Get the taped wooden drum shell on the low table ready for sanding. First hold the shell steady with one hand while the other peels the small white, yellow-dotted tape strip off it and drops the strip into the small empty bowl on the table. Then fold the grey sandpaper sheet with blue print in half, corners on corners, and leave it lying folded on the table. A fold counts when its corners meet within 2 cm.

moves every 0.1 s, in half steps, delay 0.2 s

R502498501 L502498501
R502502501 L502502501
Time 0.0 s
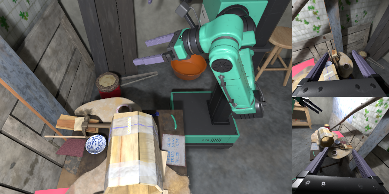C552 R487599465460539417409494542080e554626544 L491590363418546534538499592080e574625339

R502512501e500514500 L502512501e500514500
R502526501e498530499 L502526501e500528500
R502538501e500540500 L502538501e500540500
R502548501e504544500 L502546501e502548504
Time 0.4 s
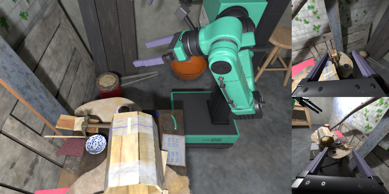C552 R487602465460539417409494542080e554629544 L491593363418546534538499592080e574628339

R503550499e507546500 L503550499e504550505
R503542499e503544499 L503544499e503544502
R502538501e500540500 L502538501e500540500
R502536501e497538501 L502534501e497536498
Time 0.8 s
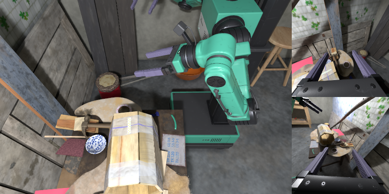C552 R487612465460538417409494542080e555637544 L491603363418546534538498592080e575637340

R502538501e500540500 L502538501e498538499
R502538501e500540500 L502538501e500540500
R502536501e500538500 L502536501e500538500
R502534501e500536500 L503534499e501536498
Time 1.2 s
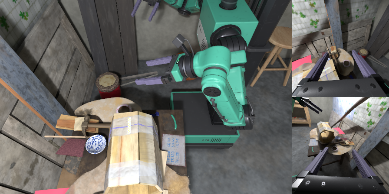C552 R487622465460539417409494542080e555648544 L491613363418546534538498592080e575648340

R502536501e500538500 L503534499e501536498
R502536501e499538502 L502534501e499536497
R503534499e497538501 L502534501e498536496
R503528499e493534500 L502528501e496532495
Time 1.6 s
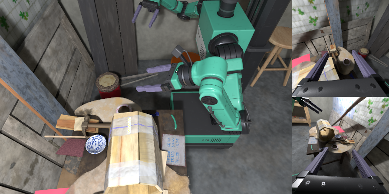C552 R487629465460539417409494542080e555654544 L491620363418546534538499592080e575654340

R502516501e495522501 L502516501e496520495
hold
hold
hold
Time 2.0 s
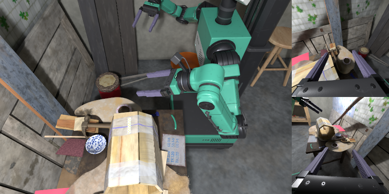C552 R487634465460539417409494542080e554661544 L491625363418546535538498592080e574660339

hold
R504504486500498500500 L499502497499496497500
R506508471498496499495 L497504493500492493496
R509514447497492498500 L493508489501484487500
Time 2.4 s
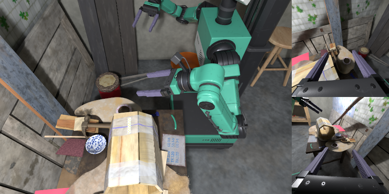C552 R487634465460539417409494541080e554661544 L491625363418546534538498593080e574660339

R510522426496488495491 L487514483501478479494
R510524415496486495500 L485516482500476477500
R513526410496486495497 L485514482500474477497
R514526408495486497500 L486514480500472477500
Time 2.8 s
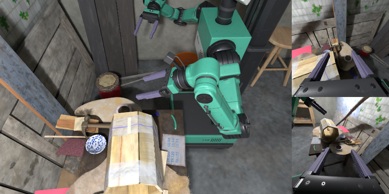C552 R489639449468538413406498534071e547663539 L488628359421558522522493597073e573653335

R513526410495486497496 L486514480500472477497
R513526410496486495500 L487514483500474477500
R513526410496486495496e463524438 L487514483500474477497
R513526410496486495500 L488514481500474477500
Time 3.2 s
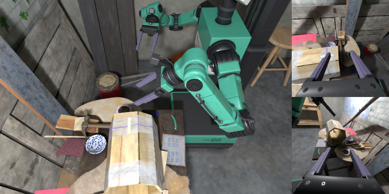C552 R491644431478536409403502525064e541666532 L485631356429570509503491600067e572644333

R515526411496486495496 L488512481500472477497
R515526411495486497500 L489512484500472477500
R512526411493486496496 L489512484500474477497
R512526411496486495500 L489512484500474477500
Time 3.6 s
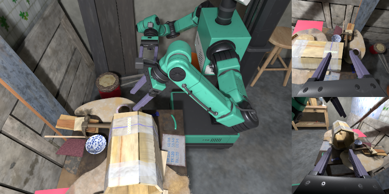C552 R494650411489534407401506514056e533670518 L481634351443582496481492598061e568631331

R512524411496486495497 L491512485500474477497
R512526411494486494500 L491512485500474477500
R512526416494488494496 L491510485500474477496
R510530426494492494500 L491510485500474477500
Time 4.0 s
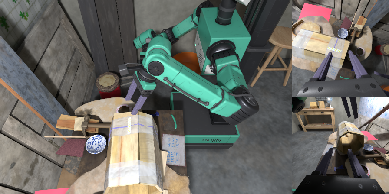C552 R497657388503531405401511500049e528673499 L478638347464592486458497591055e561615334

R506532436493498493496 L491512485500474477497
R503534445492500490500 L491512485500474477500
R502538450493502489496 L491510485500474477497
R502536454492504490500 L491508488499476478500
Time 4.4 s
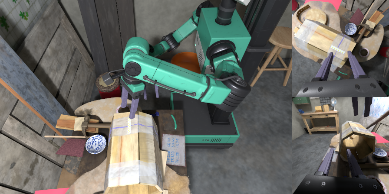C552 R498664373509526404402517495041e530674487 L476641343486597482441506580048e552605340

R503532457492502490500 L492508490498476480500
R503524469494502491500 L495504492499482486500
R502516482 L498502496501490491500
R502506492 L500500500499496497500
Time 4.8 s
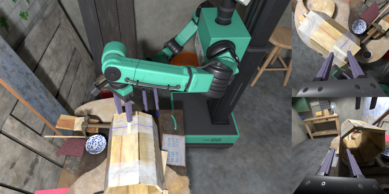C552 R499671364510520403403524495037e534676479 L474643340504598481430516569045e542601347

hold
L502498501
hold
hold
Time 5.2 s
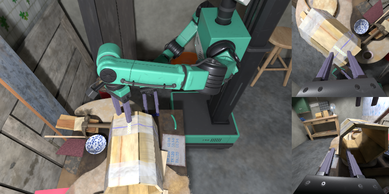C552 R499672363509520402403525496037e534676478 L474643340506598481429518568045e540601348

hold
L503496502
R502496504
hold
L503498502
R502498501498500499500
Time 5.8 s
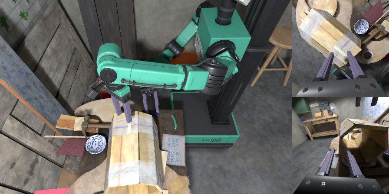C552 R499672363509520402403524496037e534676479 L474643340506598481429517568045e540601348

hold
R501498498
R501498494 L502498501501498498500
R502500485500500500497 L503500502
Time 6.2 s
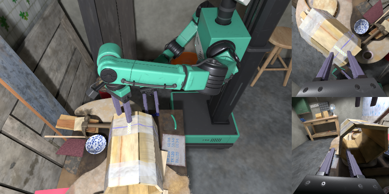C552 R499672363509519402403525496037e535677479 L474643340506598481429517568045e541601348

R504500474 L503504502501500498500
R504500474e491486485 L503502499501500498500
Re478482505 L503500499
Re471478520
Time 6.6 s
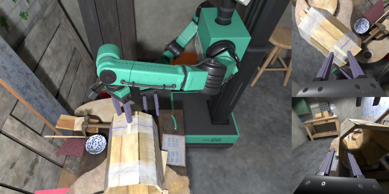C552 R499672359510519402403525495034e535675475 L474644340507598482429518568045e540601348

Re469476523 L502498504500500500500
Re471476520
R502498501e474476515
R503498488e486480496 L503500502501500498500
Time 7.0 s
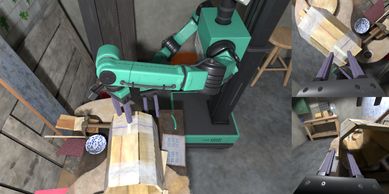C552 R499673358509519402403525496034e529671479 L474644340508598482428518568045e540601348

R503500472500500500497e499488471 L503504502505500496500
R504502463e506492459 L504508500506498494500
R503502464 L504510500506498494500
R504500474499500502493 L506510501506498494500
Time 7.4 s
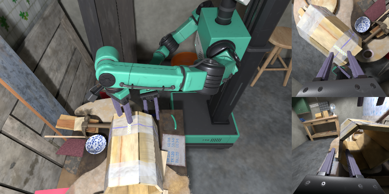C552 R499673353510519402403525496034e526667478 L474645340510598485429518568045e539601349

R502498485499500502484 L506508501506498494500
R501498494 L506510501506498494500
R501498498500502500493 L504510500506498494500
L504510500507498493500e488502512
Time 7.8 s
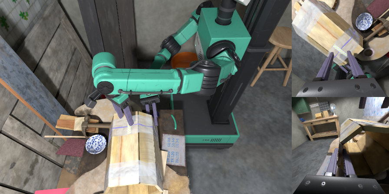C552 R500673348510519402403525495015e527666471 L475648340515598490428518567045e537603349

R501500503500500500495 L506510501507498493500e487500511
R501500503500500500495 L504506500505498496500
R502500501500500500495 L504508500505498496500
L503506502505500496500
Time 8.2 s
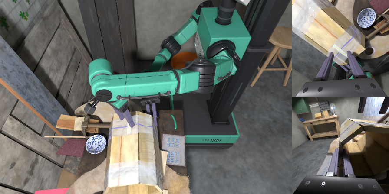C552 R500673348510519402403525495011e527665471 L476650339520598495428518567045e535603351

L503504502502500497500
L503502502502500497500
hold
L502500501
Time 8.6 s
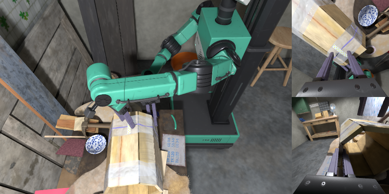C552 R500673348510519402403525495011e528665470 L476652339523597498429519567045e533605352

hold
hold
hold
L503500502
L503504502
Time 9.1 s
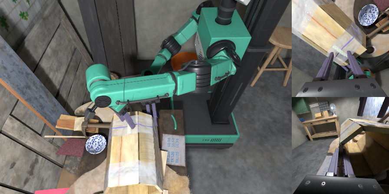C552 R500673348510519402403525495011e528665470 L476652339524597498429519568045e533605352

L503510502
L503512502500498500500
L504510500
L504508500
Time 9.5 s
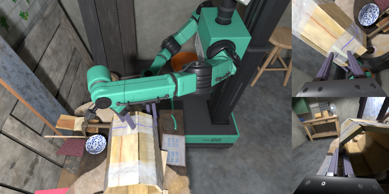C552 R500673348510519402403525495011e528665470 L477654339524597498428519567045e533606351

hold
hold
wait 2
L502502501
L503506502
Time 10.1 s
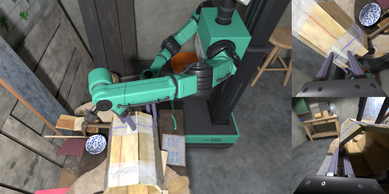C552 R500673348510519402403525495011e528665470 L477655339524597498428519567045e534606350

L503506502
L503506502500500500492
hold
hold
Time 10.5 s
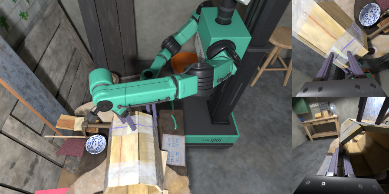C552 R500673348509519402403525495011e528665470 L477656339523597499428518567044e534606350

L504506500
hold
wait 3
L505506499500500500497
hold
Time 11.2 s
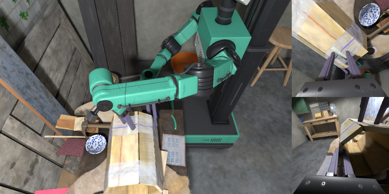C552 R500673348510519402403525495011e528665470 L477656340523597499428518567037e534606350

L504506500499500497494
hold
L504506500500502500496
hold
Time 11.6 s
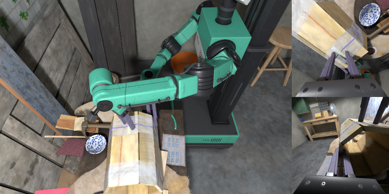C552 R500673348509519402403525495011e528665470 L477656340523597499427518566033e534606350

hold
hold
L503504499501502498490
hold
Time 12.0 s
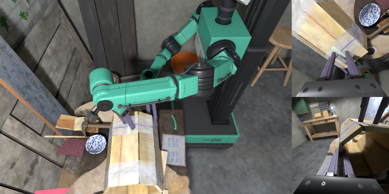C552 R500673348509519402403525496011e528665470 L477656340523597499427518566032e534606350

L504506500501506498495
hold
hold
hold
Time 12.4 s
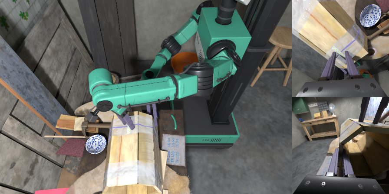C552 R500673348508519402403525497011e527665471 L477656339523597499426518565030e534606350

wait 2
L506504501501506498490
hold
L506506501
hold
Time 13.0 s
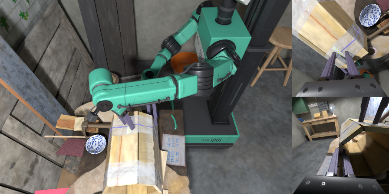C552 R500673348508519402403525497011e527665471 L477656339523597499426518565030e534606350

hold
L504504500
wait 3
L506506501503510499500
L506508501503514499500
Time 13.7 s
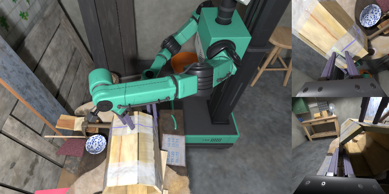C552 R500673348508519402403525497011e527665471 L477656339523597499426518565030e534606350

L506508501504516498500
L504508500504518498500
L506508501505518499500
L506510501505518499500
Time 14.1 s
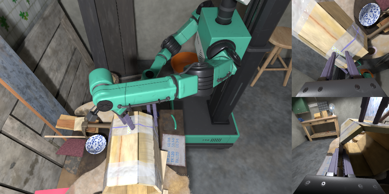C552 R500673348508519402403525497011e528665471 L477656339523597498429518569032e534606350

L504508500504520498500
L504508500504518498500
L506508501503516499500
L506510501
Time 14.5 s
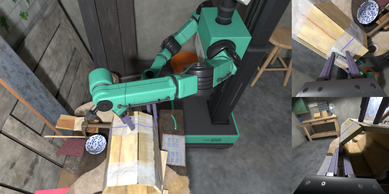C552 R500673348508519402403525497011e528665471 L477656339523597498433517573035e534606350

hold
L504510500504510498500
hold
hold
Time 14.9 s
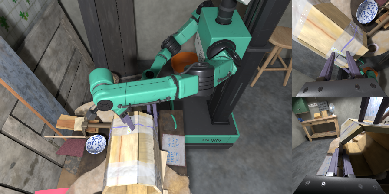C552 R500673348508519402403524497011e528665471 L477656339523597498434517574035e534606350

hold
L504510500503514499500
L504510500505518499500
L505510499505518499500
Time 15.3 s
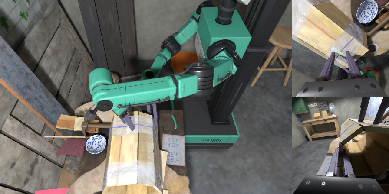C552 R500673348508519402403524497011e528665471 L477656339523597498434517574035e534606350

L506510501505518499500
L506510501505520499500
L506510501505520499500
hold
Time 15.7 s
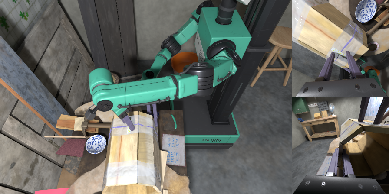C552 R500673348508519402403524497011e528665471 L477656339523597498438516577038e534606350

R495498509498496499494 L508508502504512498490
R495498509499496497494
R495498509501498498494
R495498509500498500500
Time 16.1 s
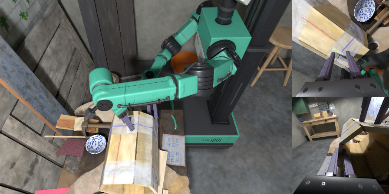C552 R500673347508519402403525496013e528665470 L477656339523597498440516579037e534606350

R496498507
hold
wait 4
L507508500503504499500
L507508500499492497500
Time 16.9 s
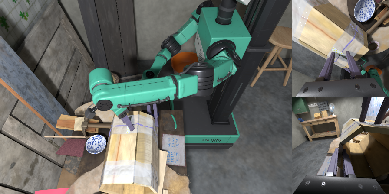C552 R500673347508519402403525497012e528665470 L477656339523597498441515579037e534606350

L508506502497484498490
L508506502497480498490
R496498507 L507504500496478500490
L507504500494476499490
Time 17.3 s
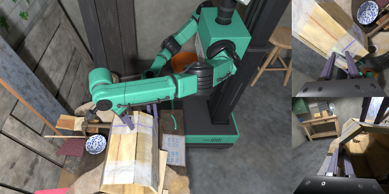C552 R500673347508519402403525497012e528665470 L477656340523597498431518570031e534606350

L507506500494476499490
L507506500494474499490
L506506501494474499490
L507506504494474499490
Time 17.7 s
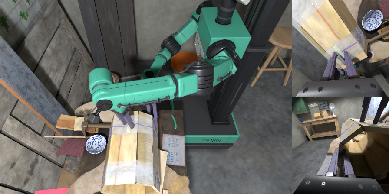C552 R500673348508519402403525497012e527665471 L477656340523597498416521550023e534605350

L508506510494474499490
L509504512494474499490
L507504511494474499491
L507504511492472498492
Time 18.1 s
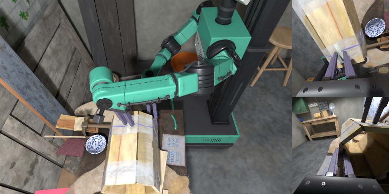C552 R500673348508519402403525497012e527665471 L477656341523597498408522532018e535605350

L508506514492472498492
L508504514494474499493
L508504510497480498493
L507506504498492496494
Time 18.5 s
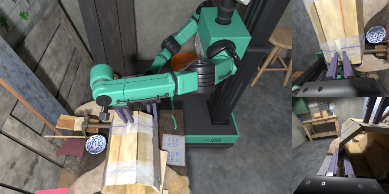C552 R500673348509519402403525496012e527665471 L477656344523597498403523507012e535604350

L507506500499500497494
hold
hold
hold
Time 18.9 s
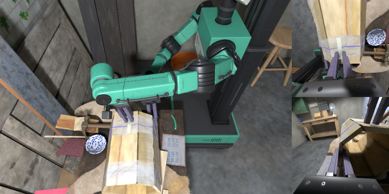C552 R500673348509519402403525496011e527665471 L477656345523597498403523502012e535604351

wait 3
L503498499
L493464500499502497500
L486428503
L490442505500500500495
hold
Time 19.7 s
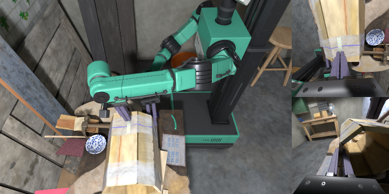C552 R499673348508519402403525497011e527665471 L475651344524597498403524502002e533603353

hold
hold
hold
R502498501500500500500 L503498502499504502506
L503498499498512503509
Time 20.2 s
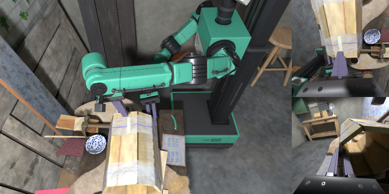C552 R499673348508519402403525497011e527665471 L474646345524597499403524502000e530602356

L504496498498520508500
L505496496495526511515
L505496496494530513500
L505496496494534513506
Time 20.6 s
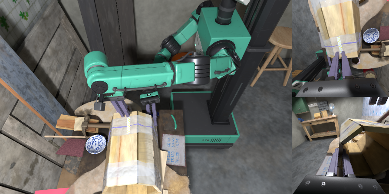C552 R499673348508520402403525497011e527665471 L474646344521598495403521510008e533600355

L505494496494534513500
L503494495494532513507
L503496495494532513500
L502496497495534511507
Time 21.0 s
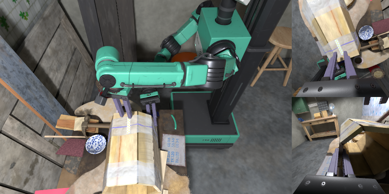C552 R499673348508520402403525497011e527665471 L475645343507599487407512536028e543598348

L504494498495534511500
L504494498494532513506
L504496498496532514500
L504496498497534512507
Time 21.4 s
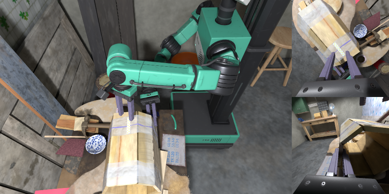C552 R499673348508520402403525497011e527665471 L475645342494598482419505558041e550599343

L504494498495534511500
L504494498494532513506e526532476
L504494498494532513500
L504494498494532513507
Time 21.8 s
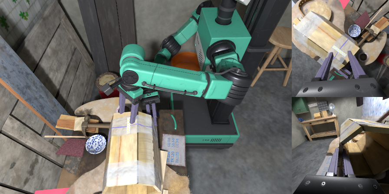C552 R499673348508520402403525497011e527665471 L476644341480596482436501577054e557605338

L503494499494532513500
L503496499494532513506
L504496500494534513500
L504494500495534511507
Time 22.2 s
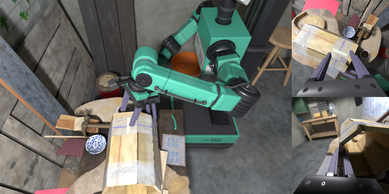C552 R499673348508520402403525497011e527665471 L476643340467593485454499589061e562611335

L504494500494532510500
L504494500493532512505
L503496502495530516500
L502500501496524518500
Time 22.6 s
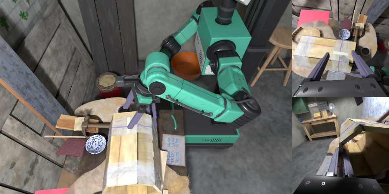C552 R499673348508520402403525497011e527665471 L477642340454588491482500598079e566626331

L497506501495516523500
L492510502498510529500
L492514502499504532500
L492516502500500535500e521590531
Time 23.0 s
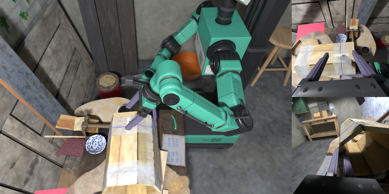C552 R499673348508520402403525497011e527665471 L476643340439579497498502600079e566645333

L492516502500500535500
L493514500500500535500
L491514499500500535500
L492514502499500537500
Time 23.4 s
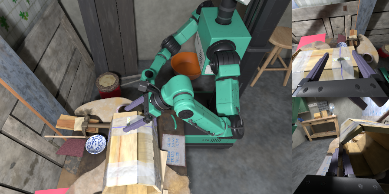C552 R499673348508520402403525497011e527665471 L474646340423563498499502600079e570660339

L493514503500500535500
L495512501501500533500
L497512501499502528500
L500514500499500521500
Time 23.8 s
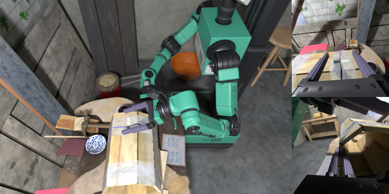C552 R499673348508520402403525497011e527665471 L472650340408540498499502600079e577676352

L502512501
L503506502501500503500
hold
L502500501
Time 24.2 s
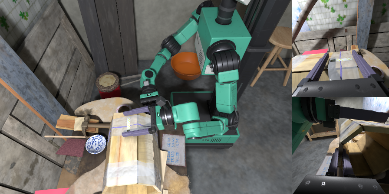C552 R499673348508520402403525497011e527665471 L471653339403526498498502600079e581683362

hold
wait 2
L501500503
L501502503
L501502503
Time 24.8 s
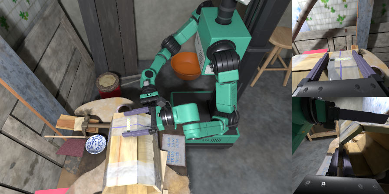C552 R499673348508520402403525497011e527665471 L472654339403526498498502600079e581683362

L501502503
hold
L501498503499500502500
hold
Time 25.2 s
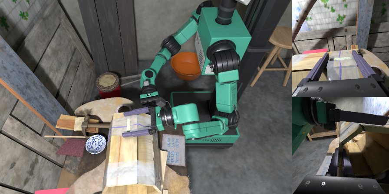C552 R499673348508520402403525497011e527665471 L471654340403526498498502600079e582683363

hold
hold
L503500502
L503502502
L504502500
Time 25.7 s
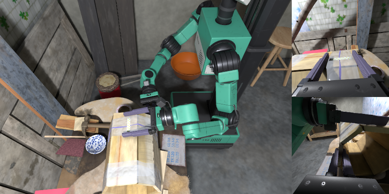C552 R499673348508520402403525497011e527665471 L471655340403525498498502600079e582684363

L504506500
hold
hold
L502506501499502497495
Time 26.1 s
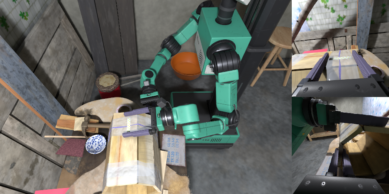C552 R499673348508520402403524497011e527665471 L472655340403524498498502600079e582684364

hold
hold
L503504499
L503504499498500499492
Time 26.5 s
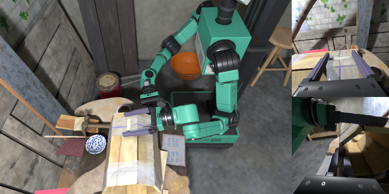C552 R499673348508520402403525497011e527665471 L472655340403525498499502600075e582684363

hold
L502504504498500499495
hold
L502504504500502500490
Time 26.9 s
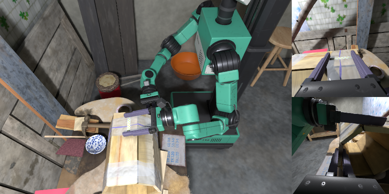C552 R499673348508520402403525497011e527665471 L472655340403525498498502600070e582684363

L503504502500502500490
L503504502498500499490
hold
hold
L502506504
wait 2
L502502504504500500500
L501498503510498499500
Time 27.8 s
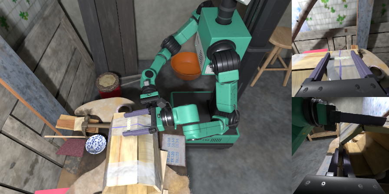C552 R499673348508520402403524497011e527665471 L472655340403525498498502600069e582684363

L500492504517496499500
L500488504519496500500
L498484508512498500490
L497478505504500500460
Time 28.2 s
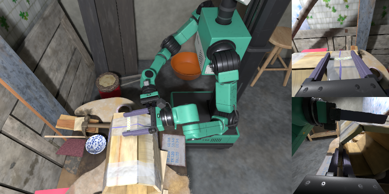C552 R499673348507520402403525498011e527665471 L471654339403525498496494600061e580684363

L499486502500500500460
L502496501500500500460
R502498501500500500500 L502498501500500500480
hold
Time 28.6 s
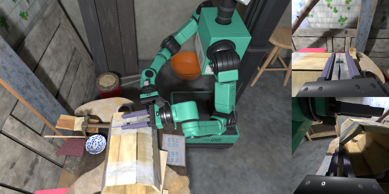C552 R499673348507520402403525498011e527665471 L471651340403525498496490599020e579683361

hold
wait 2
L502498501499500502510
L501498503497500501524
L501500505496500500500
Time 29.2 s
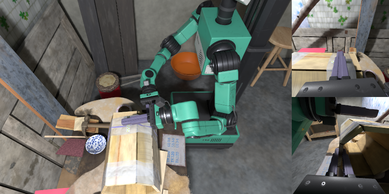C552 R499673348507520402403525498011e527665471 L471651340403525498496490599000e579683361

L501500505493500500521
L502500504493502500500
L502500504493502500521
L502500504491500499500
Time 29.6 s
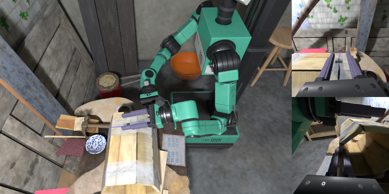C552 R499673348507520402403525498011e527665471 L470651340403525497496494600044e579683362

L501502505491500499513
L500502504493500500500
L502504504495500501500
L503508502
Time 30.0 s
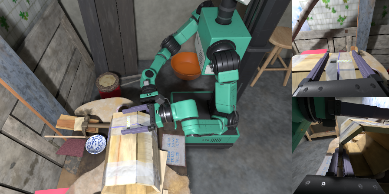C552 R499673348507520402403525498011e527665471 L471652341403526497496500600078e580683362

L503508502
L503506502
L503504502
hold
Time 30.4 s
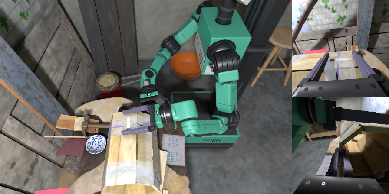C552 R499673348507520402403525498011e527665471 L471654341403525496496502600078e582684363

hold
hold
L502500501
L503502502
L503504502
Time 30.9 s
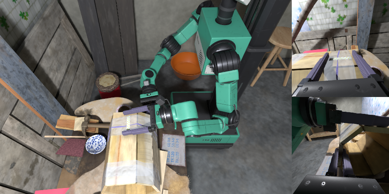C552 R499673348507520402403525498011e527665471 L471655341403525496496502600078e582684364

L503504502
L503506502498500499495
hold
hold
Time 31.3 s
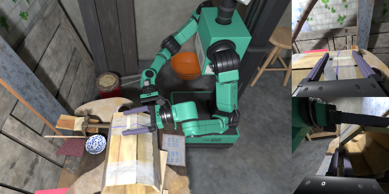C552 R499673348507520402403524498011e527665471 L471655341403524496496502600078e583684364

hold
L503504499499500497493
hold
L502504501500502500497
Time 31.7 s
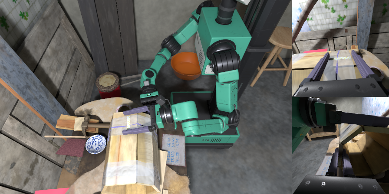C552 R499673348507520402403524498011e527665471 L471655341403525496496502600070e583684364

hold
L503504499498500499460
L503504499498500499460
L503504499500500500463
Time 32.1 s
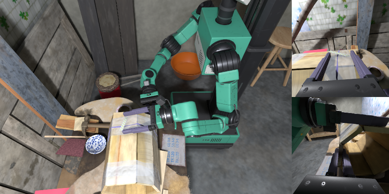C552 R499673348507520402403524498011e527665471 L471655342403525496497502600037e583684364

L501504498500500500500
hold
hold
hold
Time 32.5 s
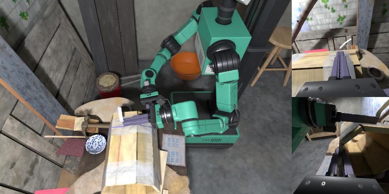C552 R499673348507520402403525498011e527665471 L471655342403525496497502600000e583684364

L504506498
hold
hold
L501504498
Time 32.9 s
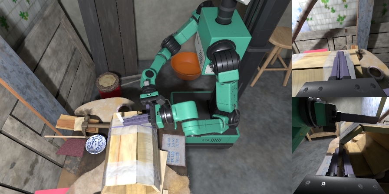C552 R499673348507520402403524498011e527665471 L471655342403525496497502600000e583684364

hold
hold
hold
hold
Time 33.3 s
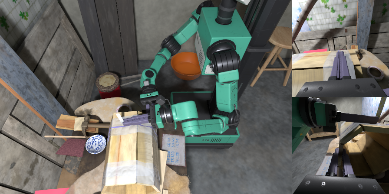C552 R499673348507520402403525498011e527665471 L471655342403525496497502600000e583684364

L504504498
L508502498
hold
hold
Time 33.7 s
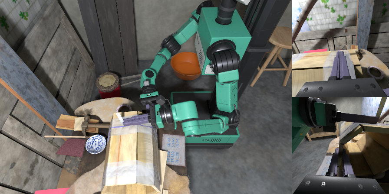C552 R499673348507520402403524498011e527665471 L471655342403525496497502600000e583684364

hold
L503500499
L503498499
L503494499
L502490501
L499486502
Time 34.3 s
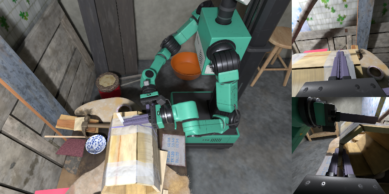C552 R499673348507520402403525498011e527665471 L472655341403525496496502600000e583684364

L498486503
hold
hold
hold
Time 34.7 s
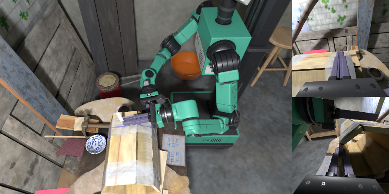C552 R499673348507520402403525498011e527665471 L471653342403525496497502600000e582683362

L496492502
L489486503
L479478504
L473472507501496498500
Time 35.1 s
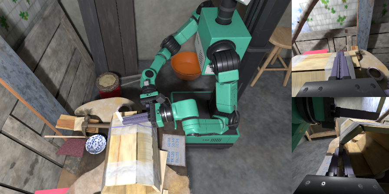C552 R499673348507520402403525498011e527665471 L471652342403525496497502600000e581683362

L470476507504490493500
L468482506505484489500
L468490506507476485500
L470496507508470484500
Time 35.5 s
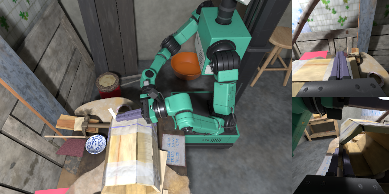C552 R499673348507520402403525498011e527665471 L465647342404528493493501600000e574680356

L471498508509470485500
L474498508510470483500
L474498508509468482500
L473498509509470482500e429442482
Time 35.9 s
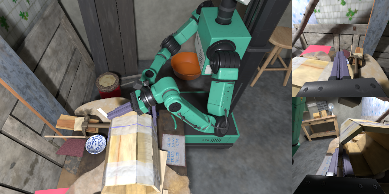C552 R499673348507520402403525498011e527665471 L457647344411539477473497596000e562673350

L473498509510470483500e432434484
L474498508510470483500e432436496
L474498508509470482500e432444512
L473498509509470482500e430450525
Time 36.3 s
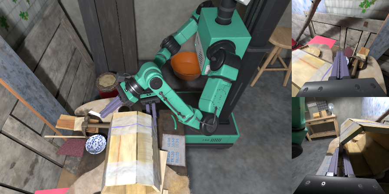C552 R499673348507520402403525498011e527665471 L450647345427555458448495585000e543657346

L474498512509472485500e435454533
L476500513509472485500e441452534
L479510511511470486500e451454534
L481520507513470489500e459458533
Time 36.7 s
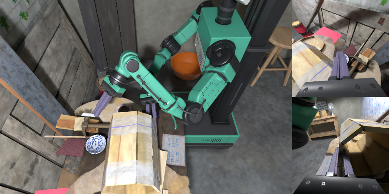C552 R499673348507520402403525498011e527665471 L445647346444565449431498572000e532649350

L484532504514470492500e467466531
L486540503516470493500e472472530
L486544503516470493500e475476534
L486544503516470493500e474474538
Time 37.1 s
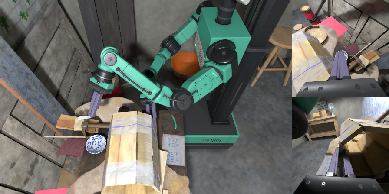C552 R499673348507520402403525498011e527665471 L440652347464575445415499553000e522640357

L488542504515470495500e474472543
L488538504513474494500e476468546
L492530505509480496500e480464540
L495518504507488500500
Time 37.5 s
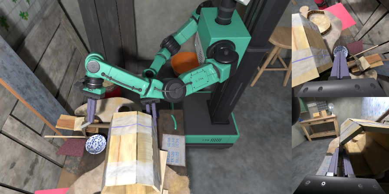C552 R499673348507520402403525498011e527665471 L437662347482583448405499531000e516633366

L499506502504494500500
hold
hold
hold
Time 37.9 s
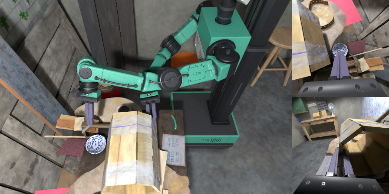C552 R499673348507520402403525498011e527665471 L435667347490587451402500520000e513627372

L503512502502502501500
L504528500503502499500
L504540498505504499500e502506492
L505550499508504498500e505508489
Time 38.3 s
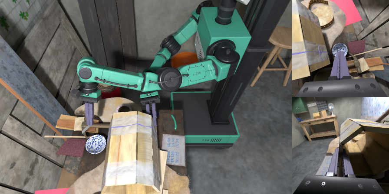C552 R499673348507520402403525498011e527665471 L435668348489587451402500521000e514629371

L507554497508504498500e504512490
L507556497508504498500e503514495
L505548499507502500500e502514497
L504540500e502512497
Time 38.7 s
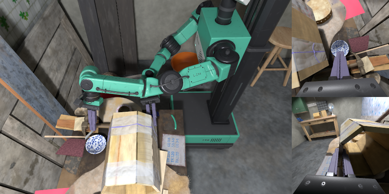C552 R499673348507520402403525498011e527665471 L436680347490589456403501524000e515632369

L503534502
L502530501
L503522502
L503514502500500500510
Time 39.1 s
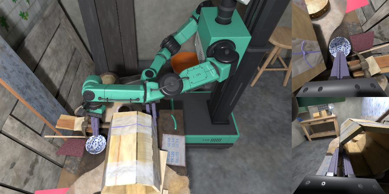C552 R499673348507520402403525498011e527665471 L436689346490590459403500524000e515634368

L502506501500500500507
hold
hold
L503498502500500500510
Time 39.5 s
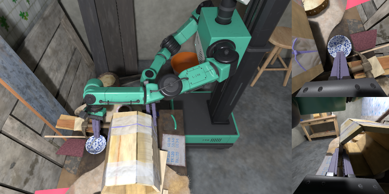C552 R499673348507520402403525498011e527665471 L436693346490591459403500524009e515635369

hold
hold
hold
hold
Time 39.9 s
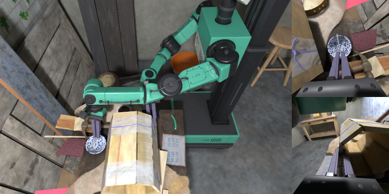C552 R499673348507520402403525498011e527665471 L436693347490591459403500524014e515635369

hold
hold
hold
hold
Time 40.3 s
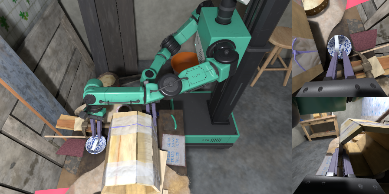C552 R499673348507520402403525498011e527665471 L436693347490591459403500524015e515635369

hold
hold
hold
hold
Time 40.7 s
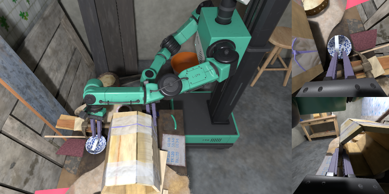C552 R499673348507520402403525498011e527665471 L436693347490591459403500524015e515635369

L500498500500500500505
L496498502500500500516
L488498504501500503500
L485498505499500502509
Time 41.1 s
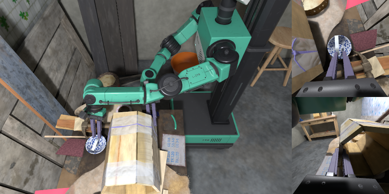C552 R499673348507520402403525498011e527665471 L436693346490591459403500524017e514635371

L491498504
L500498504
Le500500500
L503498502e500504496
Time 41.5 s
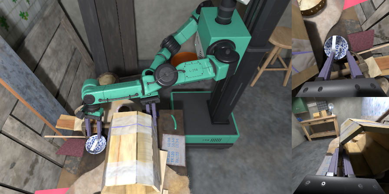C552 R499673348507520402403525498011e527665471 L433693347490591459403500524039e511630379

Le500504496
L504498500
hold
hold
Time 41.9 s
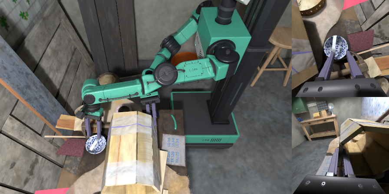C552 R499673348507520402403525498011e527665471 L433693347490591459403500524039e511630379

hold
hold
hold
L505494499499500502496e504514482
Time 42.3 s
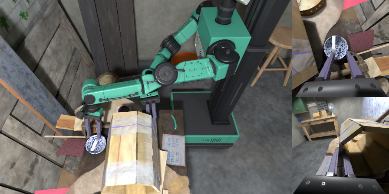C552 R499673348507520402403525498011e527665471 L433693347490591459403500524039e511630379

L512496500499500502484e513524463
L518502504500500500500e514522462
L520504505501500498490e513518468
L520502503
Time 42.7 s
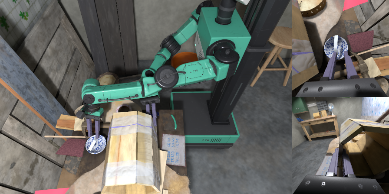C552 R499673348507520402403525498011e527665471 L434693347489590458403499524023e513633373

L516498500
L511498502
hold
hold
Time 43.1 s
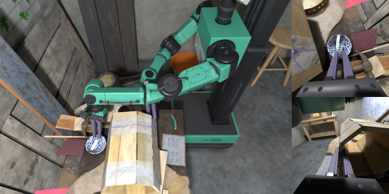C552 R499673348507520402403525498011e527665471 L437694347489590459403500524013e516636367

L503498502500500500495
hold
hold
hold
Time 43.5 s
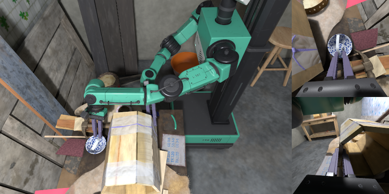C552 R499673348507520402403525498011e527665471 L437694347490590459403500524006e516636367

L504496500500500500495
hold
L502498501
hold
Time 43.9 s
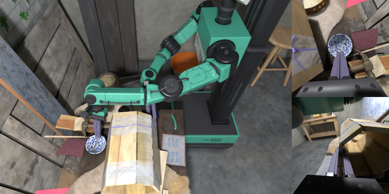C552 R499673348507520402403525498011e527665471 L437694347490591459403500524000e516636367

hold
hold
hold
hold
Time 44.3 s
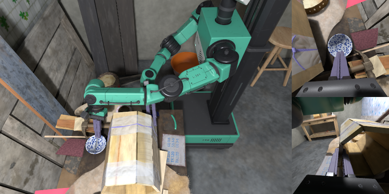C552 R499673348507520402403525498011e527665471 L437694347490591459403500524000e516636367

hold
L503496502500500500512
hold
hold
hold
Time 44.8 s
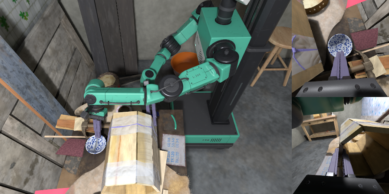C552 R499673348507520402403525498011e527665471 L437694347490591459403500524002e516636367

L502498501499500502505
hold
hold
L503498502
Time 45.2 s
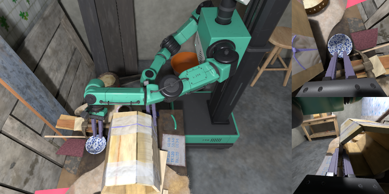C552 R499673348507520402403525498011e527665471 L437694347489590459403500524017e516636367

hold
hold
hold
hold
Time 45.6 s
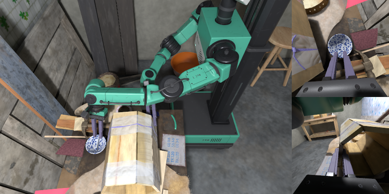C552 R499673348507520402403525498011e527665471 L437694347489590459403500524017e516636367

hold
L502498501500500500508
hold
hold
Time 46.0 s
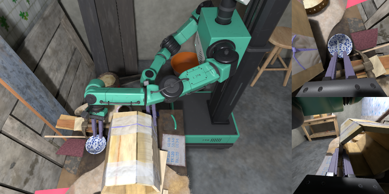C552 R499673348507520402403525498011e527665471 L437694347489590459403500524017e516636367

hold
L503498499500500500509
hold
hold
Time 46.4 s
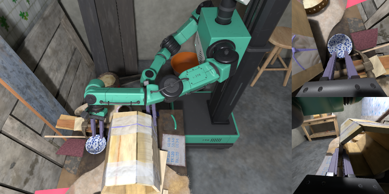C552 R499673348507520402403525498011e527665471 L437694347489590459403500524034e516636367

hold
L502498501500500500510
hold
L503498499
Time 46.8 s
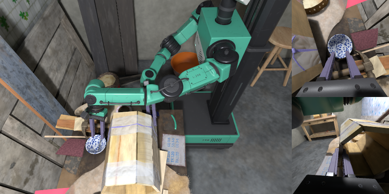C552 R499673348507520402403525498011e527665471 L437694347490591459403500524034e516636367

hold
L503498502500500500505
L503498502
hold
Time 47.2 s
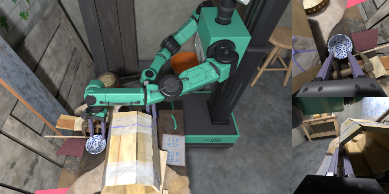C552 R499673348507520402403525498011e527665471 L437694347490591459403500524044e516636367

L502498501
hold
hold
hold
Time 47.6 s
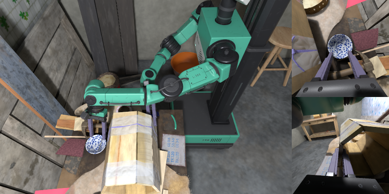C552 R499673348507520402403525498011e527665471 L437695347490591459403500524049e516636368

hold
hold
L503492502
L503488502
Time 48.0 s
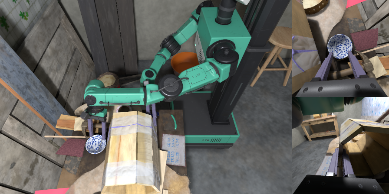C552 R499673348507520402403525498011e527665471 L437694347490591459403500524049e516636368

L503488502
L503488502
hold
hold
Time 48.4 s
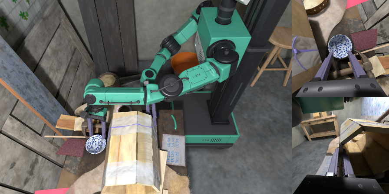C552 R499673348507520402403525498011e527665471 L437693347490591459403500524049e516635367

hold
L502498501498500499493
L502498501498500499479
hold
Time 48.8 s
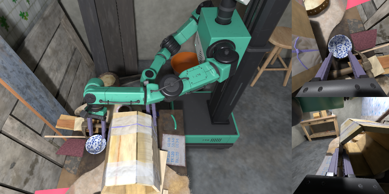C552 R499673348507520402403525498011e527665471 L437692347490591459403500524049e516635367

L503500502500500500485
hold
L503500499
L503500499500500500492
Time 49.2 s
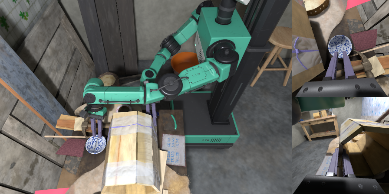C552 R499673348507520402403525498011e527665471 L437692347490590458403501524015e515635368

hold
hold
L502498501499500502495
hold
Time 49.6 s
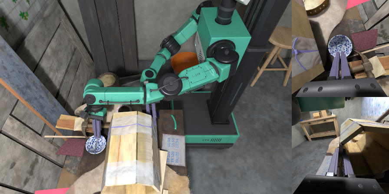C552 R499673348507520402403525498011e527665471 L437693347491591459403501524004e515635368

L503498502500500500500
hold
hold
hold
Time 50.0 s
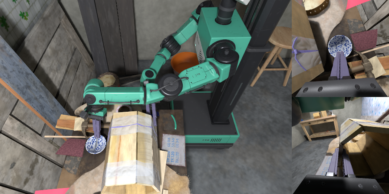C552 R499673348507520402403525498011e527665471 L437693347490590458403501524000e515635368

hold
hold
L502496501500500500514
hold
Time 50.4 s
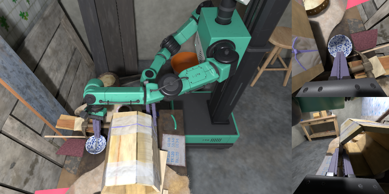C552 R499673348507520402403525498011e527665471 L437693347490590458403501524000e515635368

hold
hold
hold
hold
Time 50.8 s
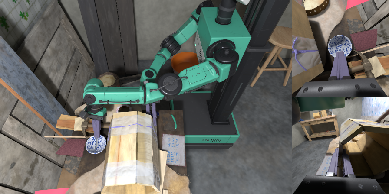C552 R499673348507520402403525498011e527665471 L437693347490591459403501524000e515635368

hold
hold
L503498502500500500506
hold
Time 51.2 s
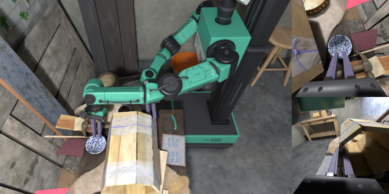C552 R499673348507520402403525498011e527665471 L437693347490590459403501524014e515635368

hold
hold
hold
hold
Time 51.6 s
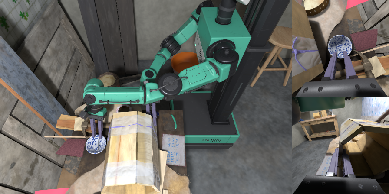C552 R499673348507520402403525498011e527665471 L437693347490591459403501524020e515635368

hold
hold
hold
L503494499497502501497
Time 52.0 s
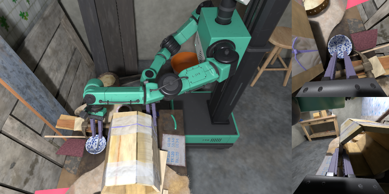C552 R499673348507520402403525498011e527665471 L437693347490591459403501524020e515635368

L502490497496506502494
L500484493493510503500
L499478490491512504500
L497476489492510505500
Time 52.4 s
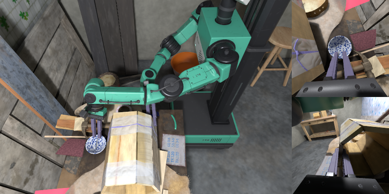C552 R499673348507520402403525498011e527665471 L437692346488590457404500527014e516635367

L497480486493506503500
L496484484
L497486486500502500500
L498490492
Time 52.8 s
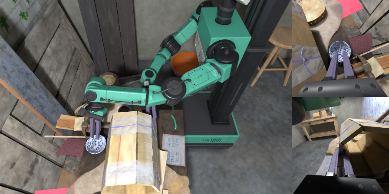C552 R499673348507520402403524498011e527665471 L435688343483587453406500533014e518635363

L500494496
hold
L502496501
hold
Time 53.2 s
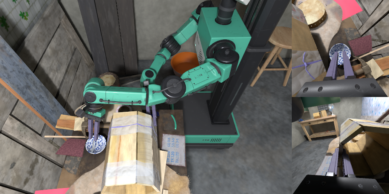C552 R499673348507520402403525498011e527665471 L435687341483587454406500534014e517634364

hold
hold
hold
hold
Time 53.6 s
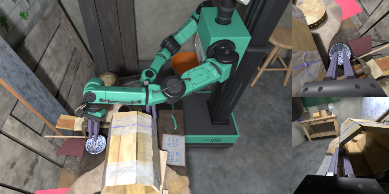C552 R499673348507520402403525498011e527665471 L435686341483587454406500534014e517634364

hold
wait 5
L502500504
L505502508
L507504511
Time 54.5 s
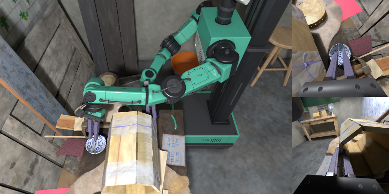C552 R499673348507520402403525498011e527665471 L435686341483587454406500534014e517634364

L509508515500498500500
L508512517
L507512516
L505514510
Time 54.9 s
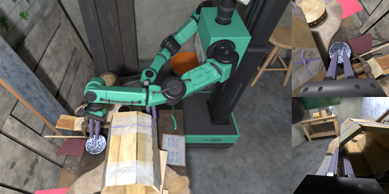C552 R499673348507520402403524498011e527665471 L435688343483587453406500533014e518635363

L504516505
L503516502
L502516501
L501516498
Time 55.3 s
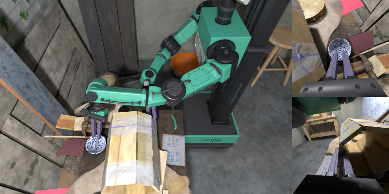C552 R499673348507520402403525498011e527665471 L436692345484587453406500533014e518637363

L502514497
L502512497
L500512496
L500512496500500500497
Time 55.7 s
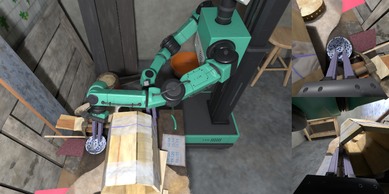C552 R499673348507520402403525498011e527665471 L436696344484587453406500533014e518638364

L500510496
L502506497
L502502501
L502500501
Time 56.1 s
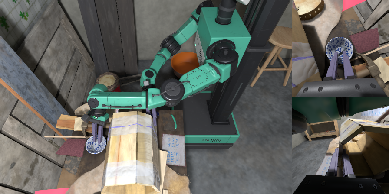C552 R499673348507520402403525498011e527665471 L436699343484587454406500533013e518639365

hold
hold
hold
hold
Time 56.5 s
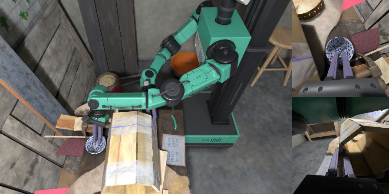C552 R499673348507520402403525498011e527665471 L436700343484587454406500533011e518639365

hold
L502494501500500500505
L503492502500500500510
L503490502
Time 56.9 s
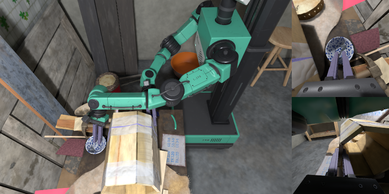C552 R499673348507520402403524498011e527665471 L436700343484587454406500533011e517639365

L503492502499500502505
L503492502
L503494502
L503494502
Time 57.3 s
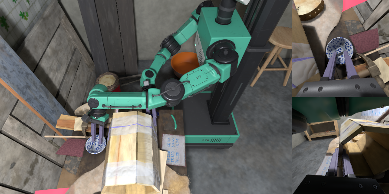C552 R499673348507520402403524498011e527665471 L436698343483587453406500533024e518639364

hold
hold
hold
L502494501
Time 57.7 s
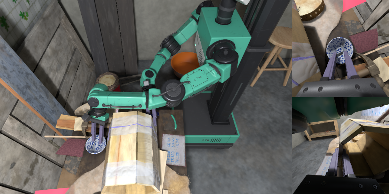C552 R499673348507520402403525498011e527665471 L436698343483587453406500533024e518639364

L502490501
L503484502501502498500
L503482502
L501482503
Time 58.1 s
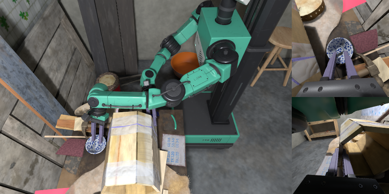C552 R499673348507520402403525498011e527665471 L436697343483587453406500533024e518638363

L501480503
L503480502
L503482502
L502484501
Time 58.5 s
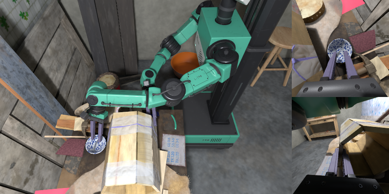C552 R499673348507520402403525498011e527665471 L436693343484587454406500534024e518636363

L501486503
L502486501
L500484500
L500486500
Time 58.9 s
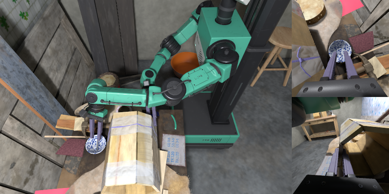C552 R499673348507520402403524498011e527665471 L436690343484587454406500534024e518636363

L501492503
hold
hold
hold
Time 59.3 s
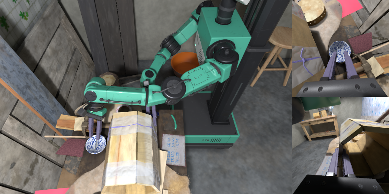C552 R499673348507520402403524498011e527665471 L435688343484587454406500534024e518635364

L503502502500500500497
L505508503500500500494
L506514506
L506518506497500501495
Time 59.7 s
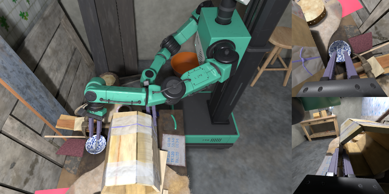C552 R499673348507520402403524498011e527665471 L435689344484587454406500534024e518635364

L504520505
L504520505
L503518502
L502516497
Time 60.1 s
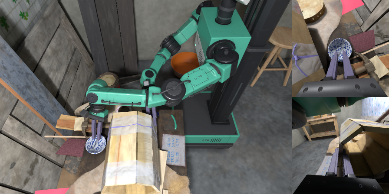C552 R499673348507520402403524498011e527665471 L436693344484587453406501534014e518637363

L503516495
L501516494
L500514493
L501510494
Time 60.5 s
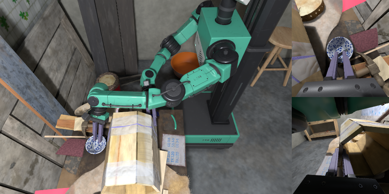C552 R499673348507520402403524498011e527665471 L436698343484587453406501534014e518639364

L501508494
L500506493
L499504495
L499504495
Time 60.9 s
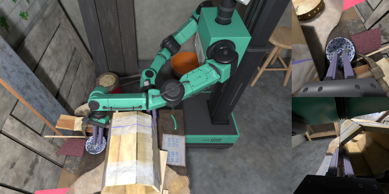C552 R499673348507520402403524498011e527665471 L436701342484587453406501534014e518639364

L500504496
L501506498
L503504499
hold
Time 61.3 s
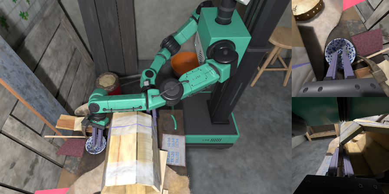C552 R499673348507520402403525498011e527665471 L435702340484587453406500534014e517639366

L503500502
hold
L502498501500498500500
hold
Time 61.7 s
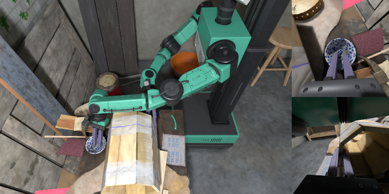C552 R499673348507520402403524498011e527665471 L435703340483587453406500534014e517640366

hold
hold
L503500502
hold
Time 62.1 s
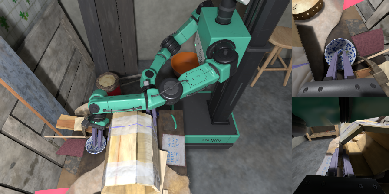C552 R499673348507520402403524498011e527665471 L435703340484587453406501533014e517640367

L504502500
L503504499
L503506499
L503502502
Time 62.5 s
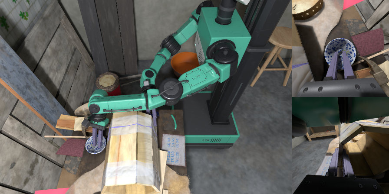C552 R499673348507520402403525498011e527665471 L435704340484587453406500533014e517640367

L503502502
L504504500
R502498501500500500500 L503498502
hold
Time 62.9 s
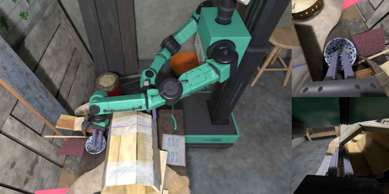C552 R499673348507520402403524498011e527665471 L435704340484587453406500533014e517640367

hold
hold
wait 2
L505494503
L507490504
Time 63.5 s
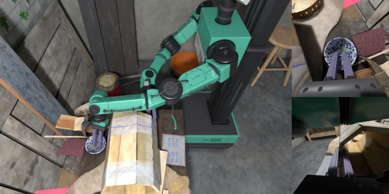C552 R499673348507520402403524498011e527665471 L435704340484587453406500533014e517640367

L506486506
L506484509
L506484509
L506484509
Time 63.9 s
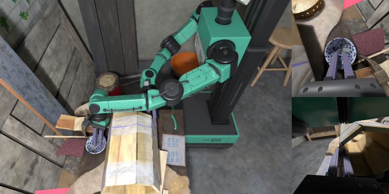C552 R499673348507520402403524498011e527665471 L436703341484587453406500533014e518640365

L505486508
L504488505
hold
hold
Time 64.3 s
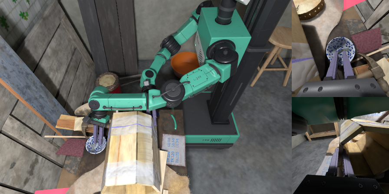C552 R499673348507520402403524498011e527665471 L437700342484587453406500533014e518639364

hold
L501494503498504499500
L500490504498510496500
L496484507498516492500
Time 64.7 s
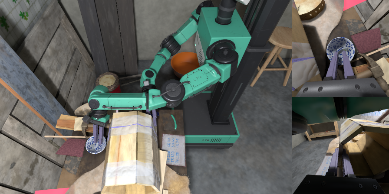C552 R499673348507520402403524498011e527665471 L437700342484587453406500533014e518639364

L493480507496522488500
L493482507494526487500
L496484507492528486500
L497488505493530484500
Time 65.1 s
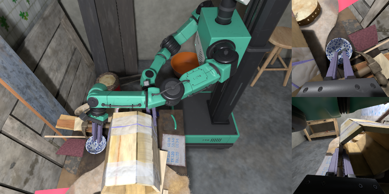C552 R499673348507520402403524498011e527665471 L435697343484587453410507544014e517638365

L500492504492530483500
L500492504492530483500
L501492503493530484500
L501492503493530484500
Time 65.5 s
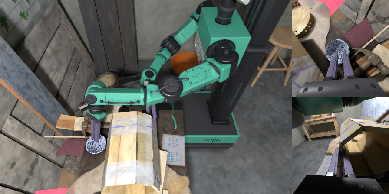C552 R499673348507520402403524498011e527665471 L434695344484586452424520562014e516636367

L501494503492530483500
L502496504493530481500
L503496502494530482500
L503496502493530484500
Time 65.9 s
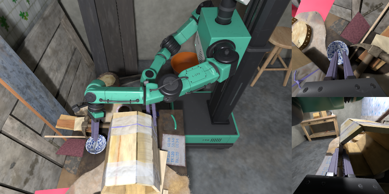C552 R499673348507520402403524498011e527665471 L434694345484586451443532576014e516635368

L504496500493530484500
L504498500494530482500
L502498501493530481500
L502498501492530483500
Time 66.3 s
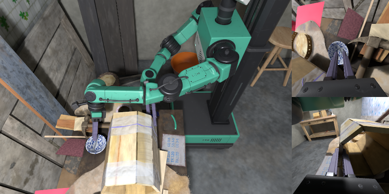C552 R499673348507520402403524498011e527665471 L434693345483585451467542584014e516635367

L503496502493530484500
L503498502494530482500
L503498499494530482500
L502496501493530484500
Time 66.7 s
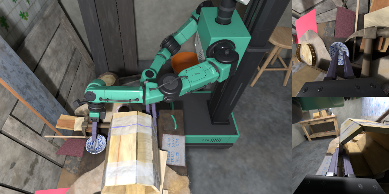C552 R499673348507520402403524498011e527665471 L434694345483585450494550587014e516635367

L503496502493528484500
L503498502496520488500
L502498501497512493500
hold
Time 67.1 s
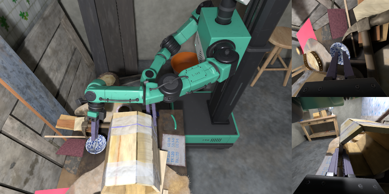C552 R499673348507520402403524498011e527665471 L434693345483585450520553583014e516635367

L503498502500502500500
hold
hold
hold
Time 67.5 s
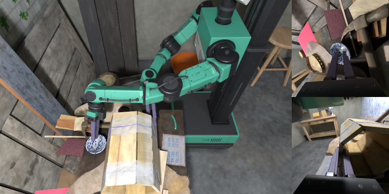C552 R499673348507520402403524498011e527665471 L434694345483585450526553581014e516635367

L502496501
L502494501
L502488504
R501498503500500500510 L505480508498500499500
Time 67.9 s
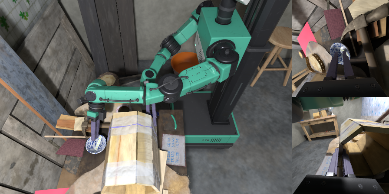C552 R499673348507520402403524498011e527665471 L434694345483585450526553581014e516635367

L508466510497502501500
R502498504500500500507 L511454513497502501504
L512448515496502500500
R503498507500500500505 L514446516495504501505
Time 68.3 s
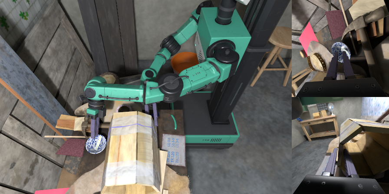C552 R499674348507520402403524498021e527665471 L434689346483584449527554580014e516634365

R501498517 L516450517495506501500
R501498529 L515458514495506501500
R500498542 L512468512495504501500
R501500548 L507480507
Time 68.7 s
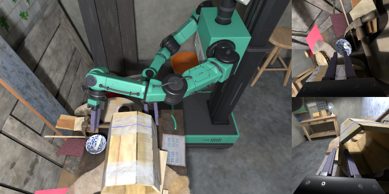C552 R499674350507520402403525498028e527665473 L437679349480582447529557577019e519630361

R500500547
R501500540500498500503 L502496501
R501498529
R502498520
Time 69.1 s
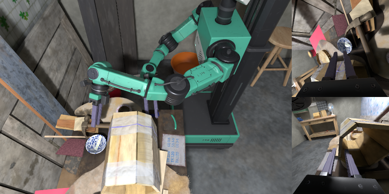C552 R498674359506520402403524499028e525667483 L438674351478581445530559575019e520629360

hold
hold
hold
hold
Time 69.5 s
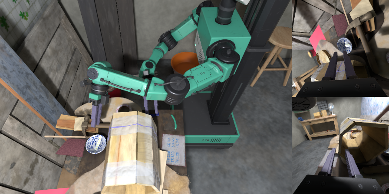C552 R498674364507520402403525498031e525668487 L438674351479581445530559575019e520629360

hold
L504492498501498505500
L504484490504496509500
L506474478508492517500
L508464472510488525503
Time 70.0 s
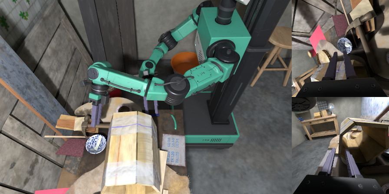C552 R498674363507520402403525498031e525668487 L438674350478581446529559576019e520629359

L508460467511484528500
L509458466513484529500
L508456465513484529500
L509456463513484529500
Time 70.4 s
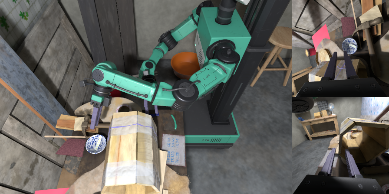C552 R498674363507520402403525498031e525668487 L439667344469580449512557582022e526628351

L508456465512484531500
L509458466512484531500
L510456464513486529500
L512458461512486531500
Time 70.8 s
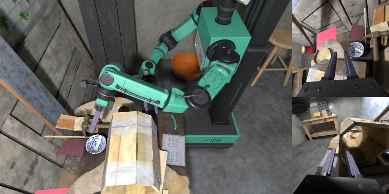C552 R498674363507520402403525498031e525668487 L441657335455576452487547587022e537627342

L524462456506490532500
L537466450500496531500
L553470444495500532500
L565474439489504533503
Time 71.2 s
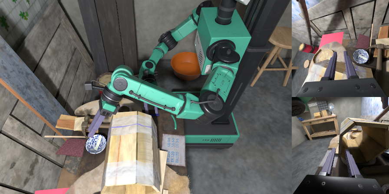C552 R498674363507520402403525498031e525668487 L444649327444568453471537588022e545627337

L573476439487506532500
L573476439487506532500
L574476437487506532500
L574474437486506531500
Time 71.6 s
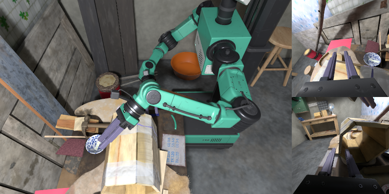C552 R498674363507520402403525498031e525668487 L459643312427546450463535586025e578626331

L574474437486506531500
L574476440487506532500
L573478442489508533500
L572482443491506530500
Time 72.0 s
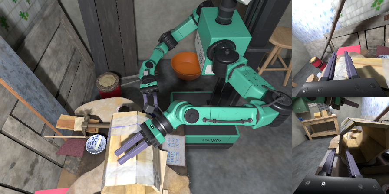C552 R498674363507520402403525498031e525668487 L474639300417525450459535584025e595624336

L565498451501504522500
L557518460514504516500
L550536468524502507500
R503498502 L546546474532502501500
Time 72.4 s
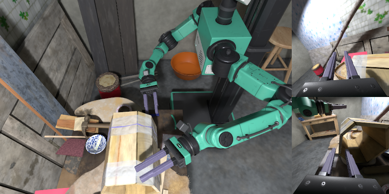C552 R498674363507520402403525498031e525668487 L489636288412504453456529585025e609625343

R512500500501502505500 L544550478536502499500
R522500499504504512500 L544550478536502499503
R533502499508504517500 L544552478534502498500
R543504498513504522503 L544552478534502498500
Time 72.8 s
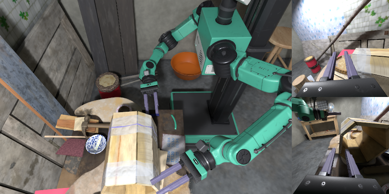C552 R499674363506521402403523499031e525668488 L500646281411512456456508590025e609612345

R550504495513506522500 L543552479537502497500
R547504491511506521500 L543552479537502497500
R541506487509502515500e466414479 L544552478536502499500
R533506480509500508500e489462472 L544552478536502499500
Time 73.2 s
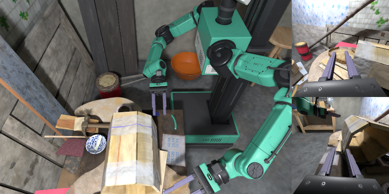C552 R509675362497529404400506505034e515652491 L510659275411526464458481589028e598601344

R526506473508502502500 L543552479534502498500
R520506470507502500500 L542552481534502498500
R520508470507502500500 L543550479536500499500e475540475
R522506469505502499500 L545550480536500499500
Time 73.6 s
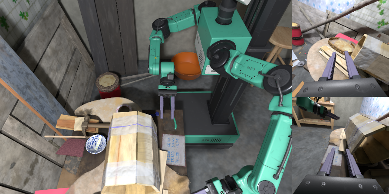C552 R515676358494534406400500506034e514648486 L519670271410535473460460582028e593604340

R520506470505502499500 L544546489536502499500
R518504474504500500500 L541538502535502500500
R514504481504500500500 L536522529534500502500
R509502489 L532506559534500506500
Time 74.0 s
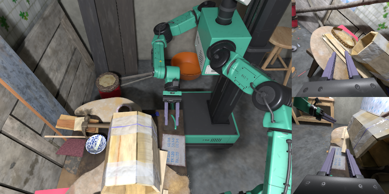C552 R519678351494538408400500507034e517650478 L528681267410542485460439569028e587613335

R507498497 L532496578533500508500
L531492587534500509500e530472516
L529490590534500509500e532470520
L528488592534502509500e528474519
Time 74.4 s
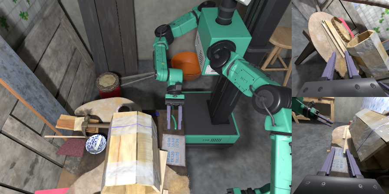C552 R521679347494540409400500507034e518650474 L535685278409540496463422551028e589613336

L530488593536502510500e522478518
L528488592536502510500e518482516
L527488589534502509500e518486513
L525490581530502509500e516490512
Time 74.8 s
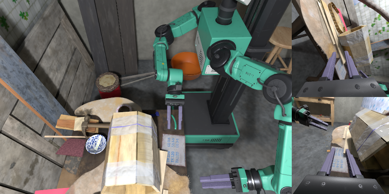C552 R521679347494540409400500507034e518650474 L542683298406534505469409528028e596606340

L519492561524502507500
L512494542516502505500
L505496522
L502498508502502501500
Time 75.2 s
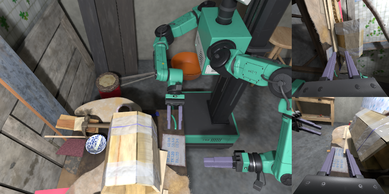C552 R521679347494540409400500507034e518650474 L547681314404526512475403506028e599603343

L501498503
hold
hold
hold
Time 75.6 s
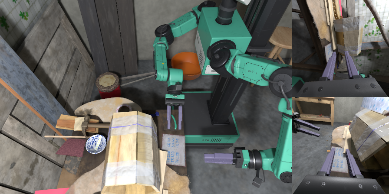C552 R521679347494540409400500507034e518650474 L548681317404524513476403503028e599603344

R502502501 L502502501
R500514500e499512497 L502514501e503518499
R500530500e499530497 L502530501e502534501
R502544501e501544498 L500544500e501546498
R502548501e501544498 L499548502e499550495
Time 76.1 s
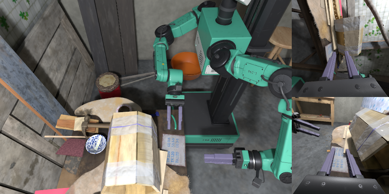C552 R521681347494540409400500507034e518651474 L548682317404524513476403503028e600605343

R501546503e501544498 L501546503e498548496
R501542503e501544498 L502542501e498546499
R502540501e501544498 L502540501e500544500
R502534501e499540497 L501534503e502540501
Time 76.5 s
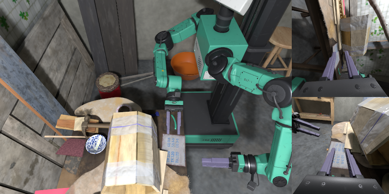C552 R521693347494540409400500507034e518663474 L548694317404524513476403503028e599617343

R502522501e498530499 L501522503e501528505
hold
hold
hold
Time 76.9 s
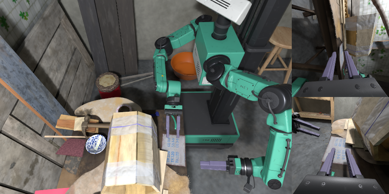C552 R521699347494540409400500507034e518669474 L547701317404524513476403503028e600623344

hold
hold
R499504495502500501500
R493508484503498499500
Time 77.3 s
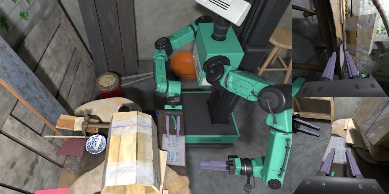C552 R521699347494540409400500507034e518669474 L548701317404524513476403503028e600623344

R491512473503498499500
R488514469504498500500
R489514477
R492512486
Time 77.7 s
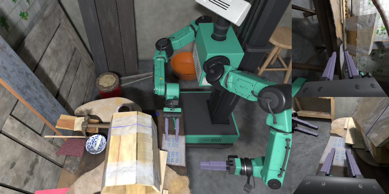C552 R520701344495542409400500506034e519668470 L548701317404524513476403503028e600623344

R498510492
R500506496e504496490
hold
R502500501500500500497
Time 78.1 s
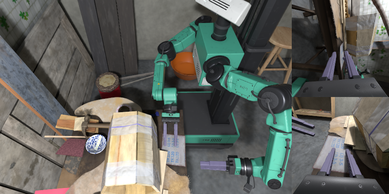C552 R518704339495543410400500505034e522670465 L548701317404524513476403503028e600623344

hold
hold
hold
hold
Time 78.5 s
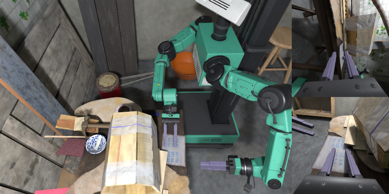C552 R518705339495543410400500505031e522669465 L548701317404524513476403503028e600623344

hold
R502502501
hold
R502504501
R503504502e499494497
R506504501
R512504503
R518504504
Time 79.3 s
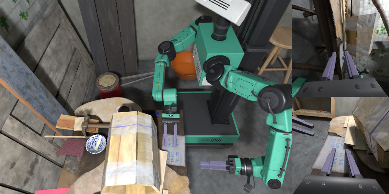C552 R518705339495543410400500506032e521669465 L548701317404524513476403503028e600623344

R524504503
R527504502503498499503
R528504503
R527504505
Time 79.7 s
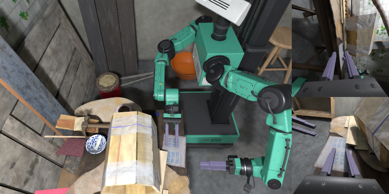C552 R520705339494542410400500506031e521667464 L547701317404524513476403503028e600623344

R526504504
R523504505
R520504505
R514504504502500501497
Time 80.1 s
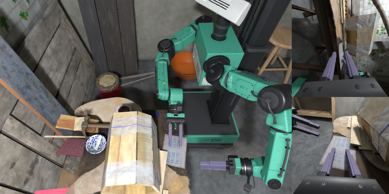C552 R524705340495542410400500506033e521666464 L548701317404524513476403503028e600623344

R511504502502500501496
hold
R503506502503498499504
hold
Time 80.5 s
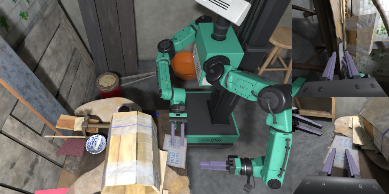C552 R527705340494542410400499506029e521667464 L548701317404524513476403503028e600623344

hold
hold
hold
hold
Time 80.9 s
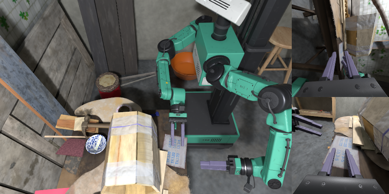C552 R527705340495542410400500506032e521666464 L548701317404524513476403503028e600623344

R503504502 L499502513499500502500
R502500504 L496504530500502504497
R501498505 L495506551501502505500
R500494504 L493510569502502508500
R494490506501500498500 L492512577501504510500e497508493
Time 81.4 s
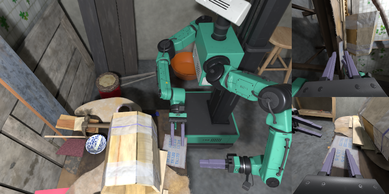C552 R527705340495543410400500505033e521666464 L547701320404523514478403504028e600623344

R490492508 L491512576501504510496e490512489
R491496506 L489512571502504508500e496516491
R495496504 L487512563502504508500
L485510552501504505500
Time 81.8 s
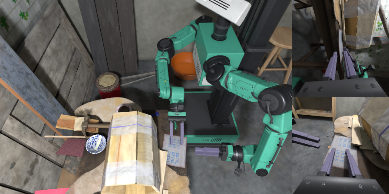C552 R525704341495544410400500505033e520665466 L545705337402515515485401503021e600625343

L483506539501504505500
R501498503 L480502525
L478500513500502500497
L481500507
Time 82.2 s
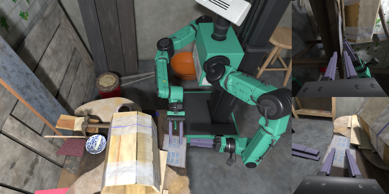C552 R525703341495544410400500505033e519665466 L541707347402510518490401502021e600628341

L485500505
L492500502
L496498500
hold
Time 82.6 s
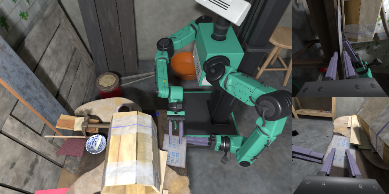C552 R524703341495544410400500505033e519665466 L537707349402511518490401502018e599628341

hold
L502498501499500502482
hold
L502498501500500500500
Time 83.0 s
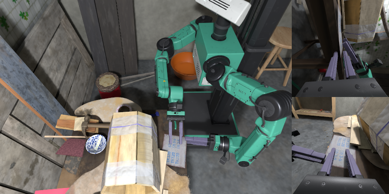C552 R524703341495544410400500505033e519665466 L536707348402511519489401502018e599628341

hold
hold
hold
hold
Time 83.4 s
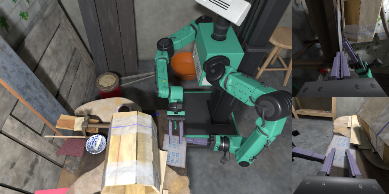C552 R525703341495544410400500505033e519665466 L537707348402510518490401502002e599628341

hold
L502500504
L504500505
L509500508
L513500513
L518500516e507498504
L521498515e509500505
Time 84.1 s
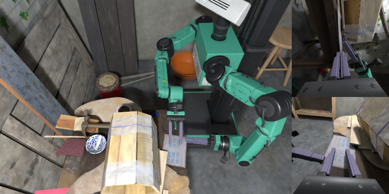C552 R524703341495544410400500505033e519665466 L537707349402510518490400502002e599629341

L519498514500500500500
L516498512500498500500
L509498508500496500500
L508498502500492500500
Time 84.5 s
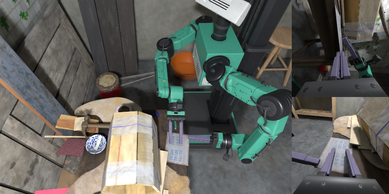C552 R525703341495544410400500505033e519665466 L541707352402510517490401502002e600628342

L506498501500490500500
L506498501500490500500
L504498500500492500500
hold
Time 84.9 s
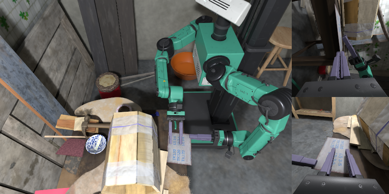C552 R525703341495544410400500505033e519665466 L542707352401510511490401501002e602628342

hold
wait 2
R504500500 L501500503500500500519
R508500498
R514500497 L502498501
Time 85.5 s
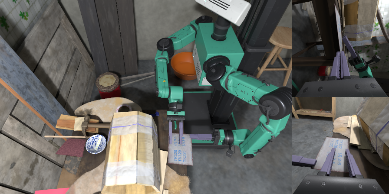C552 R525703341495544410400500505033e519665466 L542707352401511509489401501002e602628343

R516502496499502502500
R511504497 L500498500
R505506499 L500498496
R502506501 L500498484
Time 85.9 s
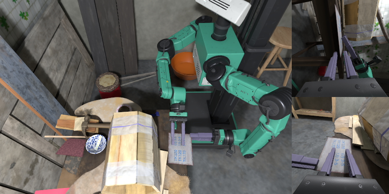C552 R527704340495543410400500506033e520666465 L542707352401511509489401501021e602628343

R503504502 L499498471499498497500
L497498456
L494498445499500497500e497496501
L493498439499500497500
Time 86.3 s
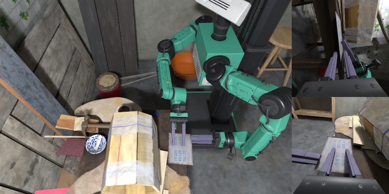C552 R528705340494543410400500506033e521667465 L542707347401512508488401501021e602628343

L494498438499498497500
L494498438499498497500
L493498439499500497500
L490496447495500497500
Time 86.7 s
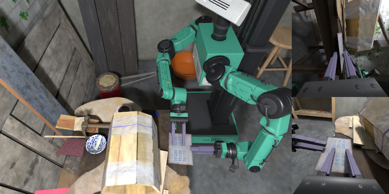C552 R528705340494543410400500506033e521667465 L541707334401514508486401501021e600627342

L488492458488500497500e500498500
L490484475482502498500
L494478487477502500500
L495474497474502500500
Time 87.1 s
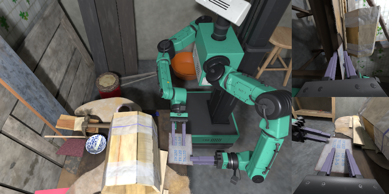C552 R528705340494543410400500506033e521667465 L538705323402516508484402507021e598627341

L493474500477504503500
L487482502485504502500
L482492503492502502500
L476496504
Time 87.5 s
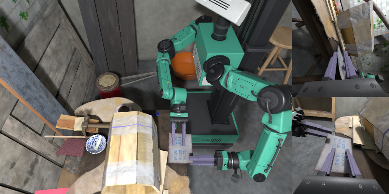C552 R528705340494543410400500506033e521667465 L536700322402517508485404526021e599623344

L476498504497500501497
L482498503
L486500503497500501500
L492502502497500501492
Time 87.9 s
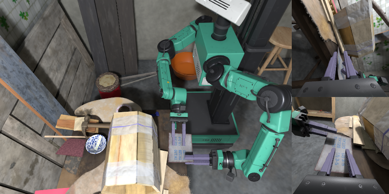C552 R528705340494543410400500506033e521667465 L531700322402517508486405528018e598623343

L496506500500500500488
L500508500
L499506502
L499504502
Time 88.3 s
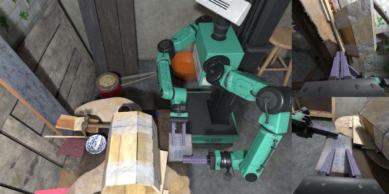C552 R528705340494543410400500506033e521667465 L530701323402517508486405529002e598623343

hold
hold
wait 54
L502500501500500500511
hold
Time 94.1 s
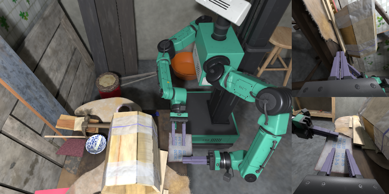C552 R528705340494543410400500506033e521667465 L530702323402517508486405529002e598624342

hold
hold
L499498502500500500487
hold
hold
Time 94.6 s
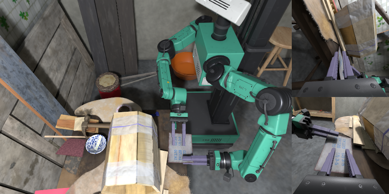C552 R528705340494543410400500506033e521667465 L530702323402517508486405528013e598624342

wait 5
L500500500
hold
hold
L499498502
hold
hold
L500496500495500501500e510504504
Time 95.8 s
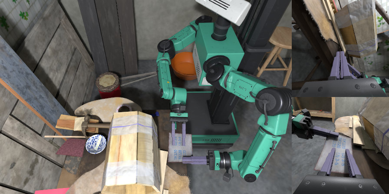C552 R528705340494543410400500506033e521667465 L530702323402517508486405528002e598624342

L501494503489500503500
L501490505481502507500
L500484507475504510500
L501482510469504512500
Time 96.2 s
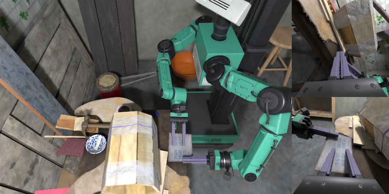C552 R528705340494543410400500506033e521667465 L530701323401515507488407536002e600625343

L501480510465504511500
L501480510466504510500
L502482513466504510500
L502482513464504509500e501494503
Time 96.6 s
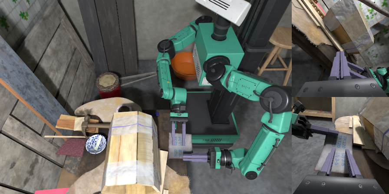C552 R528705340494543410400500506033e521667465 L530697325401510507497419558002e603625345

L501482514465504507500e488486500
L500484516466502505500e487484502
L502484515464502506500e489486503
L502484515464504506500e488486500
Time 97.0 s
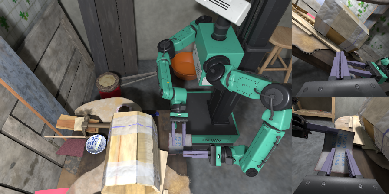C552 R528705340494543410400500506033e521667465 L530694328401507508501437578002e602622345

L501484517464504506500e487486499
L502486520464502506500e482486498
L502488520464502506500e476486497
L502488520465502504500e478490498
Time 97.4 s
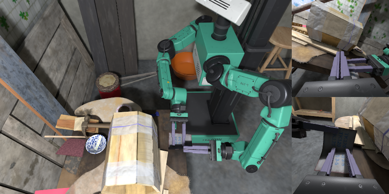C552 R528705340494543410400500506033e521667465 L530691331401506508505458591002e600619346

L502490520465502504500e482490498
L502492520464502506500e491494499
L502494520464502506500e493496500
L502496520465502504500e487496499
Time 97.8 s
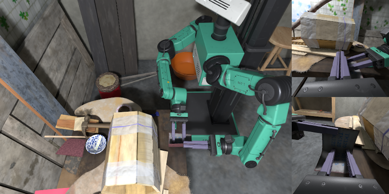C552 R528705340494543410400500506033e521667465 L531689335400505508507485599002e595616346

L502498520465502504500e492496498
L502498520465504504500e493498496
L504500521465504504500e487500494
L503502518466502502500e490500496
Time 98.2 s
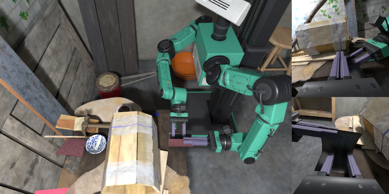C552 R528705340494543410400500506033e521667465 L531689340400505508508512599002e593615346

L501502517466502502500
L502502513473502502500
L502500508483502501500
L501500505
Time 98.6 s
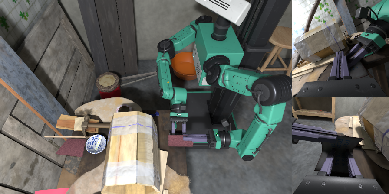C552 R528705340494543410400500506033e521667465 L531689343400505508509537592002e592614345

L501498503497500501500
L501498503
hold
hold
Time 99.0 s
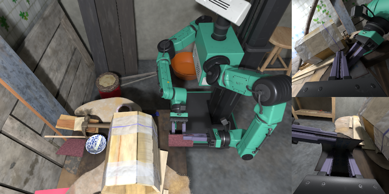C552 R528705340494542410400500506033e521667465 L531690344400505508510543590002e592615345

R501502503
R500500504
R501496514 L502500504492500502500
R503492525 L502504508483502501500
R504492535501500498500 L502508513476502502500
R503494544 L503510514471502501500
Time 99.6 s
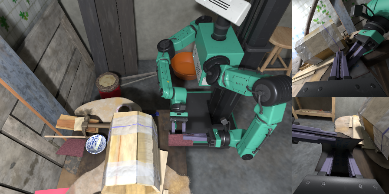C552 R528704342494543410400500506033e519667468 L532690345400505508509546588002e593615345

R506496548 L502510515467502501500
R507498549 L502512515467502501500
R507498539 L503514514468502499500
R504498528 L502514513468502499500
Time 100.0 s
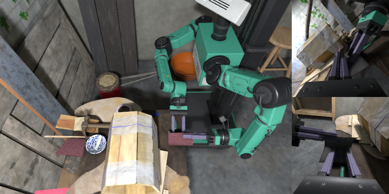C552 R528703352494544410400500506033e517669477 L532692348401506508510565575002e594617344

R502498515 L502514513468504499500
R501498505 L503514514468504499500
L503510511472502499500
L502508508479502499500
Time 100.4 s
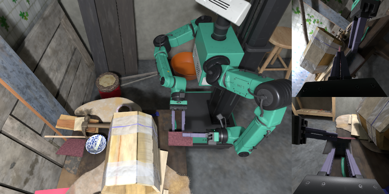C552 R529703357494544410400500506033e516670481 L532695350401508508512580559002e595618344

hold
hold
hold
R495498501
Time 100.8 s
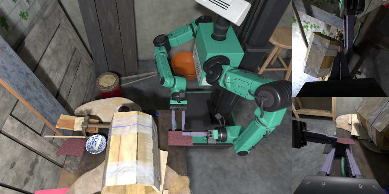C552 R529703357495544410400500506033e516669481 L532697351401510509513588546002e596619344

R490500501499500502497
R486502501
R482502498
R487506499
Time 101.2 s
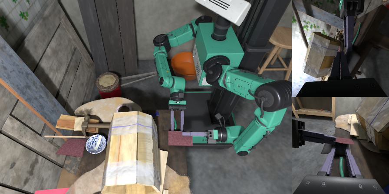C552 R527703357494543410400500506031e516669481 L532697351401510509513588547002e596619344

R495508501500498500500 L501500503497500501500
R499506502
L501498505496500500500
L503500511485502498500e491494499
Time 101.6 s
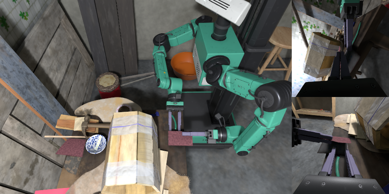C552 R525705356495543410400500505030e515668481 L532698352401510509513588546002e596620344

L503502518473502498500e491492499
L502506520467504496500e495494501
L502510515466504494500e488496500
R501502503 L503512511475504494500e486498496
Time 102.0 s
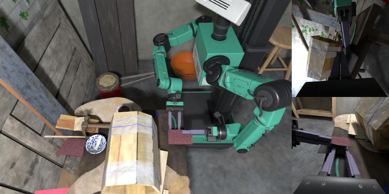C552 R525705357495543410400500505030e515668481 L532698355401513508515594529002e595619344

R501498505e498494503 L501510505483502497500e490502494
R502494515e495494511 L501506503491502499500e494504494
R504488524500500500497e496496518 L501504503
R503480525e494492525 L501506503496500500500
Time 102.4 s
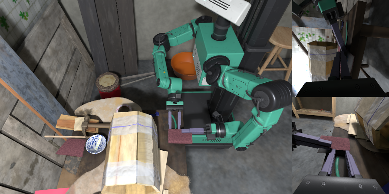C552 R525704358495543410400500505030e515667482 L533701356402517508518597516002e592619343

R503474523500500500490e495488520 L502512501496500500500
R499466509e493478507 L502514501496500500500
R497458493 L502510501
R497466475 L502504501497500501500
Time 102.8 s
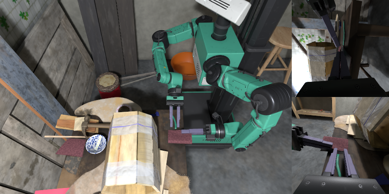C552 R525700362495543410400500506020e514666486 L533703356402517508518597513002e592621341

R495480462
R495488462
R496492472
R498496487
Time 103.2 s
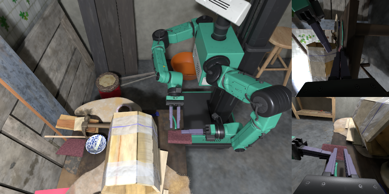C552 R524694356495544410400500506020e514661481 L533703356402516507517598512002e593622341

R499498497
hold
R502498501
R503498499
R501502491
R499508483
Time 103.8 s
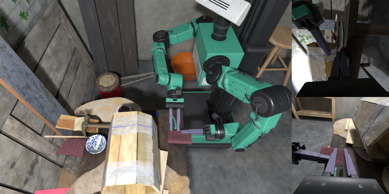C552 R524693353495543410400500506020e514661478 L533703356402516507517598512002e592622341

R497514470
R496518465497502501500
R497522470
R499524483
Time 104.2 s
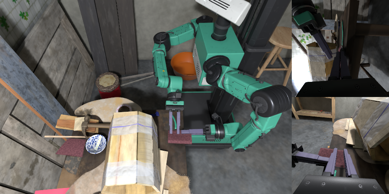C552 R523695349495544410400500505020e516662474 L533703356402516507517598512002e593622341

R498524492
R499524497
R501520498
R500516500
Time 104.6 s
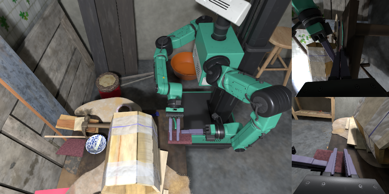C552 R523701344494542410400500506020e518665469 L533703356402516507517598512002e592622341

R500512500
R500506500
R500500500
R498494499
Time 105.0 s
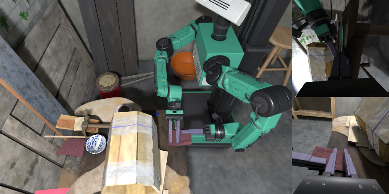C552 R523704344494542409400500506020e519666469 L533703356402516507517598512002e592622341

R499484502e496484500
R499474502
R499474502
R499480502
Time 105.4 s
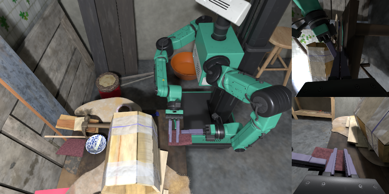C552 R523703344494542410400500506020e518665469 L533703356402516507517598512002e592622341

R502488501
hold
hold
hold
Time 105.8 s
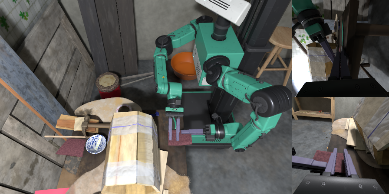C552 R522699344494542410400500506020e518663469 L533703356402516507517598512002e593622341

R497498501502500501500 L500500500
R495498501504500500497 L500498500502502497500
R489500503505500499500 L496496500
R485500502507500500500 L490494501
R485498502507498500500 L485494502
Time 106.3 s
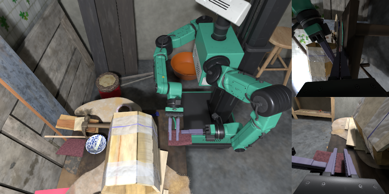C552 R522699344494544410400500506020e518662468 L532703356402517508518598512002e592622341

R485498502507498500500 L482496503501500498500
R485498502507500500500 L478498501
R486498501507500500500 L480500502
R490498501 L485498502
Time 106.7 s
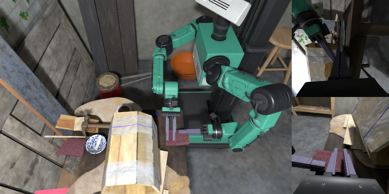C552 R518699344495550413400500505017e518661467 L528703356402519509520597513002e592620342

R495498501503500499500 L490498501
L496498502
hold
hold
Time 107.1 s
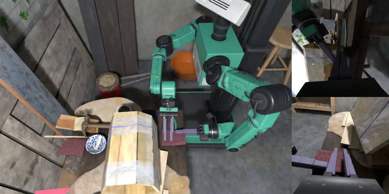C552 R516699344495553415400500505017e518661467 L525703356402519509520597513002e592621341

hold
R501504503
R499512502502500501500
R500518500
R503520499
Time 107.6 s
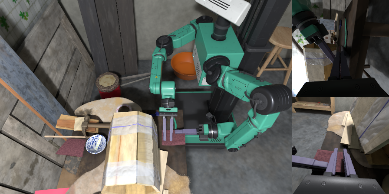C552 R515700344495553415400500506017e518662467 L525703356402519509520597513002e592621341

R502518501499502502500
R500512500 L500498500499500502510
R500508500500500500497 L502496501
R502506501500500500508 L502494501499500502500
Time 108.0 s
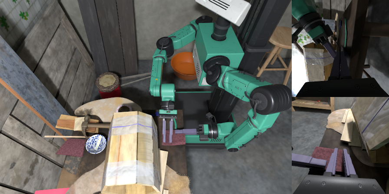C552 R515704344495553416400500506017e519663466 L525703356402519509520597513002e592621341

L502496501497500501500
L502496501
hold
L504498500
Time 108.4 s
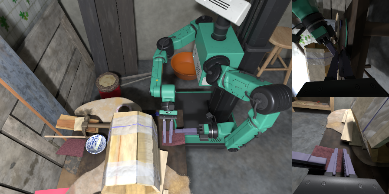C552 R515705344494552415400500506015e519664466 L525702356402517508518598512012e592621341

L516498500
L527498498
L534500498
L539500498
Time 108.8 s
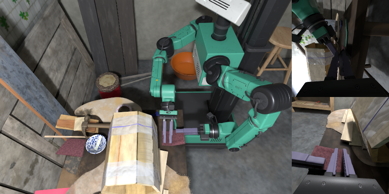C552 R515705344494552415400500506015e519664466 L528702356402517508518598512012e592620342

L539498498
L540498496
L541494495503500499500
R502502501503500499503 L544490494505498499500
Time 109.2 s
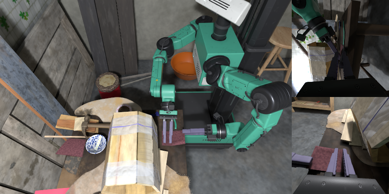C552 R515705344494552415400500506015e519664466 L535702356402518508519598512012e592620342

R502494504 L550482491511498497500
R507484504502500501507 L554478488515498495500e480484502
R510472506 L545478492512498496500e477486500
R509466508 L534484495508498498500
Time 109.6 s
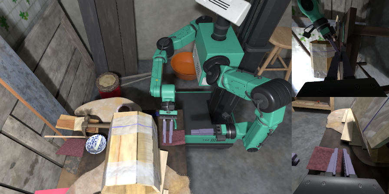C552 R515704344495553416400500506018e519664466 L545700354402519508520597517012e592618343

R507470507 L518490497
R507480504
R503488502
L501500503500500500500
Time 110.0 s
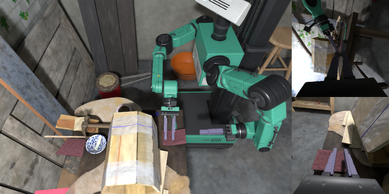C552 R517698345494553416400499506022e518659467 L552696352403521508522595523012e589615344

hold
hold
R503500502498500499503
R517498503497500501500
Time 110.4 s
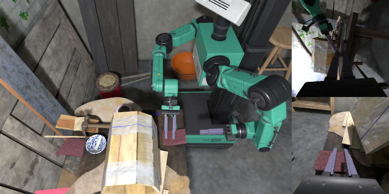C552 R518697345494553416400499506022e517658467 L552696353403521508522595523012e589615344

R530498504495500501503
R542498507493498500500e496482502
R549500509491498499500e496486507
R540508508493500500500
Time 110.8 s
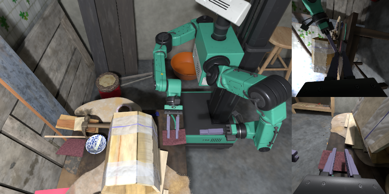C552 R522697346494551414400499506026e517657468 L552696353403521508522595523012e589615344

R526516504496500500500
R513522501
R506526501
R502522501
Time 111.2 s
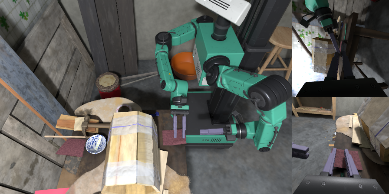C552 R529701347495547412400500506026e517658469 L552696353403521508522595523012e589615344

R502518501
R502510501
hold
R500494500
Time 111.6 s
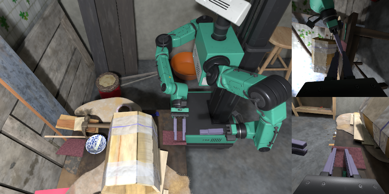C552 R529704347495547412400500506026e517661468 L552696353403521508522595523012e589615344

R501486498
R500484493
R501488487
R500496488
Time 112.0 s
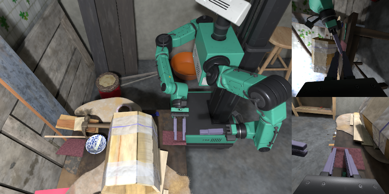C552 R529703346495547412400500506026e517659468 L552696353403521508522595523012e589615343

R498502492
R500508496
R501512498
R500512500
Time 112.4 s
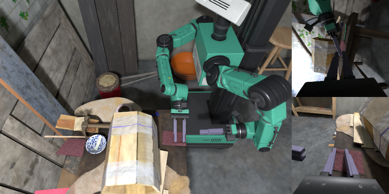C552 R529703343495547412400500505026e519660465 L552696353403521508522595523012e589615344

R500508500
R501504503
R500498504
R496486507
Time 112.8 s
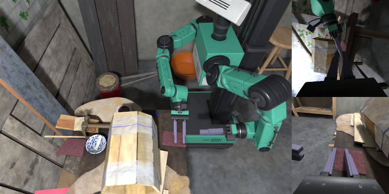C552 R529704343495546412400500505026e519661465 L552696353403521508522595523012e589615343

R494474510e492476509
R491460515
R486454519
R483458520
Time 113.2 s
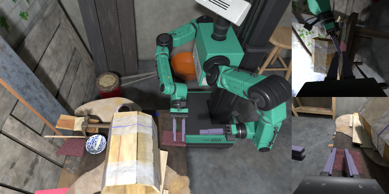C552 R528701345495547412400500506026e518658466 L552696352403521508522595523012e589616343

R487468518
R494480510
hold
hold
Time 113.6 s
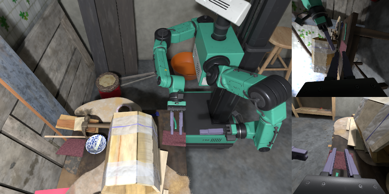C552 R525693348495547412400500506026e515653471 L552696353403521508522595523012e589615343

hold
hold
R499492509500500500504 L503494499503498499505
R498482515500502500516 L505490496505498499520
R495466527 L510484492509498496500
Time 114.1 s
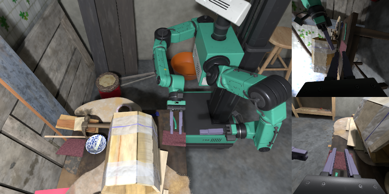C552 R525692349495547412400500506026e515653471 L552696352403521508522595524012e589615343

R493452538500502500514 L513476487515496495521
R492444544500502500500 L515470483519496493500
R493440545500502500512 L519468481520494494514
R494442544500502500500 L519470481518494494500e473484507
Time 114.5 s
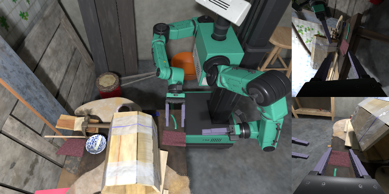C552 R523683356493547412400500507056e513648480 L555691349403524508526590535053e586610346

R494448541500502500504 L515474483515496495506e465494500
R494462529 L509482489512496496500e475498499
R496476518 L506488494508498498500
R501488510
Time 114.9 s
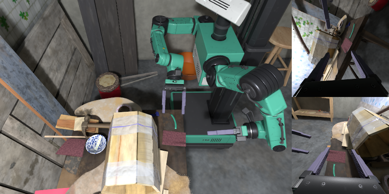C552 R521673364492547412400500509072e512644487 L558687346404528508528584546073e580608347

hold
L502498501
hold
hold
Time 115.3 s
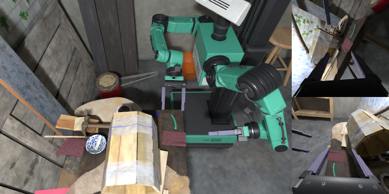C552 R521671366492547412400500509072e512642489 L558686345404528508528583548073e579607348

hold
hold
hold
hold
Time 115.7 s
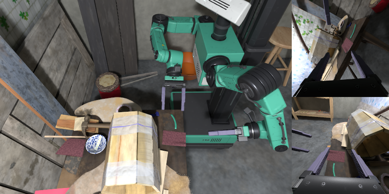C552 R521671366492547412400500509072e512642489 L558686345404528508528583548073e579607348

hold
hold
hold
hold
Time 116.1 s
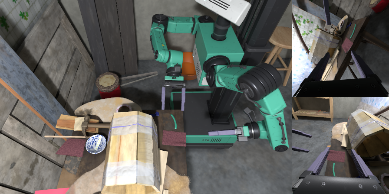C552 R521671366492547412400500509072e512642489 L558686345404528508528583548073e579607348

done
